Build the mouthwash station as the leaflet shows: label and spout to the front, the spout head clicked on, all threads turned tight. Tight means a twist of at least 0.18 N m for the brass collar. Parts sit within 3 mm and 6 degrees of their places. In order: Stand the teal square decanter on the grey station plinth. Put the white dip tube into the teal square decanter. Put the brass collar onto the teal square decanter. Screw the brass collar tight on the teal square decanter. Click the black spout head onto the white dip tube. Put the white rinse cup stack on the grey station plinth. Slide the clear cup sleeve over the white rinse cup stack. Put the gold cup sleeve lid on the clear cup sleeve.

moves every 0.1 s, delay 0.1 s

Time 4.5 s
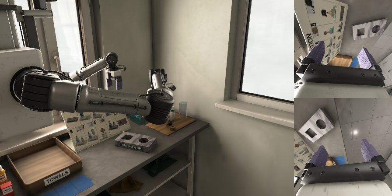C519 R511612517500600500569500427094e508574436 L446600591500600500569500427094e371585577

hold
B501500497
B504500490
B507500481
B511500471
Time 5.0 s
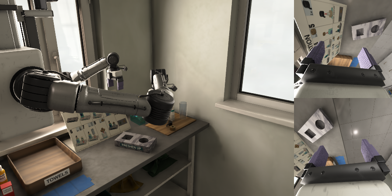C519 R513612515500600500567500426094e508574435 L449600590500600500567500426094e374585577

B515501462
B519501453
B523501445
B525503439
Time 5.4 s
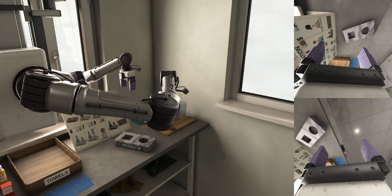C519 R524612504500600500559500419094e510574424 L468600585500600500559500419094e393585581

B528505433
B530507428
B531509424
B532511422
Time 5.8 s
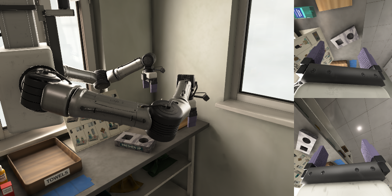C519 R543612479500600500539500408094e511574407 L507600571500600500539500408094e427585584

B533513420
B532515420
B530516421
B528517423
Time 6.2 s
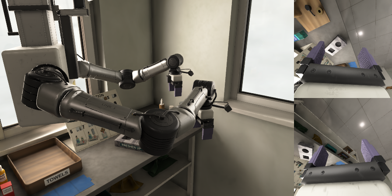C519 R554612452500600500516500401094e506574389 L541600549500600500516500401094e467585581

B525519426
B522519431
B519518437
B516516443
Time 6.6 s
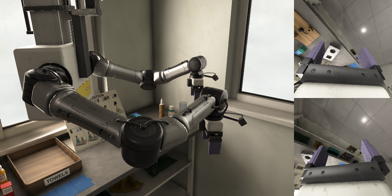C519 R555612430500600500496500400094e495574376 L562600528500600500496500400094e501585572

B514514450
B511513459
B507511468
B505507477
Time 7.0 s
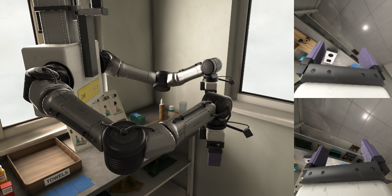C519 R553612414500600500480500402094e484574370 L575600509500600500480500402094e520585562

B503504486
hold
hold
hold
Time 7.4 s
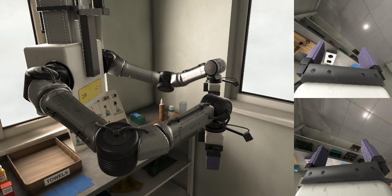C519 R551612409500600500476500403094e480574369 L578600504500600500476500403094e526585559

hold
hold
hold
L491504511500502499484e495499520
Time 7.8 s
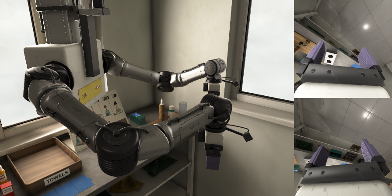C519 R551612409500600500476500403094e481574369 L577600504500600500476500403094e526585559

L481509524500503498500e489498540
L472514537499505498500e480505551
L467516542499506498500e473510553
L464517544499506497500e466509556
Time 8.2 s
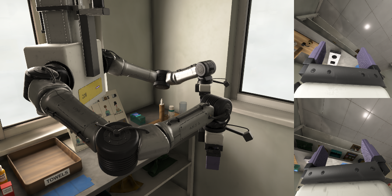C519 R551612410500600500476500403094e481574369 L569605516503600499470500405083e521585574

L463517546499506497500
L462518548499507497500
L462518548499507497500
L462517547499507497500
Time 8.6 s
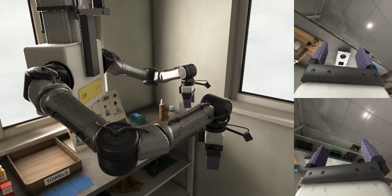C519 R551612409500600500476500403094e481574369 L553612536508600497461500408078e505587598

L462517546498507498500
L463517547498506498500
L463517547499506497500
L463517547499507497500
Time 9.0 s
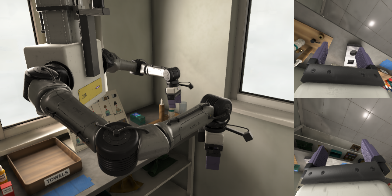C519 R551612409500600500476500403094e481574369 L537620557512599493452500412078e483575622

L463517546498507497500
L463517546498506497500e473417509
L463517546498506497500e479429500
L463517546497507497500e483445495
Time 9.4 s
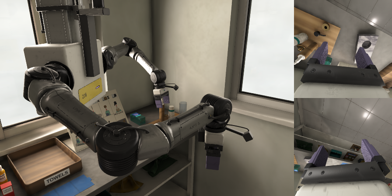C519 R551612409500600500476500403094e481574369 L521628578516598490444501417078e467542632

L463517546497507497500
L463518546498506497500
L464518544498506498500
L470516538498505498500
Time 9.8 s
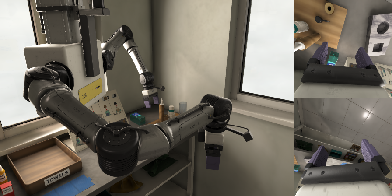C519 R551612409500600500476500403094e481574369 L504636598519597484435500424078e461522630

L476513531499504498500
L478512528499504498500e526494491
L474515532498505498500e528502492
L468520539498506498500e518514499
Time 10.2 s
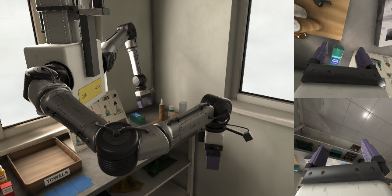C519 R551612409500600500476500403094e481574369 L495641611520596481431500428078e468517626

L464523542498506498500e506525506
L464525543498506498500
L469526537498505499500
L475526530498504499500
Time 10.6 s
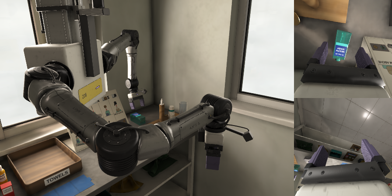C519 R551612409500600500476500403094e481574369 L478652632521595475424500435078e472526628

L485523519499503499500
L493519509
L499512502
hold
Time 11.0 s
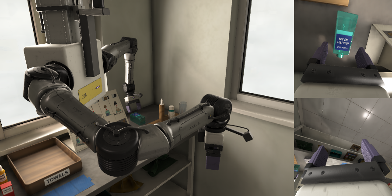C519 R551612409500600500476500403094e481574369 L473661639521594473421500438078e469538631

hold
hold
hold
L501511500
L501523500
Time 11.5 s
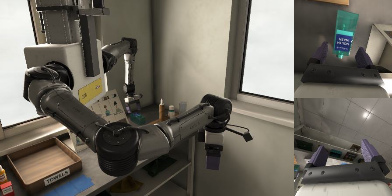C519 R551612409500600500476500403094e481574369 L473662639521594473422500438078e469539631

L500529499
L500528500
L500525500
L500521500
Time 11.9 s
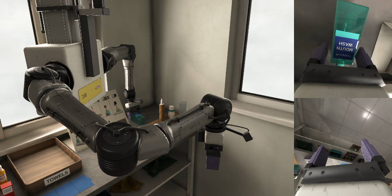C519 R551612409500600500476500403094e481574369 L473674639521594473422500438078e465550633

L500512500
hold
hold
hold
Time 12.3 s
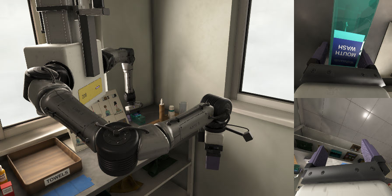C519 R551612409500600500476500403094e481574369 L473679639521594473422500438078e463556633

L500500500500500500472
hold
hold
hold
hold
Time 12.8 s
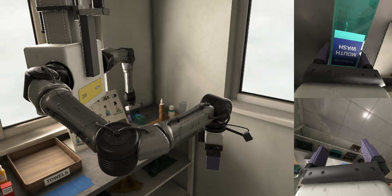C519 R551612409500600500476500403094e481574369 L473679639521594473422500438060e463555633

hold
L500498500
L500488500500500500492
L500476500
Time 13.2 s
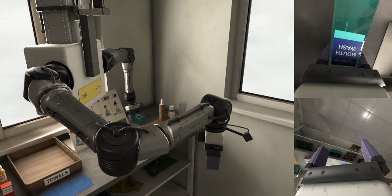C519 R551612409500600500476500403094e481574369 L473678638521594473422500438056e463555633

L501464501
L500456501
L500452500
L500453500
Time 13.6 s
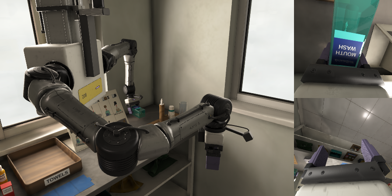C519 R551612409500600500476500403094e481574369 L473664639521594474422500438056e468541631

L500459500
L500468500
L500482500
L500494500
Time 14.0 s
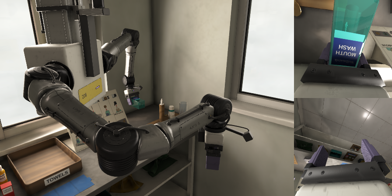C519 R551612409500600500476500403094e481574369 L473646639521594474422500438056e473525627

hold
hold
hold
R500497500 L500497500
R500493500e500493500 L500492500e501493500
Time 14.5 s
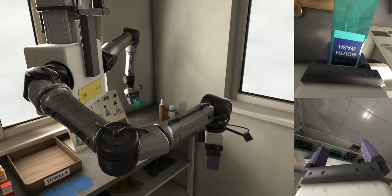C519 R551612409500600500476500403094e481574369 L473645638521594473422500438056e473524627

R500488500e500487500 L501487500e501488500
R501484500e500482500 L501483501e500484500
R500480500e500481500 L500479500e500480499
R500475500e501479500 L499474500e501476498
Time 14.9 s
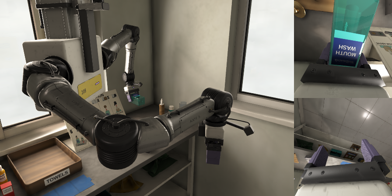C519 R551606409500600500476500403094e481569369 L473639638521594473422500438056e474519626

R500477501e500480500 L500477501e501478499
R500479501e500480500 L501478501e501479500
R500480500e500479500 L500479500e500479500
R500480500e500479500 L500479500e500480500
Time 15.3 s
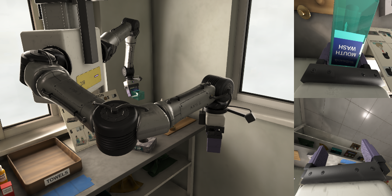C519 R551596409500600500476500403094e481560369 L473629639521594473422500438056e474509626

R500480500e500480500 L500479500e500480500
R500481500e500480500 L500479500e500480500
R500480500e500480500 L500479500e500480500
R500480500e500480500 L500480500e499480500
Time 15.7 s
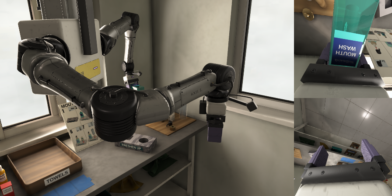C519 R551587409500600500476500403094e481551369 L473620638521594473422500438056e474500626

R500481500e500481500 L500481501e499481500
R500482500e500482500 L500481501e500482500
R500482500e500482500 L500481500e500482500
R500482500e500482500 L501481500e500482500
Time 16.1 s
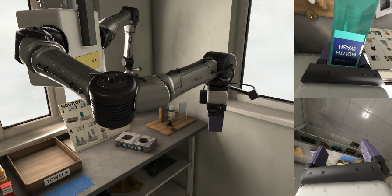C519 R551579409500600500476500403094e481542369 L473613639521594473422500438056e474492626

R500483500e500482501 L500482500e500482500
R500480500e500480500 L500479500e500480500
R500479501e500480500 L500479500e500479500
R501480500e500480500 L500480501e500480500
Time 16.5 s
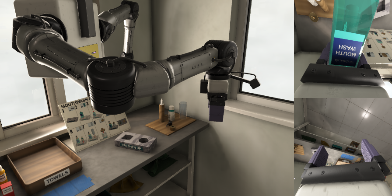C519 R551570409500600500476500403094e481534369 L473603638521594473422500438056e474484626

R500482500e500481500 L500480500e500481500
R500482500e500481500 L500480500e500481500
R500480501e500481500 L500480500e500480500
R500481501e500481500 L500481500e500481500
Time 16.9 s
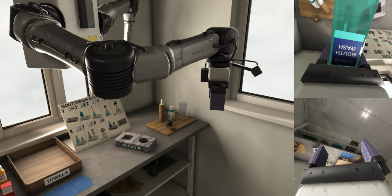C519 R551562409500600500476500403094e481525369 L473596638521594473422500438056e474475626

R500484500e500482500 L500482500e500483501
R500488500e499484500 L500486501e499486502
R500492500e499489500 L500491501e498492502
Le499497501
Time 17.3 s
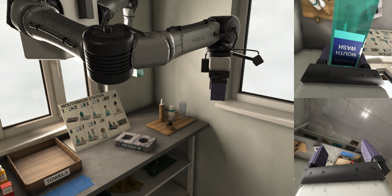C519 R551555409500600500476500403094e481518369 L473588639521594473422500438056e474468626

hold
hold
hold
B501501496
B504505485
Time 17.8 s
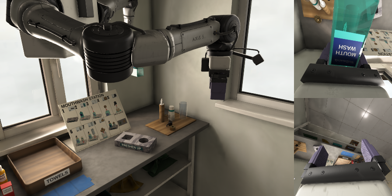C519 R551555409500600500476500403094e481516369 L473588639521594473422500438056e473467627

B507511470
B509516456
B512520445
B513524436
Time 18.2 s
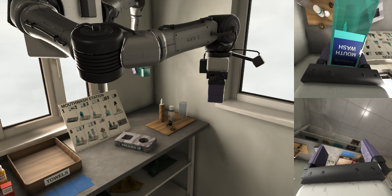C519 R547555402500600500468500405094e474516367 L489588637519594472417500445056e488467625

B512527431
B512528429
B510528431
B507527435
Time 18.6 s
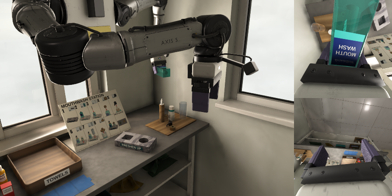C519 R536555386500600500449500414094e457516367 L526588628512594469407500463056e524467616

B506523443
L500499499499500499500 B504519454
B502513467
B501507482
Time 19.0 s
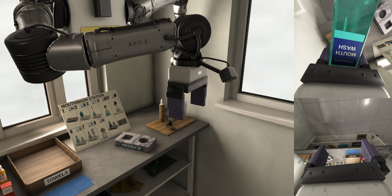C519 R524555377500600500436500423094e441516372 L554588618507594467402500478056e551467606

hold
hold
hold
hold
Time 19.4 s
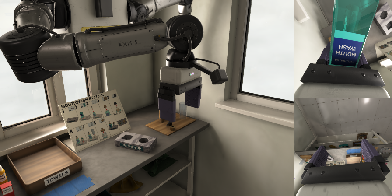C519 R519555376500600500433500426094e438516373 L560588614506594466401500483056e555467603

hold
B500498501
B499492503
B498483505
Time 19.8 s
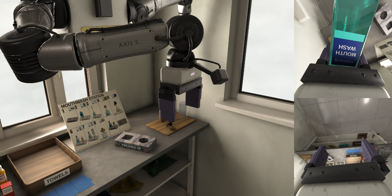C519 R519555375500600500433500426094e438516373 L560588614506594466402500483056e554467603

B498474509
B498465512
B496457515
B494450517
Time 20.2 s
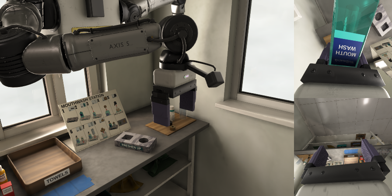C519 R514555369500600500435500424094e434516366 L547588609507594466402500480056e544467599

B494443519
B493439521
B490436522
B489434523
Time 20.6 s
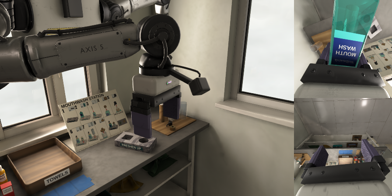C519 R503554357500600500440500420094e424516349 L522588598509594467403500474056e521467588

B489433523
B487434523
B486436522
B486439521
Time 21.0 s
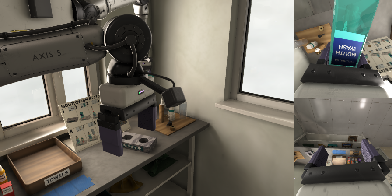C519 R490555343500600500445500416094e412516330 L491588585511594468406500467056e491467576

B486444520
B486450518
B487457515
B490464512
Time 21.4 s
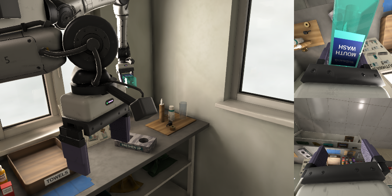C519 R478555332500600500450500413094e401516314 L466588574513594468408500462056e465467564

B492473510
B494482507
B497490504
hold
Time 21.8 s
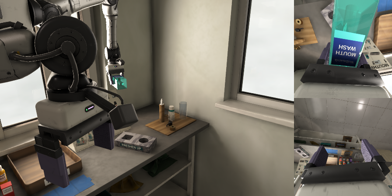C519 R473555328500600500453500412094e395516306 L454588569514594469409500459056e452467557

hold
hold
hold
hold
L501507499506504503500
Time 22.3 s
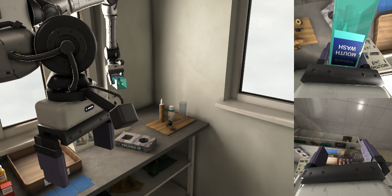C519 R473555328500600500453500412094e395516305 L454588569514594469409500459056e451467557

L503515498513508506500
L504522496519511507500
L504526497524513507500
L505528496526514507500
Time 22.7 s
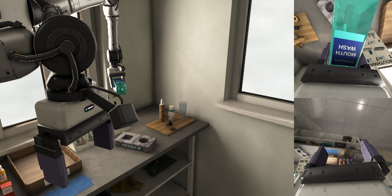C519 R473555328500600500453500412094e395516305 L455594568505599485405500469056e453469557

L506528496527514506500e492529512
L508528496528515504500
L510528496529516503500
L510528496529516501500
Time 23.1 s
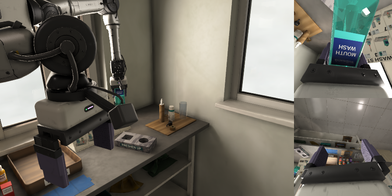C519 R473554327500600500453500412094e395516305 L457607566498596527400500491056e449481562

L510528496530516499500
L511530495530516497500
L511531494529515495500
L511533493528515493500
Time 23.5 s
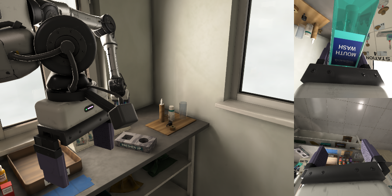C519 R473555328500600500453500412094e395516305 L461618565507579561401500512056e441510565

L510536492527515493500
L508536492523513493500
L506534493516510494500
L504527496509506497500
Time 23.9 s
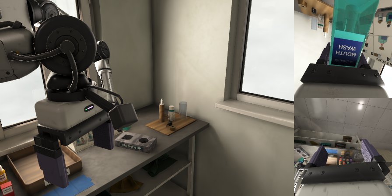C519 R473555327500600500453500412094e395516305 L466635562532542585406500535056e433542555

L502519499
L500509500
L500503500
hold
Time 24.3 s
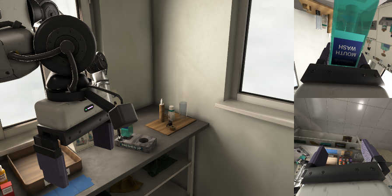C519 R473555327500600500453500412094e395516305 L467643561537534586408500540056e430552547

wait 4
L500499501
hold
L501499501
hold
hold
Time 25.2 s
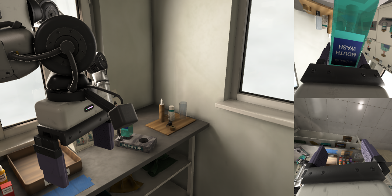C519 R473555327500600500453500412094e395516305 L467643561537535586408500540056e430552547

L500505500501500499500
L500510500502500499500
L499512498
L500511499
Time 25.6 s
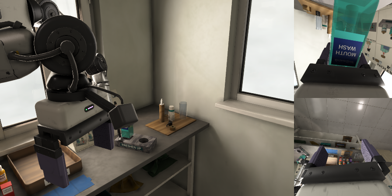C519 R473555327500600500453500412094e395516305 L467646561538533587408500540056e430555545

L500511500
L500512500
L500511500501500500500
L500510500
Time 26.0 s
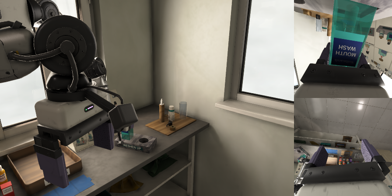C519 R473555327500600500453500412094e395516305 L467651561538533587408500540056e429559541

L500507501
L500503501
hold
hold
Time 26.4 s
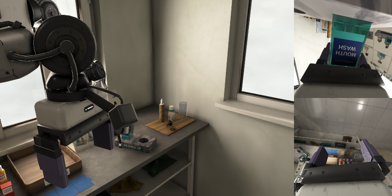C519 R473555327500600500453500412094e395516305 L467654561538533587408500540056e428562538

L500500500500500500516
hold
hold
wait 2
L500500500
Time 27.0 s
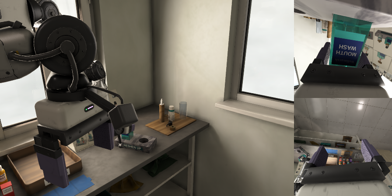C519 R473555328500600500453500412094e395516305 L467654561538533587408500540070e428562538

L500492500
L500478500
L500462502
L501451501
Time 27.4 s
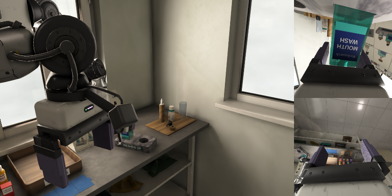C519 R473555327500600500453500412094e395516305 L467652560538533587408500540072e429558542

L501449501e512458531
L501454500e512461524
L500467500
L500485500
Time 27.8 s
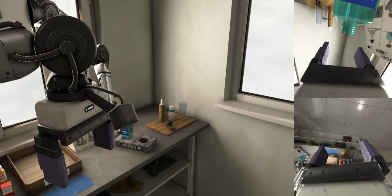C519 R473555328500600500453500412094e395516305 L467629561538533586408500540072e433541555

hold
hold
hold
B501503502
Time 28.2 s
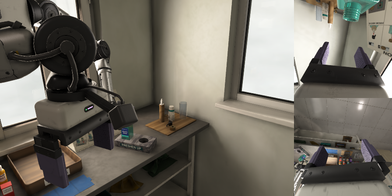C519 R473555327500600500453500412094e395516305 L467625561538533587408500540072e434538557

B504512507
B508524515
B512536523
B517546530
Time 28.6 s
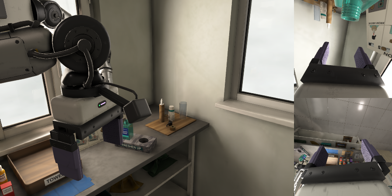C519 R479555333500600500455500411094e402516310 L468626566536533587407500538072e435538562

B521553534
B523556537
B524556538
B526554536
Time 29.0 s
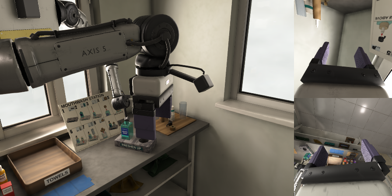C519 R507555362500600500464500407094e432516330 L473625593527533591404500528072e440538584

B526549533
B523542529
B518532523
B513521516
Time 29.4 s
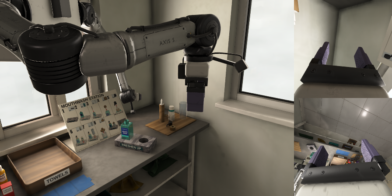C519 R534555392500600500474500403094e463516353 L476625618517533593402500518072e444538606

B506509508
hold
hold
hold
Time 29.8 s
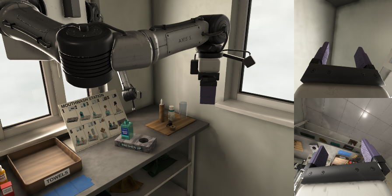C519 R541555401500600500477500403094e471516359 L476625625514533593401500515072e445538612

hold
hold
hold
L513500501493499501500
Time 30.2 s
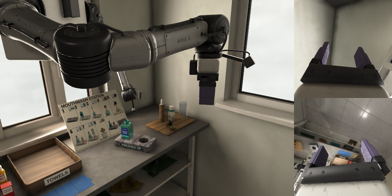C519 R541555400500600500477500403094e471516359 L476625624514533593401500515072e445538612

L527500501485498502500
L540498503478497502500
L546499502473496503500
L552498501470496503500
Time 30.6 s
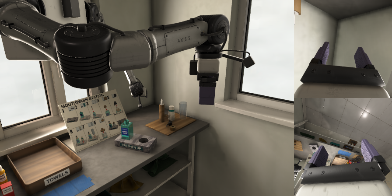C519 R541555400500600500477500403094e471516359 L489625625510556583401499512072e449532614

L554498500469496502500
L553498500470496501500
L549499499472496501500
L540503498476497500500
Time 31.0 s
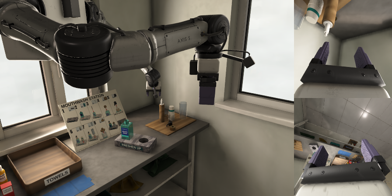C519 R541555400500600500477500403094e471516359 L512624625502586551400500506072e455525616

L530506498482498500500
L516509499490499500500
L506510499496499500500
L500507500
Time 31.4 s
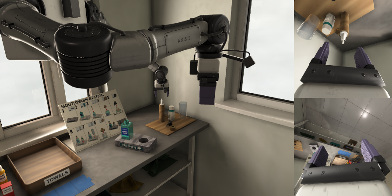C519 R541554400500600500477500403094e471516359 L523627624501595530400500503072e460530612

hold
hold
hold
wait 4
L499501499
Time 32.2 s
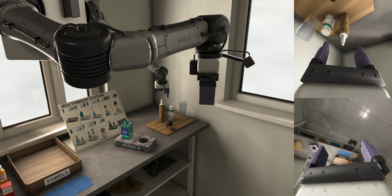C519 R541555400500600500477500403094e471516359 L523628624501596530400500502072e460531611

hold
hold
hold
L500509503500500500464
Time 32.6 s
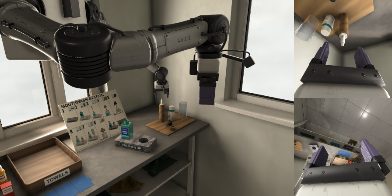C519 R541555400500600500477500403094e471516359 L523629624501595530400500502072e460532611

L499519506
L499524507
L499524508
L500521507
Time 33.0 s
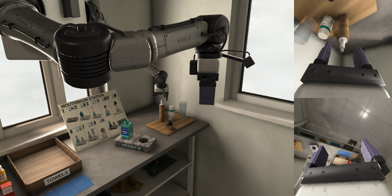C519 R541555400500600500477500403094e471516359 L523637627500596529400500502058e461537608

L500516505
L500509503
hold
hold
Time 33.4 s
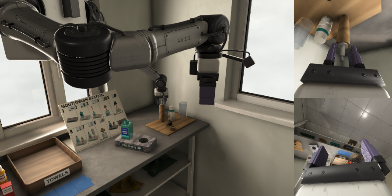C519 R541555400500600500477500403094e471516359 L523643628500596529400500502036e463543603

hold
L500500500500501500474
hold
hold
hold
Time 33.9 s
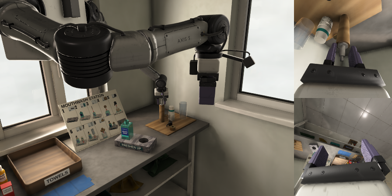C519 R541555400500600500477500403094e471516359 L523643628501596530400500503036e463543603

hold
hold
hold
hold
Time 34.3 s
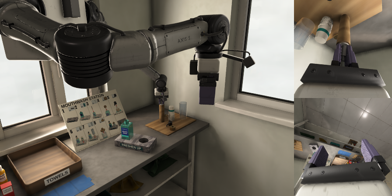C519 R541555400500600500477500403094e471516359 L523642628501596530400500503013e463543603

L499492500500500500496
L499477500
L500461501
L500449501
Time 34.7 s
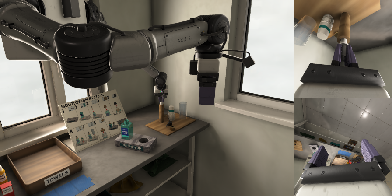C519 R541555400500600500477500403094e471516359 L523636628501595530400500503013e462539606

L500444500
L501446500
L499455497499498500500
L495466493499495500500
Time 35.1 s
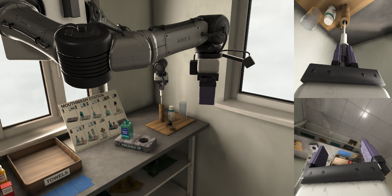C519 R541555400500600500477500403094e471516359 L523613628501595530400500503013e458520617

L487476485500490500500
L478482473500483500500
L469486462500476501500
L463488455499471501500
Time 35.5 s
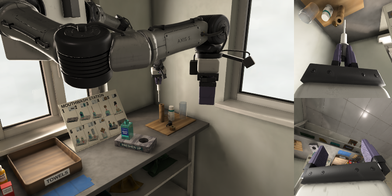C519 R541555400500600500477500403094e471516359 L515602619496595530401501483013e457507621

L461490451499469500500
L460491450500469500500
L459492448500468501500
L459494448499468501500
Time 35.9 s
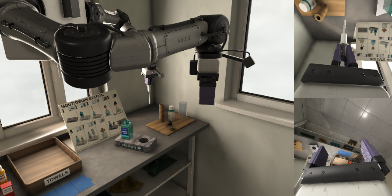C519 R541555400500600500477500403094e471516359 L500598601485596525416501446013e456499622

L460495448499468500500
L460496448500468500500
L460499448500468501500
L461502449499468501500
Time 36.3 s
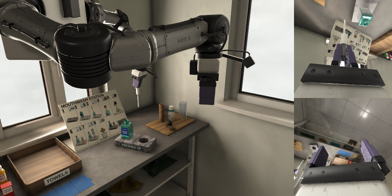C519 R541555400500600500477500403094e471516359 L480596576474595514455501411013e456499622

L465507454499471500500
L472513462499477500500
L482517474499484500500
L491517488500492500500
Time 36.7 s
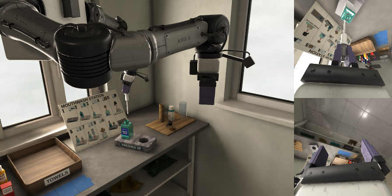C519 R541555400500600500477500403094e471516359 L465600558470595502493500400013e454509621

L497513497
hold
hold
L501500500
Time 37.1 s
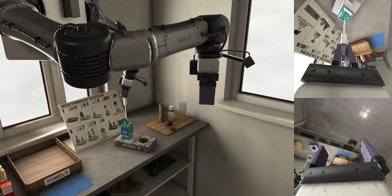C519 R541555400500600500477500403094e471516359 L464604557470595501497500400013e452515620

hold
L500500500
hold
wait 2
L499506500
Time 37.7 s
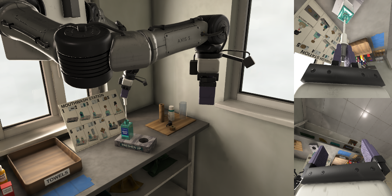C519 R541555400500600500477500403094e471516359 L464604557470595501497500400013e452515620

L498512500
L499516500500500499500
L500518500
L500525500
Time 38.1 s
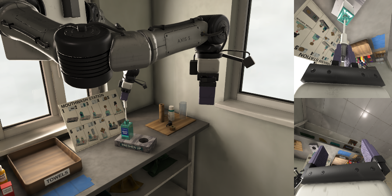C519 R541555400500600500477500403094e471516359 L464609557471596501497500400013e451519619

L500531500
L499535499
L500535500
L500530500
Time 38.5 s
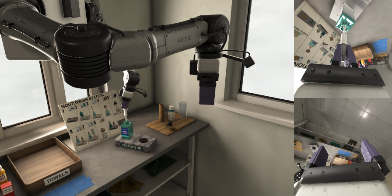C519 R541555400500600500477500403094e471516359 L463623556471596501497500400013e449529616

L500524500
L500521500
L500520500
L501518500
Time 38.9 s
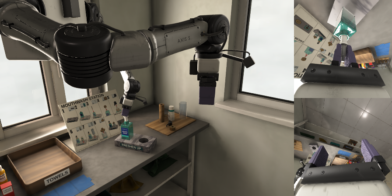C519 R541555400500600500477500403094e471516359 L463634557471596501497500400013e447537612

L501515500
L500510500e502505497
L500505500
L500501501
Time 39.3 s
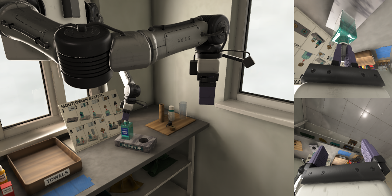C519 R541555400500600500477500403094e471516359 L463640556471596501497500400013e447542610

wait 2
L500501500500500500540
L500501500500500500540
L500501500500500500540
L500501500500500500540
L500501500500500500540
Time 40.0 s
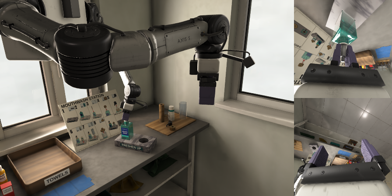C519 R541555400500600500477500403094e471516359 L464640557471596501497500400020e447542610

L500500500500500500533
hold
hold
hold
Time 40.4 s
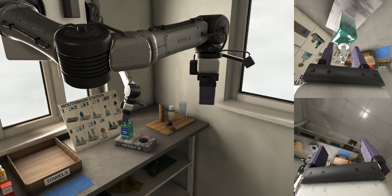C519 R541555400500600500477500403094e471516359 L464640557471596501497500400056e447542609

hold
L499493500
L499482500
L500474501
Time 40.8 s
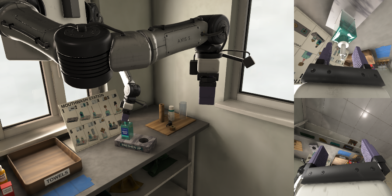C519 R541555400500600500477500403094e471516359 L463639556471596500497500400058e447541610

L501471501
L500477500
L500489500
hold
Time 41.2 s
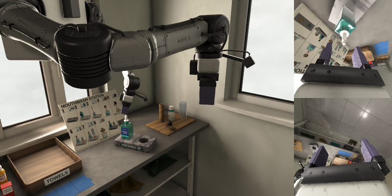C519 R541555400500600500477500403094e471516359 L463627557471596501497500400058e448533614

hold
hold
B501502500
B506509500
B512518500
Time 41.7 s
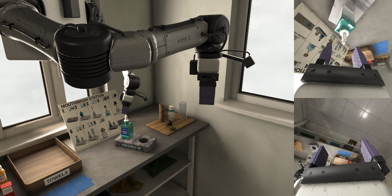C519 R541555400500600500477500403094e471516359 L464627557471596501497500400058e449533614

B519529500
B524537499
B529544499
B532549499
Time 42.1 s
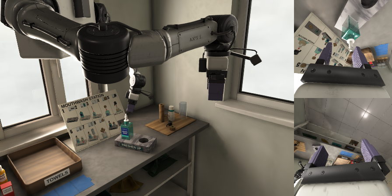C519 R549555408500600500477500403094e481516368 L471628564471596501497500400058e459533624

B534553500
B535554500
L500500500 B535553499
B533550499
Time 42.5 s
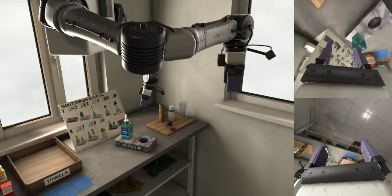C519 R570555428500600500477500403094e500516387 L494627585471596501497500400058e479533642

B530546500
B526541500
B522533499
B516524499
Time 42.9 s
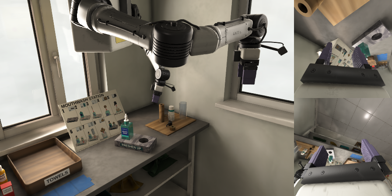C519 R587555443500600500476500403094e518516404 L510627600471596501496500400058e497533659

B509515500
hold
hold
hold
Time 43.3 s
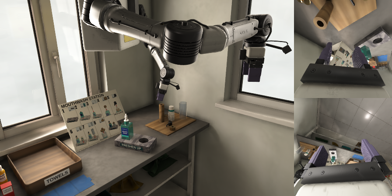C519 R595555451500600500476500403094e525516410 L518627608471596501496500400058e503533665

hold
hold
hold
L509512495500504497500
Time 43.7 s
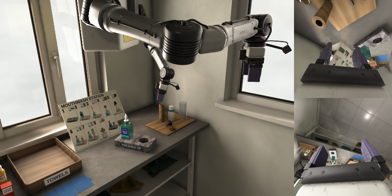C519 R594555451500600500476500403094e524516410 L518627607471596501496500400058e503533665

L519526489500509493500
L526537481499514490500
L532544480498517487500
L533549479497516487500
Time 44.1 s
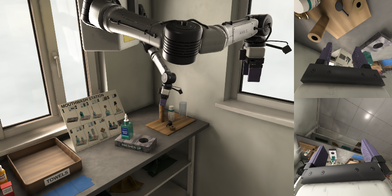C519 R594555451500600500476500403094e524516410 L525637603480598503484500401058e503543659

L530550480497515488500
L523547485497512491500
L515542491498508494500
L508532496499504496500
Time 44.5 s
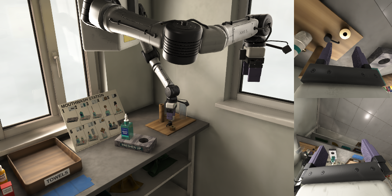C519 R594555451500600500476500403094e524516410 L537659594497600501463499407058e505559645

L502520498
L500509500
hold
hold
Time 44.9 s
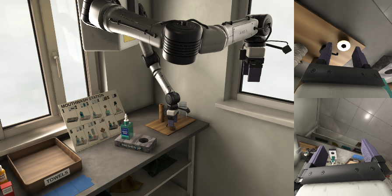C519 R594555451500600500476500403094e524516410 L539669593500600500459500409058e505564639

L500500500
hold
hold
L499509499
L499518499
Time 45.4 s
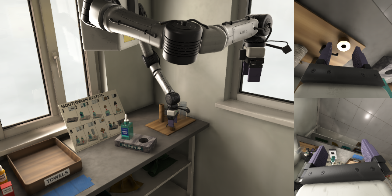C519 R594555451500600500476500403094e524516410 L539669593500600500459500409058e505564639

L499520498
L500516500
L500509501
L500503500
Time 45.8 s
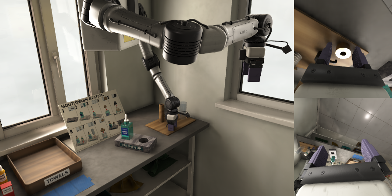C519 R594555451500600500476500403094e524516410 L539677593500600500459500409058e505568633

hold
hold
L500500500500500500476
hold
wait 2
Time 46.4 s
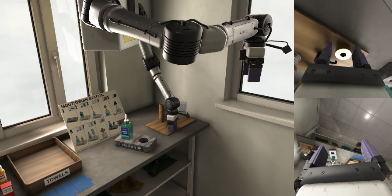C519 R594555451500600500476500403094e524516410 L539677593500600500459500409055e505569633

hold
hold
hold
hold
L499494499500500500494
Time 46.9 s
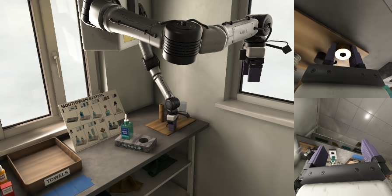C519 R594555451500600500476500403094e524516410 L539677593500600500459500409038e505569633

L497483498
L490475496500499500500
L479471490500497500500e491488519
L468470484500495500500
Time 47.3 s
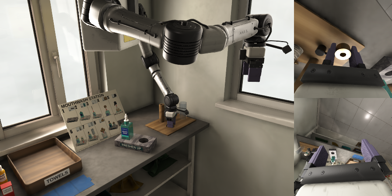C519 R594555451500600500476500403094e524516410 L536669591500600500460500408038e503566637

L461468480500494500500
L457468478500493501500
L455469477500493501500
L455470477500493500500
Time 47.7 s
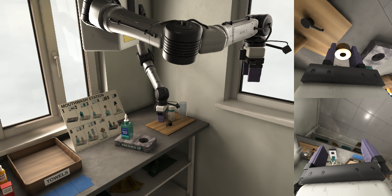C519 R594555451500600500476500403094e524516410 L518655583500600500469500405038e495562644

L455470477500493500500
L454470476500493500500
L454471476500493500500
L454472477500493500500
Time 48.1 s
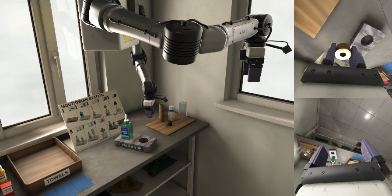C519 R594555451500600500476500403094e524516410 L498642573500600500480500402038e483562646

L454472477500493500500e470504492
L455473477500494500500e470504489
L456475477500494500500e467503487
L460479479500494500500
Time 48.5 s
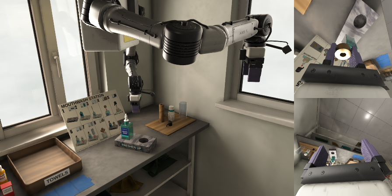C519 R594555451500600500476500403094e524517410 L481631565500600500488500401038e469563643

L467485483500495500500
L478494489500497500500
L489503494500498500500
L496506498
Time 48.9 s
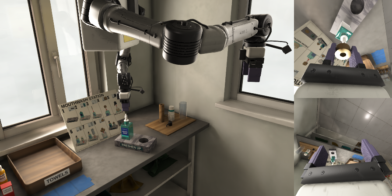C519 R594555451500600500476500403094e524516410 L466625557501600500496500400038e457563637

L499504499
L500501500
hold
hold
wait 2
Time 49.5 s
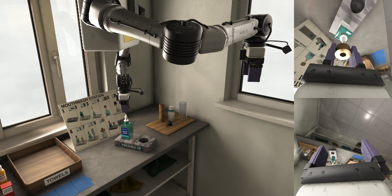C519 R594555451500600500476500403094e524516410 L465626557500600500497500400038e456564636

hold
L500506500500500501500
L500512499
L500514499
L500513499
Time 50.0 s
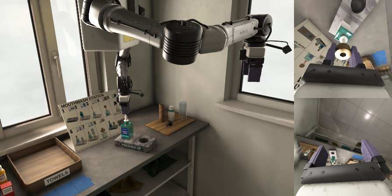C519 R594555451500600500476500403094e524516410 L465629557500600500497500400038e457564636

L500515500
L500517500
L500516500e505504497
L500515500
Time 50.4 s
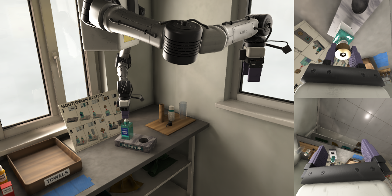C519 R594555451500600500476500403094e524516410 L465637557500600500497500400038e457566634

L501512500
L500509501
L500507500
L500507500
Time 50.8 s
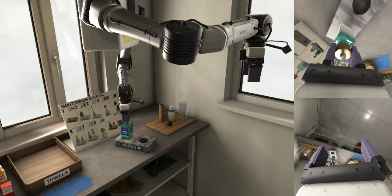C519 R594555451500600500476500403094e524516410 L465641557500600500497500400038e458567633

L499505500
L500503500
hold
hold
L499501500500515500500
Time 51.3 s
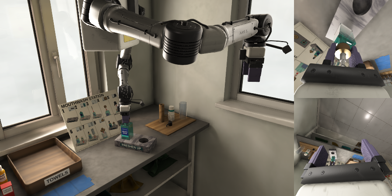C519 R594555451500600500476500403094e524516410 L465643557499600500497500400038e458567632

L499502500500531500500
L500502500500544500500e533507503
L499502501500553500500
L499502501500557500500
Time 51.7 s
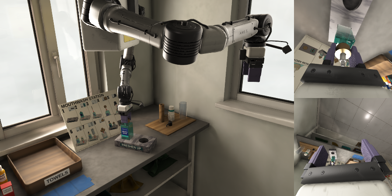C519 R594555451500600500476500403094e524516410 L465643557500600500458500409038e467569633

L499502501500559500500e541506497
L499502501500559500500
L499502501500559500500
L499502501500559500500
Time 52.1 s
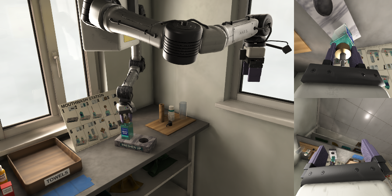C519 R595554451500600500476500403094e524516410 L465644557500600500404500474038e483572632

L500502501501559500500e539504488
L500502501501559500500
L500502501500558501500
L500502501500558500500e538501480
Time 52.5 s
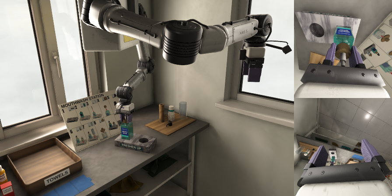C519 R594555451500600500476500403094e524517410 L465644557500600500418500558038e499573627

L499502501500559500500
L500502501500559500500
L500502501500559500500
L500502501500559500500
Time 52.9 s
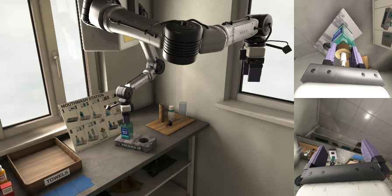C519 R594555451500600500476500403094e524517410 L465644557500600500492500600038e515573617

L500502501500559500500e517498484
L500502501500558500500e503499497
L500502501500558500500e501500500
L500502501500559500500e502500498
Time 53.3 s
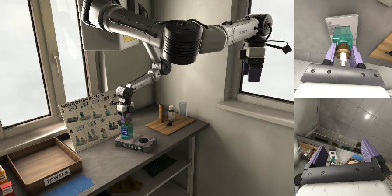C519 R594554451500600500476500403094e524516410 L465644557500600500564500577038e523573609

L500502501500559500500e502500498
L500502501500559500500e510498488
L499501500500557500500
L500502500500551500500
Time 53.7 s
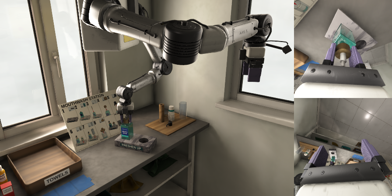C519 R594555451500600500476500403094e524516410 L465644557500600500599500490038e525573607

L500501501500542501500
L500501501500525500500
L500501501500509500500
hold
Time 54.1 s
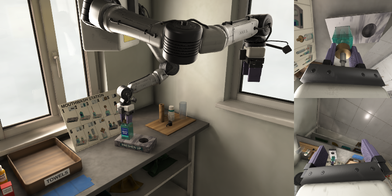C519 R594555451500600500476500403094e524516410 L465644557500600500576500435038e533571593

hold
L500500500
hold
hold
hold
L500500500500500500510
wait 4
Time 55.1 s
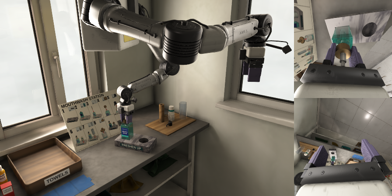C519 R594555451500600500476500403094e524516410 L465644557500600500575500434038e533570593

hold
L500500500500499500500
L500501500500488500500
L499501500500474500500
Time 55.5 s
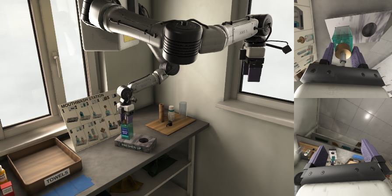C519 R594555451500600500476500403094e524516410 L465644556500600500577500436048e533570593

L499501501500460500500
L499500501500449500500
L500500501501444500500
L500500500500443500500
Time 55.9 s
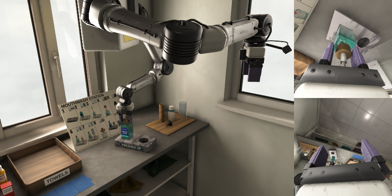C519 R594555451500600500476500403094e524516410 L465644557500600500600500497048e525573606

L500500499500443499500
L500500500500443500500
L500500500500443500500
L500500501500443499500
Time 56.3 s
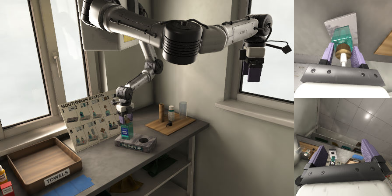C519 R594555451500600500476500403094e524516410 L465644556499600500575500566048e510574620

L499500500500443499500
L500500500500443500500
L500500500500443500500
L500500500500443499500
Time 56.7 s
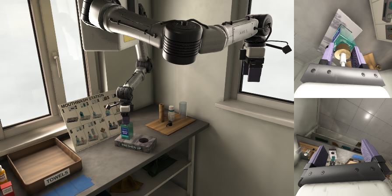C519 R594555451500600500476500403094e524516410 L465644557499600500486500599048e495573629

L499500500500443499500
L500500500500443500500
L500500499500443500500
L500500499500444499500
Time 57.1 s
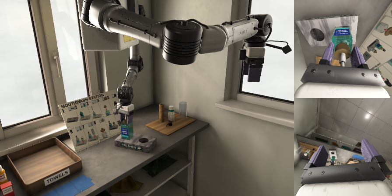C519 R594555451500600500476500403094e524516410 L465644557499600500422499562048e478571633

L499500500500449499500
L500500500500457500500
L500500500500473500500
hold
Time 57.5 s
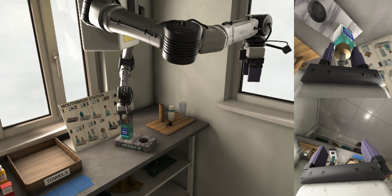C519 R594555451500600500476500403094e524516410 L465644557499600500401499485048e463568633

hold
L500500500500500500486
L500500500
hold
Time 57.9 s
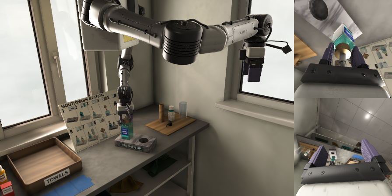C519 R594555451500600500476500403094e524516410 L465644557500600500402500481048e461568633

hold
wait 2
L500500500500501500495
L500500500500512500500
L500500500500526500500
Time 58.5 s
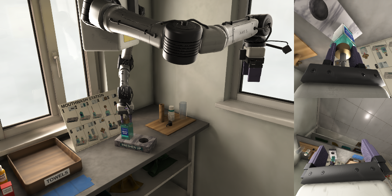C519 R594555451500600500476500403094e524516410 L465644557500600500402500482038e461568633

L500500500500540500500e532506502
L500500500500550500500
L500500500500555500500
L499500500500557500500
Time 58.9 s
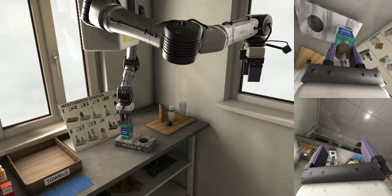C519 R594555451500600500476500403094e524516410 L465644557500600500407500537037e473570633

L499500500500557500500
L500500500500555501500
L500500500500543501500
L499500500500528501500
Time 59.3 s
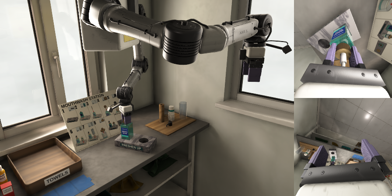C519 R594555451500600500476500403094e524516410 L465645557501600500467500594037e489572631

L499500500500521500500
L499500500500519500500
L500500500500518501500
L500500500500519501500
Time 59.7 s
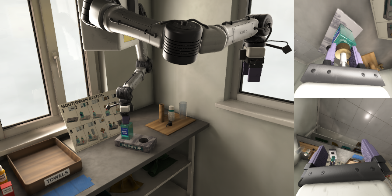C519 R594555451500600500476500403094e524516410 L465645557501600500504500600037e495573628

L499500500500532500500
L499500500500546500500
L500500500500541501500
L500500500500528501500
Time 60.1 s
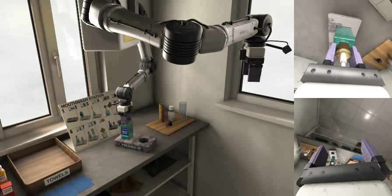C519 R594555451500600500476500403094e524516410 L465645557501600500550500586037e504573624

L500500500500521500500
L499500500500519500500e515500490
L500500500500518500500
L500500500500519501500
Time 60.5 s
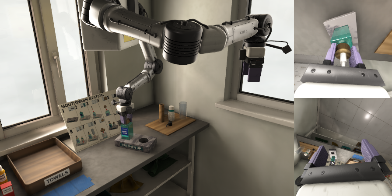C519 R594555451500600500476500403094e524516410 L465645557501600500579500562037e511573620

L500500500500531500500
L499500500500547500500
L500500500500555500500e523499478
L500500500500555501500
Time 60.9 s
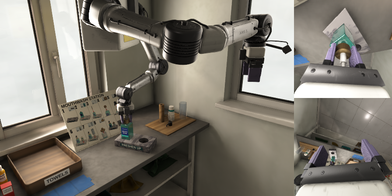C519 R594555451500600500476500403094e524516410 L465645557501600500598499518037e520573612

L499500501500541500500
L500500500500524500500e511498486
L500500501500515500500
L500500500500513500500
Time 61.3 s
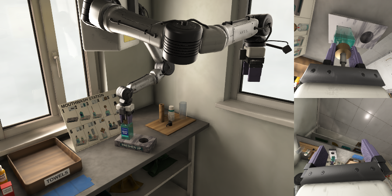C519 R594554451500600500476500403094e524516410 L465645557500600500590500457037e527572603

L500500500501513500500
L500500500501512500500
L500500501500508500500
hold
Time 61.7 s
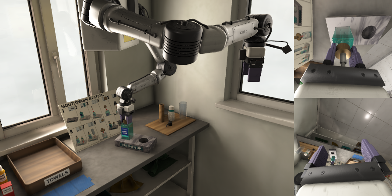C519 R594555451500600500476500403094e524516410 L465645556500600500580500440037e530572599

hold
L500500500501500500511
hold
hold
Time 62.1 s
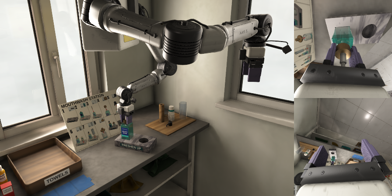C519 R594555451500600500476500403094e524516410 L465645556500600500578500438037e530572598

hold
L500500500500499501500
L500500500500488501500
L500500500500474500500
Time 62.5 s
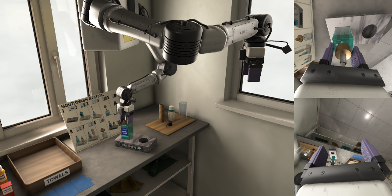C519 R594555451500600500476500403094e524516410 L465645557500600500580500440048e530572598

L499500500500459500500
L500500500500448500500
L500500501500443499500
L500500500500443499500
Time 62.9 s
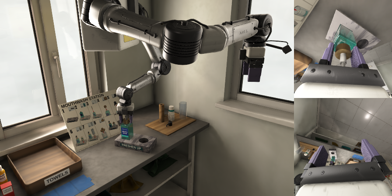C519 R594555451500600500476500403094e524516410 L465645557499600500600501503048e522573610

L500500500500443500500
L500500500500442500500
L500500500500442499500
L499500500500443499500
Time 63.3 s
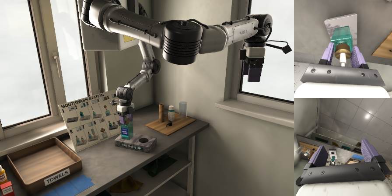C519 R594555451500600500476500403094e524516410 L465645557499600501570500572048e506574623

L500500500500443499500
L500500500500442499500
L500500499500442500500
L500500500500443500500
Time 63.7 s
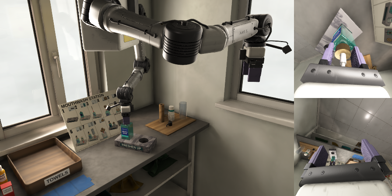C519 R594555451500600500476500403094e524516410 L465645557500600501479499598048e490573630

L500500500500443499500
L499500500500442499500
L499500500500442499500
L500500500500443500500
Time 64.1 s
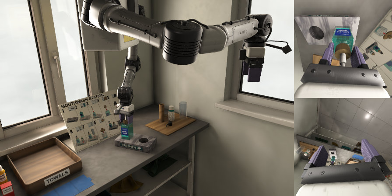C519 R594555451500600500476500403094e524516410 L465645557500600500411499546048e473571633

L500500500500448500500
L500500499500456499500
L500500500500473499500
L500500500500490500500
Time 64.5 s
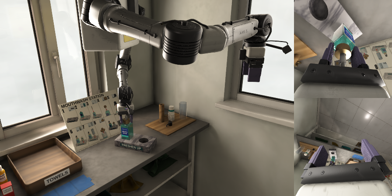C519 R594555451500600500476500403094e524516410 L465645557500600500403500475048e457567632

hold
hold
L499499500500501500478
hold
L500500500
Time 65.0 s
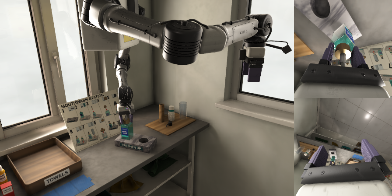C519 R594555451500600500476500403094e524516410 L465645557500600500404500472048e455567631

hold
hold
hold
L500500500500501500500
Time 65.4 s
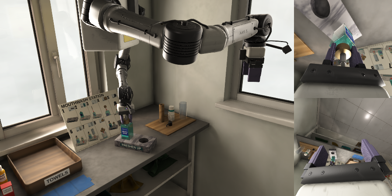C519 R594555451500600500476500403094e524516410 L465645557500600500404500472038e455567631

L500500500500511500500
L500500500500525500500
L500500500500540500500
L500500499500550500500
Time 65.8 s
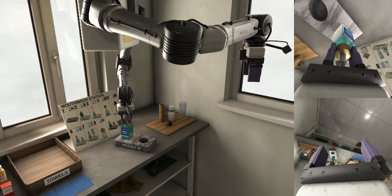C519 R594555451500600500476500403094e524516410 L465645557500600500401500484038e459568632

L500500499500555500500
L500500500500556500500
L500500500499556500500
L500500500499555500500
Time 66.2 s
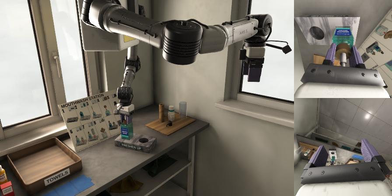C519 R594555451500600500476500403094e524516410 L465645557500600501424500565038e475571633

L499500499500555500500
L499500499500556500500e539504490
L499500500500556501500
L500500500500556501500
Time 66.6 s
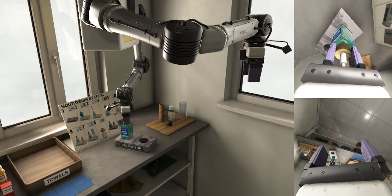C519 R594555451500600500476500403094e524516410 L465645557501600500498500600038e491573629

L499500500500556500500
L499500500500555500500
L500500500500550501500
L500500500500543501500
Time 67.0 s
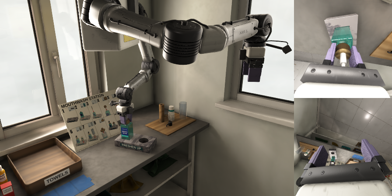C519 R594555451500600500476500403094e524516410 L465645557501600500574499567038e506574622

L500500500500530500500
L499500500500517500500
L500500500500510500500
L500500500500509501500
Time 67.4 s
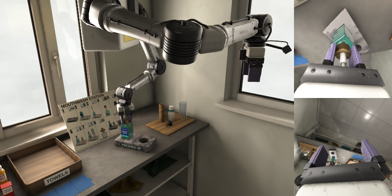C519 R594555451500600500476500403094e524516410 L465645557500600500597499526038e515574616

L500500500500510500500
L499500500500510500500
L499500500500510500500
L499500500500511501500
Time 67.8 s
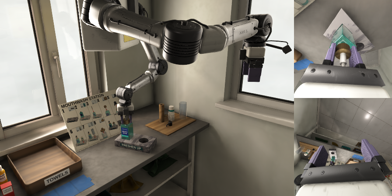C519 R594555451500600500476500403094e524516410 L465645556500600501599499512038e517574614

L500500500500510501500
L500500500500498500500
hold
hold
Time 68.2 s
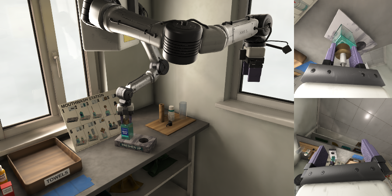C519 R594555451500600500476500403094e524516410 L465645557500600501600500506038e518573613

hold
hold
L500500500500500500517
hold
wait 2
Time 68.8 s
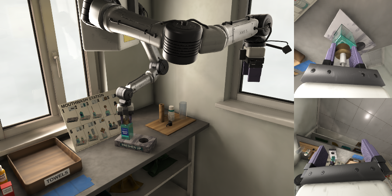C519 R594555451500600500476500403094e524516410 L465645557500600501600500508038e518573613

hold
hold
L500498500
L500485500
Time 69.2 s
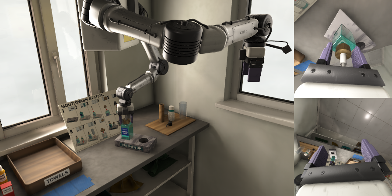C519 R594555451500600500476500403094e524516410 L465645557500600501600500508055e518573613

L501472500
L503465503
L507466506500501500500
L518476514500503500500
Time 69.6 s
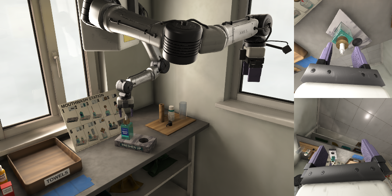C519 R594555451500600500476500403094e524516410 L466635557500600501600500508055e520572615

L530489523500504500500
L539502531500505500500
L544510535500507500500
L547514536500507500500
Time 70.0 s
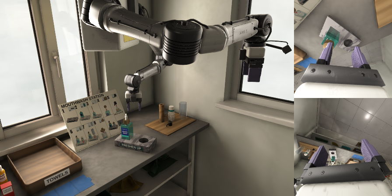C519 R594555451500600500476500403094e524516410 L480630568500600500600500501055e530562625

L547515536500506500500
L547515536500506500500
L547515537500507500500
L547516536500507500500
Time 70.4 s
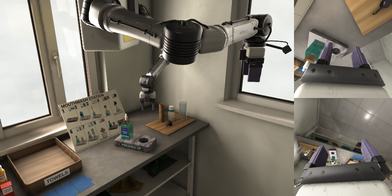C519 R594555451500600500476500403094e524516410 L501636583500600500600500490055e538545637

L546519536500506500500
L545522535500506500500
L543525533500506500500
L541530531500506499500
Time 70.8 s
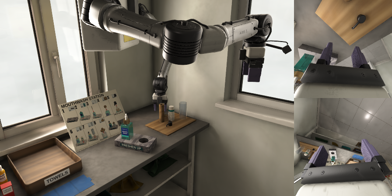C519 R594555451500600500476500403094e524516410 L522645599500600500598500481055e543534642

L536535527500505499500
L526537519500504500500
L516535512
L507528506500501500500
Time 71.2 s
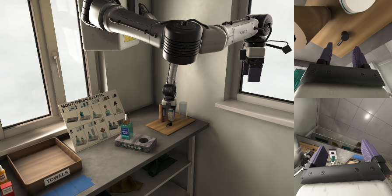C519 R594555451500600500476500403094e524516410 L536661609500600500597500474055e546537637

L501519502
L500509500
hold
hold
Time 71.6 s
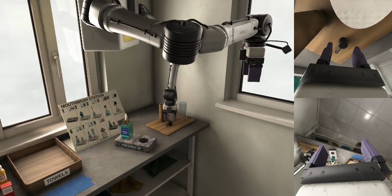C519 R594555451500600500476500403094e524516410 L537668610500600500596500473055e545543632

hold
hold
L501511500500501500492
L502522500500502500500
L500524499
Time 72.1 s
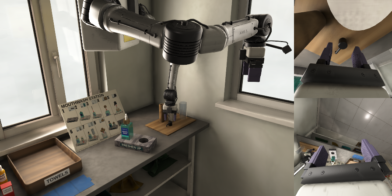C519 R594555451500600500476500403094e524516410 L537669610500600500596500473055e545544630

L500519500
L500511501
hold
hold
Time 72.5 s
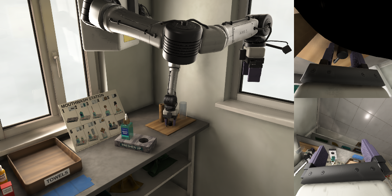C519 R594555451500600500476500403094e524516410 L537678610500600500596500472047e543551625

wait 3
L500500500500500500460
L500500500500500500460
L500500500500500500460
L500500500500500500460
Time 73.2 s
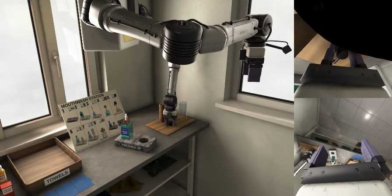C519 R594555451500600500476500403094e524516410 L537678610500600500596500472043e542551625

L500500500500500500466
hold
hold
hold
L499494499e499495507
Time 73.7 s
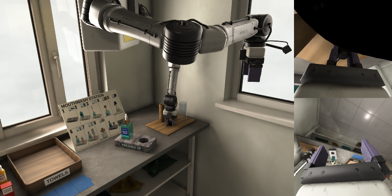C519 R594555451500600500476500403094e524516410 L537678610500600500596500472027e542551625

L496482497
L489473492500499500500
L479469483500497500500
L468466475500496500500
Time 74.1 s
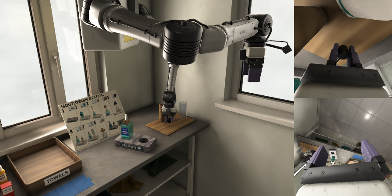C519 R594555451500600500476500403094e524516410 L534669607500600500596500473027e543546630

L461465471500496500500
L458465468500496500500
L456465466500496500500
L456466466500496500500
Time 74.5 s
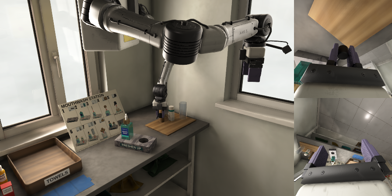C519 R594555451500600500476500403094e524516410 L517654595501600500598499479027e541542637

L456467466500496500500
L455468465500495501500
L454468465500495501500
L455469465499496500500
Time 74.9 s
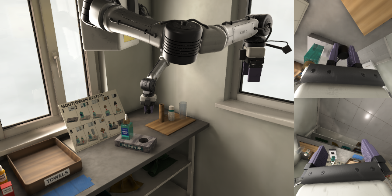C519 R594555451500600500476500403094e524516410 L497639580500600500599500486027e538547636

L454470465500496500500
L455473466500495500500
L456477466500495500500e475535471
L461484470500496500500e474533471
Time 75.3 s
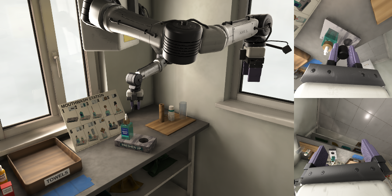C519 R594555451500600500476500403094e524516410 L477626565500600500600500493027e531559627

L469494476500497500500
L480503484500498500500
L490511492
L497511498
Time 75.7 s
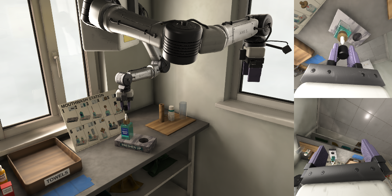C519 R594555451500600500476500403094e524516410 L465624556500600500600500497027e521571616

hold
L500501500
hold
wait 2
L501506501
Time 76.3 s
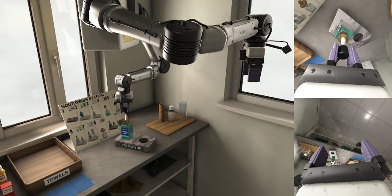C519 R594555451500600500476500403094e524516410 L465627556500600500600500497027e520572615

L502511501
L502512501
L500510500
L500508500
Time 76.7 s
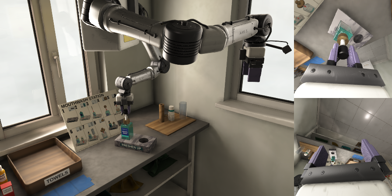C519 R594555451500600500476500403094e524516410 L466631557500600500600500497027e521572615

L500507500
L500509500
L500510499
L500511499
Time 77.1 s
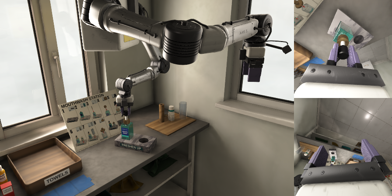C519 R594555451500600500476500403094e524516410 L465632557500600500600500497027e520572615

L500513499
L500515500
L500515499
hold
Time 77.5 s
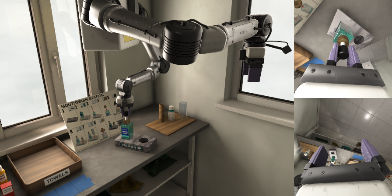C519 R594555451500600500476500403094e524516410 L465633557500600500600500497027e520572615

hold
L500508500
L500503500
L500500499
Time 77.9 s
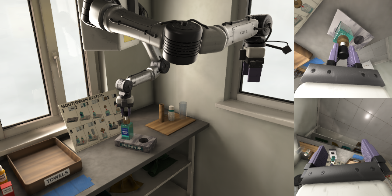C519 R594555451500600500476500403094e524517410 L465633557500600500600500497027e520572615

L500497499
hold
hold
hold
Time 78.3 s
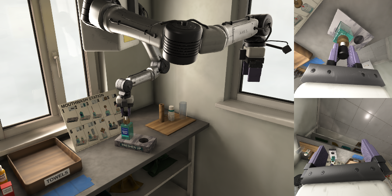C519 R594554451500600500476500403094e524517410 L465633556500600500600500497027e520572615

L500500500
L500501500
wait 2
L500499500501500500537
hold
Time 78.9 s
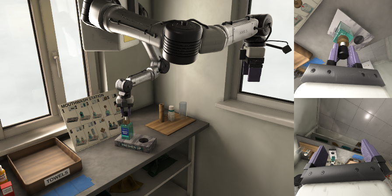C519 R594554451500600500476500403094e524516410 L465633557500600500600500497027e520572615

L500499500500500500500
hold
hold
hold
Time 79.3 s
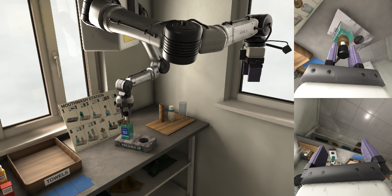C519 R594554451500600500476500403094e524516410 L465633556500600501600500497037e520572615

hold
hold
L500499500
L501488501
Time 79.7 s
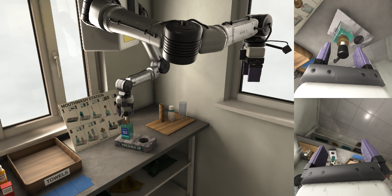C519 R594555451500600500476500403094e524516410 L465633556500600501600500497064e520572615

L503476504500498500500
L512474513500494500500
L523479524500490500500
L533488535500485500500
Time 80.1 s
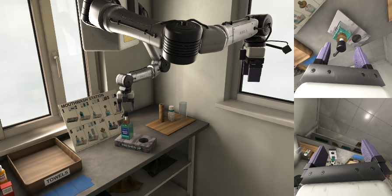C519 R594555451500600500476500403094e524516410 L468625559500600500600500501064e522569619

L539495541500482500500
L541500543500481500500
L542504543500481499500
L541507544500481500500
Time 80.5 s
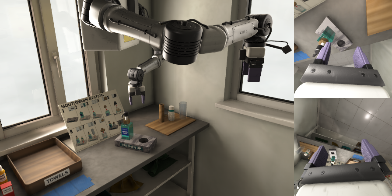C519 R594555451500600500476500403094e524516410 L484622575500600501597500526064e527552640

L541509544500481500500
L542510544500481500500
L541510543500481500500
L541511543500482499500
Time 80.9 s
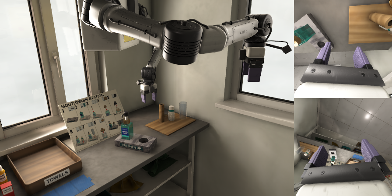C519 R594555451500600500476500403094e524516410 L500625592500600501587500549064e526532657

L541513543500482499500
L541514543500481500500
L541515542500481500500
L539518541500482500500
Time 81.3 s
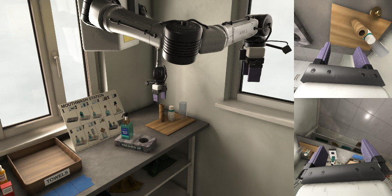C519 R594555451500600500476500403094e524516410 L521631613500600500567500575064e523520663

L537520539500483500500
L532522532500486499500
L523523524501490499500
L512521513501495500500
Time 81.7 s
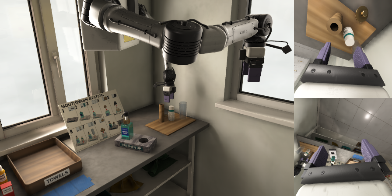C519 R594555451500600500476500403094e524516410 L538640629500600500545500589064e525520663

L504517505500498500500
L500509501
hold
hold
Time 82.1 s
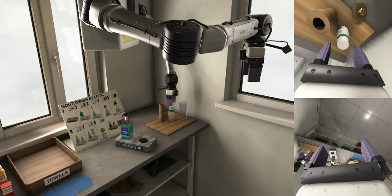C519 R594555451500600500476500403094e524516410 L541647633500600500541500591064e527524659

hold
hold
L500512500
L500525500
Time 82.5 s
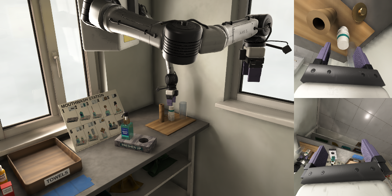C519 R594555451500600500476500403094e524516410 L541647633500600500541500591064e527524659

L500531500
L500530501
L500526501
L500521500
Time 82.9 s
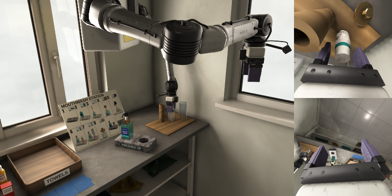C519 R594555451500600500476500403094e524516410 L541660633500600500541500591064e529534653

L500512500
L500504500
hold
hold
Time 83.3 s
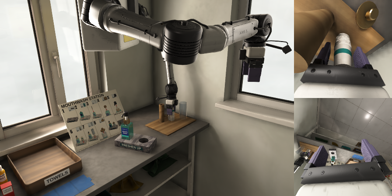C519 R594555451500600500476500403094e524516410 L541665633500600500541500591064e530539649

L501500500500500500497
L501500500500500500496
hold
hold
hold
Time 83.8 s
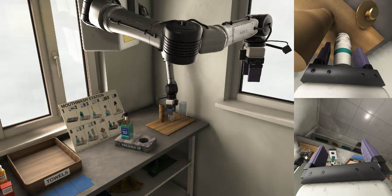C519 R594555451500600500476500403094e524516410 L541665633500600500541500591062e530539649

L500500500500500500497
hold
L500500500500500500497
hold
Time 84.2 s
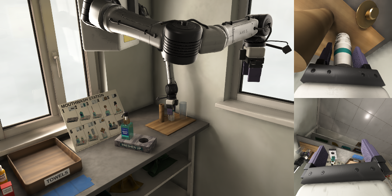C519 R594555451500600500476500403094e524516410 L541665633500600500541500591057e530539649

L500500500500500500497
hold
L500500500500500500497
hold
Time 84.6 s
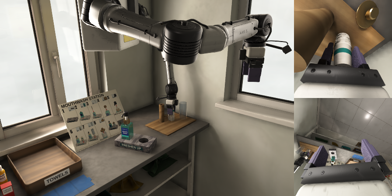C519 R594555451500600500476500403094e524516410 L541665633500600500541500591051e530539649

L500500500500500500497
hold
hold
L500497500
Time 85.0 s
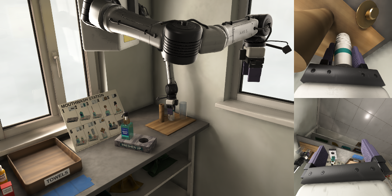C519 R594555451500600500476500403094e524516410 L541665633500600500541500591046e530539649

L500485500
L500471500
L500459501
L499453500
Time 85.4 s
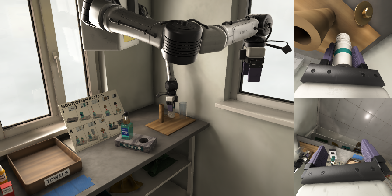C519 R594555451500600500476500403094e524516410 L541656633500600500541500591046e529534653

L499454499
L497458496500499501500
L491466485500494501500
L485475473500489500500
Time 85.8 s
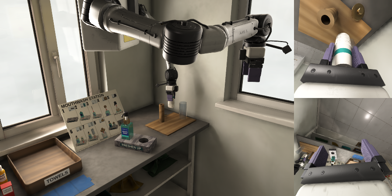C519 R594555451500600500476500403094e524516410 L540636632500600500539500592046e525518663

L478484460500485500500
L473489452500482500500
L471494448500481500500
L471497448500480500500
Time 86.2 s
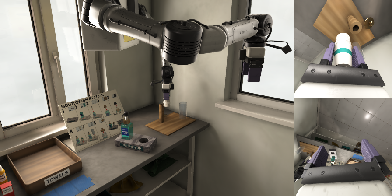C519 R594555451500600500476500403094e524516410 L530629614500600501516499599046e522518664

L471500447499480500500
L470502447499480500500
L470503448500480500500
L471504448500480500500
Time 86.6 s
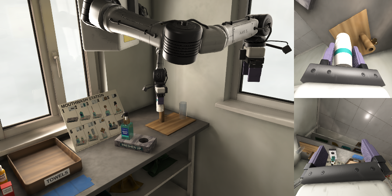C519 R594555451500600500476500403094e524516410 L517630591500600500486500599046e524532657

L471506448500480500500e499545467
L471509448500480500500
L472512449500480500500
L472515451500481500500
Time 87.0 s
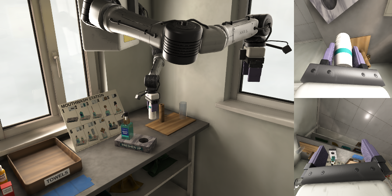C519 R594554451500600500476500403094e524516410 L504633568501600501457500590046e523552643

L473521453500482500500
L476526457500484500500
L482530469499488500500
L490531481500492500500
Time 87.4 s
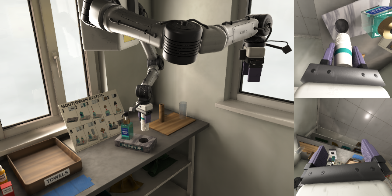C519 R594555451500600500476500403094e524516410 L493641551500600501437499578046e513570625

L496526492500496500500
L499518497
L500509501
hold
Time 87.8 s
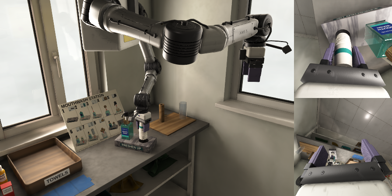C519 R594555451500600500476500403094e524516410 L490652545500600501431500573046e509575618

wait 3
L500500500
L500501500
L501506501
L501510501499500501500
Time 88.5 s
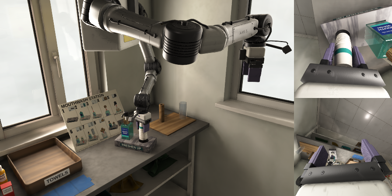C519 R594555451500600500476500403094e524516410 L490653546500600501431500573046e508575618

L501512501
L501512501
L500512500
L500511500
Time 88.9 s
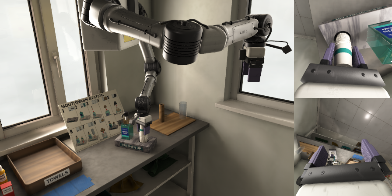C519 R594555451500600500476500403094e524516410 L491658546499600500431500573046e508576617

L500511500
L500511500
L500507499
L500503500
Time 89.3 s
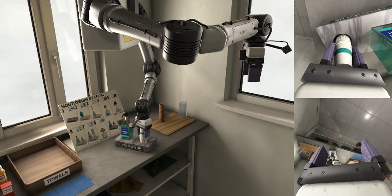C519 R594555451500600500476500403094e524516410 L490663546499600500432500573046e507577615

hold
hold
L501501500500500500534
hold
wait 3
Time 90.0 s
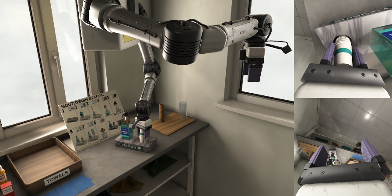C519 R594555451500600500476500403094e524516410 L490664546499600500432500573050e507577615

hold
L500500500
hold
hold
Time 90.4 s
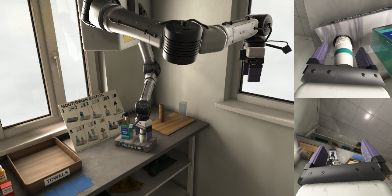C519 R594555451500600500476500403094e524516410 L491664546499600500432500573080e507577615

hold
L500495501
L501485502
L506479508500496500500
L513480517500491500500e508488521
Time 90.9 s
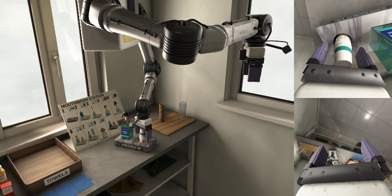C519 R594555451500600500476500403094e524516410 L491661546499600500432500573080e507576616

L521483528500487500500
L529484537500483500500
L533484544500480500500
L534485546500478500500
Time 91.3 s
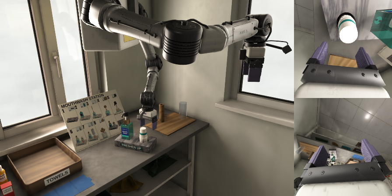C519 R594555451500600500476500403094e524516410 L498654555499600499421500562080e511569629

L535486547500477500500
L535487547501478500500
L536488547501478500500
L536488547500478500500
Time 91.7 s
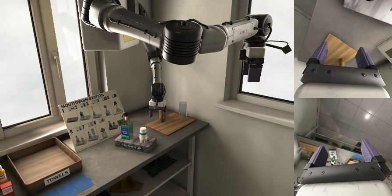C519 R594555451500600500476500403094e524516410 L516646578499600500404499528080e512555646

L536489548500478500500
L536490548500477499500
L536490547500477499500
L535490547501478500500
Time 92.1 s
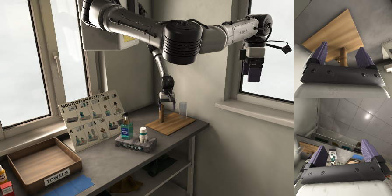C519 R594555451500600500476500403094e524516410 L530642596500600500400500498080e514541657

L536491548501478500500
L536493548500478500500
L536495547500477500500
L536498546500478500500
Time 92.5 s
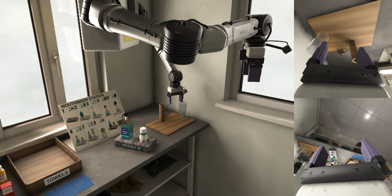C519 R594555451500600500476500403094e524516410 L548638619500600500408500460080e515531662

L531503541500481500500
L525508534500484500500
L516513522501489500500
L508515510e506511492
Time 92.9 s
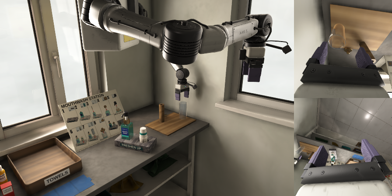C519 R594555451500600500476500403094e524516410 L562639637500600500424499435080e517530662

L502512502500499499500e505507495
Le502503498
hold
hold
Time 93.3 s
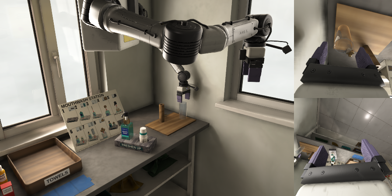C519 R594555451500600500476500403094e524516410 L564643639500600500427500431080e518533660

hold
hold
L499509499
L499519499
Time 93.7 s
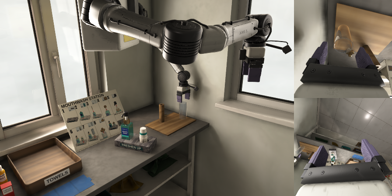C519 R594555451500600500476500403094e524516410 L564644639500600500427500432080e518533660

L499524498
L500523500
L500520500
L500516500
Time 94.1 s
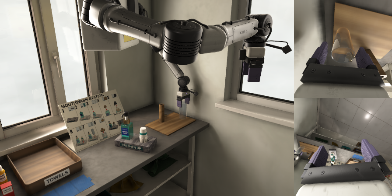C519 R594555451500600500476500403094e524516410 L564654639500600500427500432080e519540655

L500509500
hold
hold
hold
L500500500500500500474
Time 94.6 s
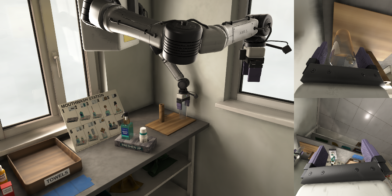C519 R594555451500600500476500403094e524516410 L564657639500600500427500432080e519544652

hold
hold
hold
hold
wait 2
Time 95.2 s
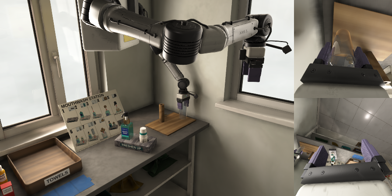C519 R594555451500600500476500403094e524516410 L564657639500600500427500432059e519544652

hold
L500498500
L498490498500500500495
L496481495
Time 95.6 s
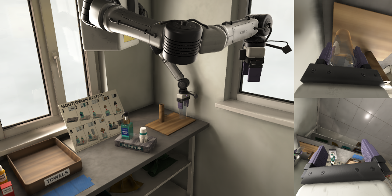C519 R594555451500600500476500403094e524516410 L564657639500600500427500432058e519543653

L489478486500502501500
L481478475500504501500
L473479464500504500500
L468479458500505500500
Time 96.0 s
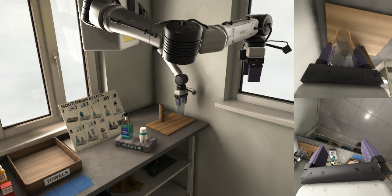C519 R594555451500600500476500403094e524516410 L559648633500600500425500434058e517536658

L466480455500505500500
L466481454499505500500
L465481453499506501500
L465482453500506501500
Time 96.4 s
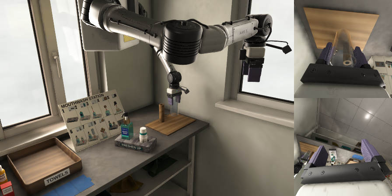C519 R594555451500600500476500403094e524516410 L544639614500600500420501439057e513534661

L465483454500505500500
L464483454500505500500
L465483453500506500500
L465484453499506500500e498525484
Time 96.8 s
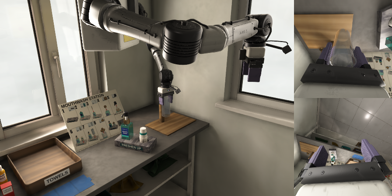C519 R594555451500600500476500403094e524516410 L526630591500600501415501447057e511539659

L465485453499506501500e498528480
L465486454500506501500e495532475
L464487453500505500500e492535470
L464488453500505500500
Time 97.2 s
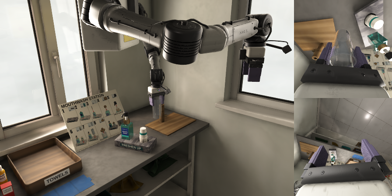C519 R594554451500600500476500403094e524516410 L510623571500600500411500455057e509551651

L465491453500506500500
L467494456500506500500
L472501463500504501500
L479507472500503501500
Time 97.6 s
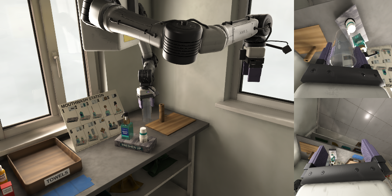C519 R594555451500600500476500403094e524516410 L495620551500600500407500463057e504567634

L488512485
L495513495
L500508500
hold
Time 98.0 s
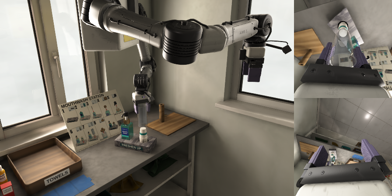C519 R594555451500600500476500403094e524516410 L490625546500600501407500464057e500573627

L500500499
hold
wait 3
L501505500
L501511499
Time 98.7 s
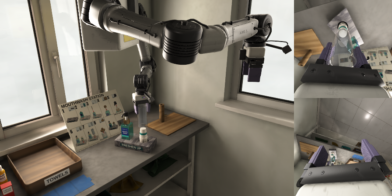C519 R594555451500600500476500403094e524516410 L490625545499600500407500464057e500573626

L500514499
L499515500
L499518501
L500521500e502501498
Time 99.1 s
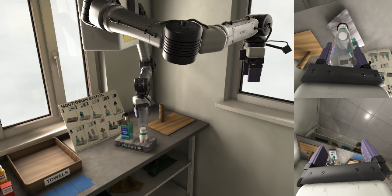C519 R594555451500600500476500403094e524516410 L490631545500600500407500464057e499574626

L500521500
L501520499
L500518499501500501500
L500515498502500501500
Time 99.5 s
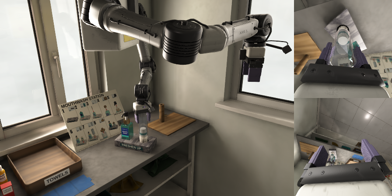C519 R594555451500600500476500403094e524516410 L490640545499600500407500464057e499574624

L501512498504500501500
L501510498505500502500
L502508498504500502500
L501508499503500501500
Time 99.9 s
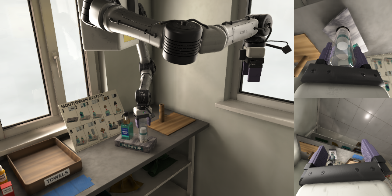C519 R594555451500600500476500403094e524516410 L491646544497600506407500464057e499576620

L500507499
L500505499
L501503499
L501502498
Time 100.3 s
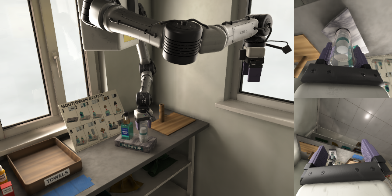C519 R594555451500600500476500403094e524516410 L491649544497600508407500464057e499577617

L500502499498500499500
L499502502496500498500
L498503504494500498500
L498503504495500498500
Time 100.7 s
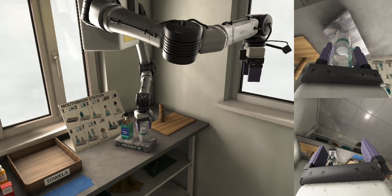C519 R594555451500600500476500403094e524516410 L491650544498600507407500464058e499577618

L498501503497500499500
L499500501
hold
hold
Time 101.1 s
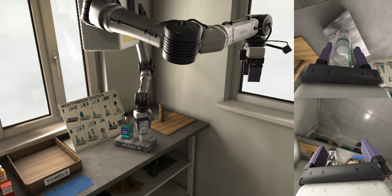C519 R594555451500600500476500403094e524516410 L490651545500600500407500464057e498576621

L500504501
L500509501
L499511501
L499510500500500500500
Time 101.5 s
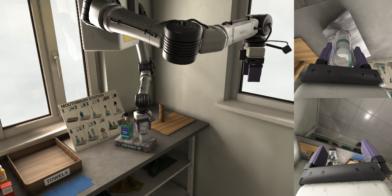C519 R594555451500600500476500403094e524516410 L491653545500600500407500464057e498576621

L499507500
L500504500
hold
hold
L500500500
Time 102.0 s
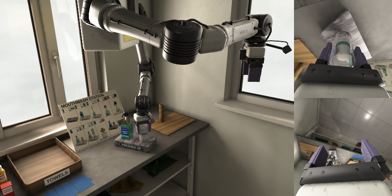C519 R594555451500600500476500403094e524516410 L491656545500600500407500464058e497577620

hold
hold
hold
L500500500500500500516
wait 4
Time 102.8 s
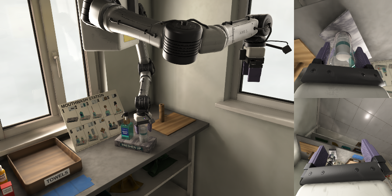C519 R594555451500600500476500403094e524516410 L491656545500600500407500464072e497577620

hold
L500494500
L500481501
L502469508499498500500
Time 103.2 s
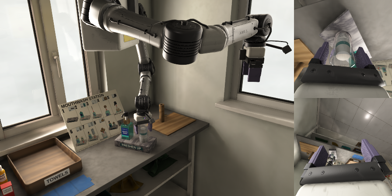C519 R594555451500600500476500403094e524516410 L491656545500600500407500464073e497577620

L505463521498494501500
L509464535498490501500
L514473548497486501500
L516483556496483501500
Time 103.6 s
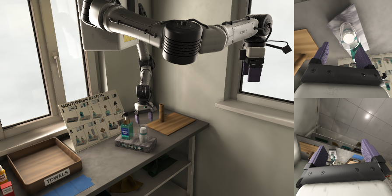C519 R594555451500600500476500403094e524516410 L493640553499600498410498457073e498570633

L517491560495481501500e503452552
L518496560495481501500
L519500560495481500500
L517503561495482500500
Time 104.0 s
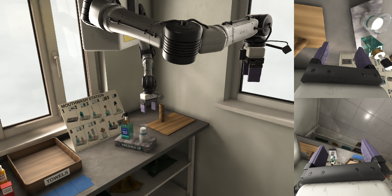C519 R594555451500600500476500403094e524516410 L501635578499600490425493434073e499550655

L517505561495482500500
L518507560495482499500
L518508560495481499500
L518507560495481499500
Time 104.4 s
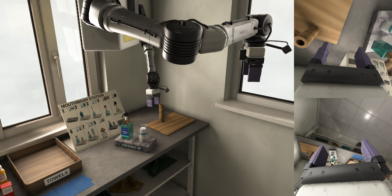C519 R594555451500600500476500403094e524516410 L508637602502599484443488419073e500531667

L518507560496482498500
L518508559496482497500
L518509560496482497500
L517513556496483498500
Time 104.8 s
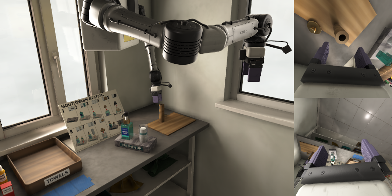C519 R594555451500600500476500403094e524516410 L516640628510597479468483407073e500521671

L515524547497486498500
L512534535498489498500
L506540520499493499500
L503539510500497499500
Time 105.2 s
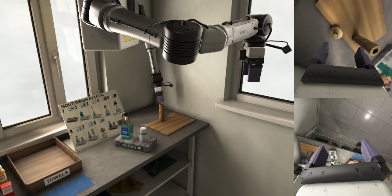C519 R594555451500600500476500403094e524516410 L524650652519595476492477403073e501526668

L501530502
L500518500
L500508500
hold
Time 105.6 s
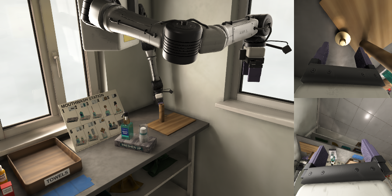C519 R594555451500600500476500403094e524516410 L525663655520595476494477403073e502539662

hold
hold
hold
L501508498499499499468
L502516495
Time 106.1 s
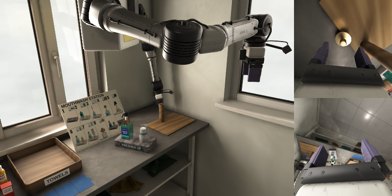C519 R594555451500600500476500403094e524516410 L525664655520595477494477403073e502539661

L503521492500500499500
L505521494500500499500
L504518496
L504514496
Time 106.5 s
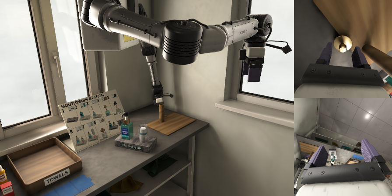C519 R594555451500600500476500403094e524516410 L526671653522595476494477403057e502548655

L503507498
L501502500
hold
hold
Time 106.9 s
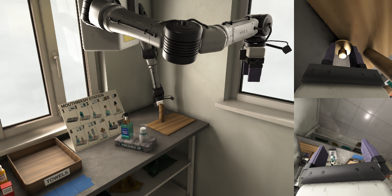C519 R594555451500600500476500403094e524516410 L527676652522595476495476403041e503552652

L500500499500500500475
hold
hold
hold
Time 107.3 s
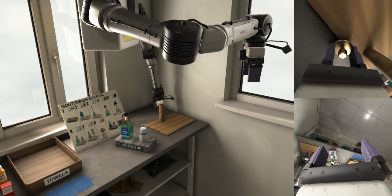C519 R594555451500600500476500403094e524516410 L527676652522595476495476403041e503552652

hold
hold
hold
hold
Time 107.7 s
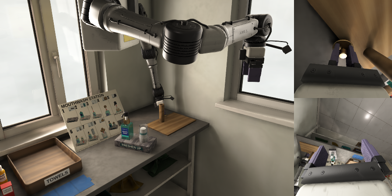C519 R594555451500600500476500403094e524516410 L527676652522595476495476403022e503552652

L500498500
L500485500500500500494
L500469501
L500456503
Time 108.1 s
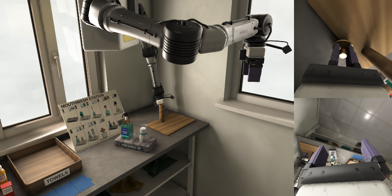C519 R594555451500600500476500403094e524516410 L527672651522595476495477403021e503550654

L500450500
L499451497500501500500
L498456493500502500500
L493464478501505501500
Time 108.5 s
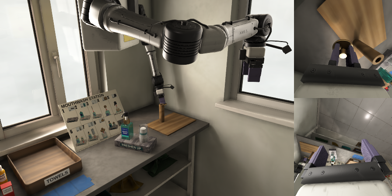C519 R594555451500600500476500403094e524516410 L527651651521595477494478403021e501529667

L488471463502508502500
L484478451502510503500e495487505
L482482446503511503500e500497501
L482486443504512503500
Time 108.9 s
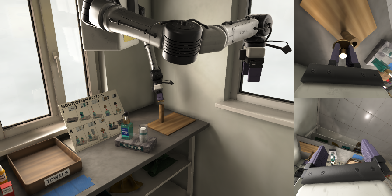C519 R594555451500600500476500403094e524516410 L522640637516596478484480403021e497519672

L480489442504512503500
L481491441504512502500
L481492442504512502500
L480493442504512503500
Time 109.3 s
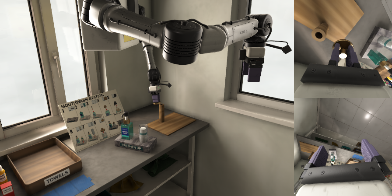C519 R594555451500600500476500403094e524516410 L512634609508598482465486407021e496525670

L481494442505512502500
L481495442505512502500
L481496442505512502500
L481497442505512501500e494549462
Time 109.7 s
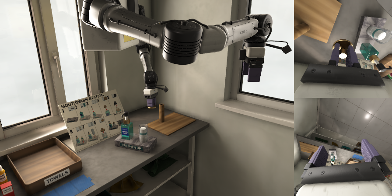C519 R594555451500600500476500403094e524516410 L503631584502599489449491414021e491543661

L481498441505513501500
L482501442505513501500
L482505445505511501500
L485510454504509501500
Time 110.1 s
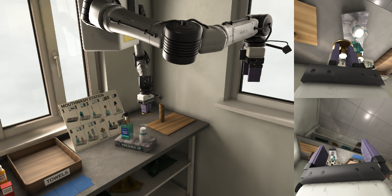C519 R594555451500600500476500403094e524516410 L495631558500600496434497425021e488564642

L489514465503508500500
L494515481
L497514492
L499509499500501500500
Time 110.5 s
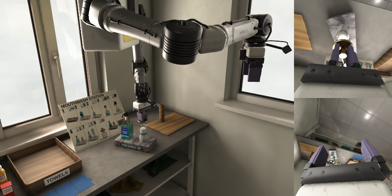C519 R594555451500600500476500403094e524516410 L490637545500600500427500431021e485575626

hold
hold
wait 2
L501506501
L502511502
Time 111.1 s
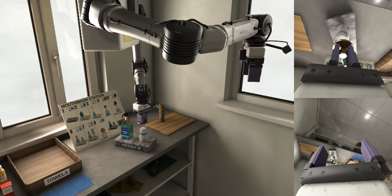C519 R594555451500600500476500403094e524516410 L490639545500600500427500432021e485575625

L501512501
L500511500
L500507500
L500503500
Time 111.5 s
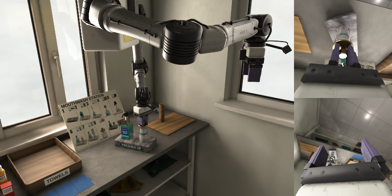C519 R594555451500600500476500403094e524516410 L490644545500600500427500432021e485576624

L500501500
hold
hold
L500501500499500499522
hold
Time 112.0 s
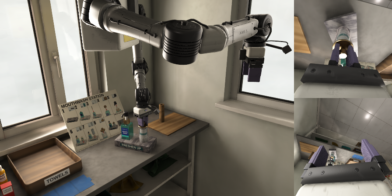C519 R594555451500600500476500403094e524516410 L490645546499600500427500432021e485576624

L500501500500500500500
hold
hold
hold
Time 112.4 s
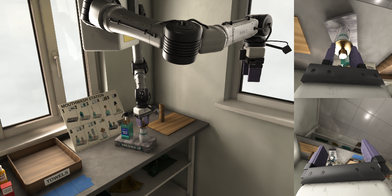C519 R594555451500600500476500403094e524516410 L491645545500600500427500432043e485576624

L500492500e504498503
L500478501
L500466501
L499459500
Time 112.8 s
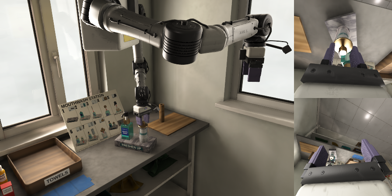C519 R594554451500600500476500403094e524516410 L491640546500600500427500432043e486575625

L500461500
L501469500
L500481500
L500492500
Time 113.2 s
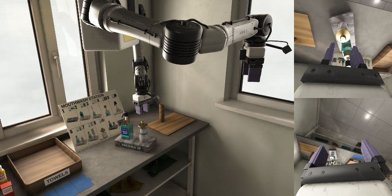C519 R594555451500600500476500403094e524516410 L491624546500600500427500432043e486574628

hold
hold
hold
hold
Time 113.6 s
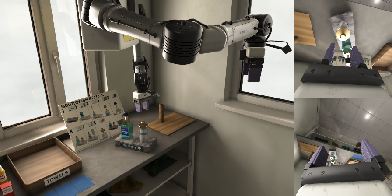C519 R594555451500600500476500403094e524516410 L491622546500600500427500432043e486574628

hold
hold
hold
hold
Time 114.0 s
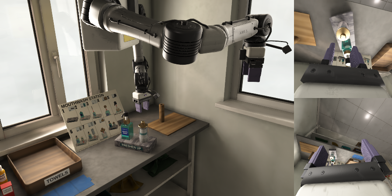C519 R594555451500600500476500403094e524516410 L491622546500600500427500432043e486574628

hold
hold
hold
hold
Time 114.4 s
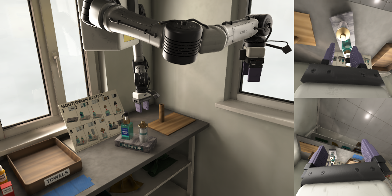C519 R594555451500600500476500403094e524516410 L491622546500600500427500432043e486574628

done
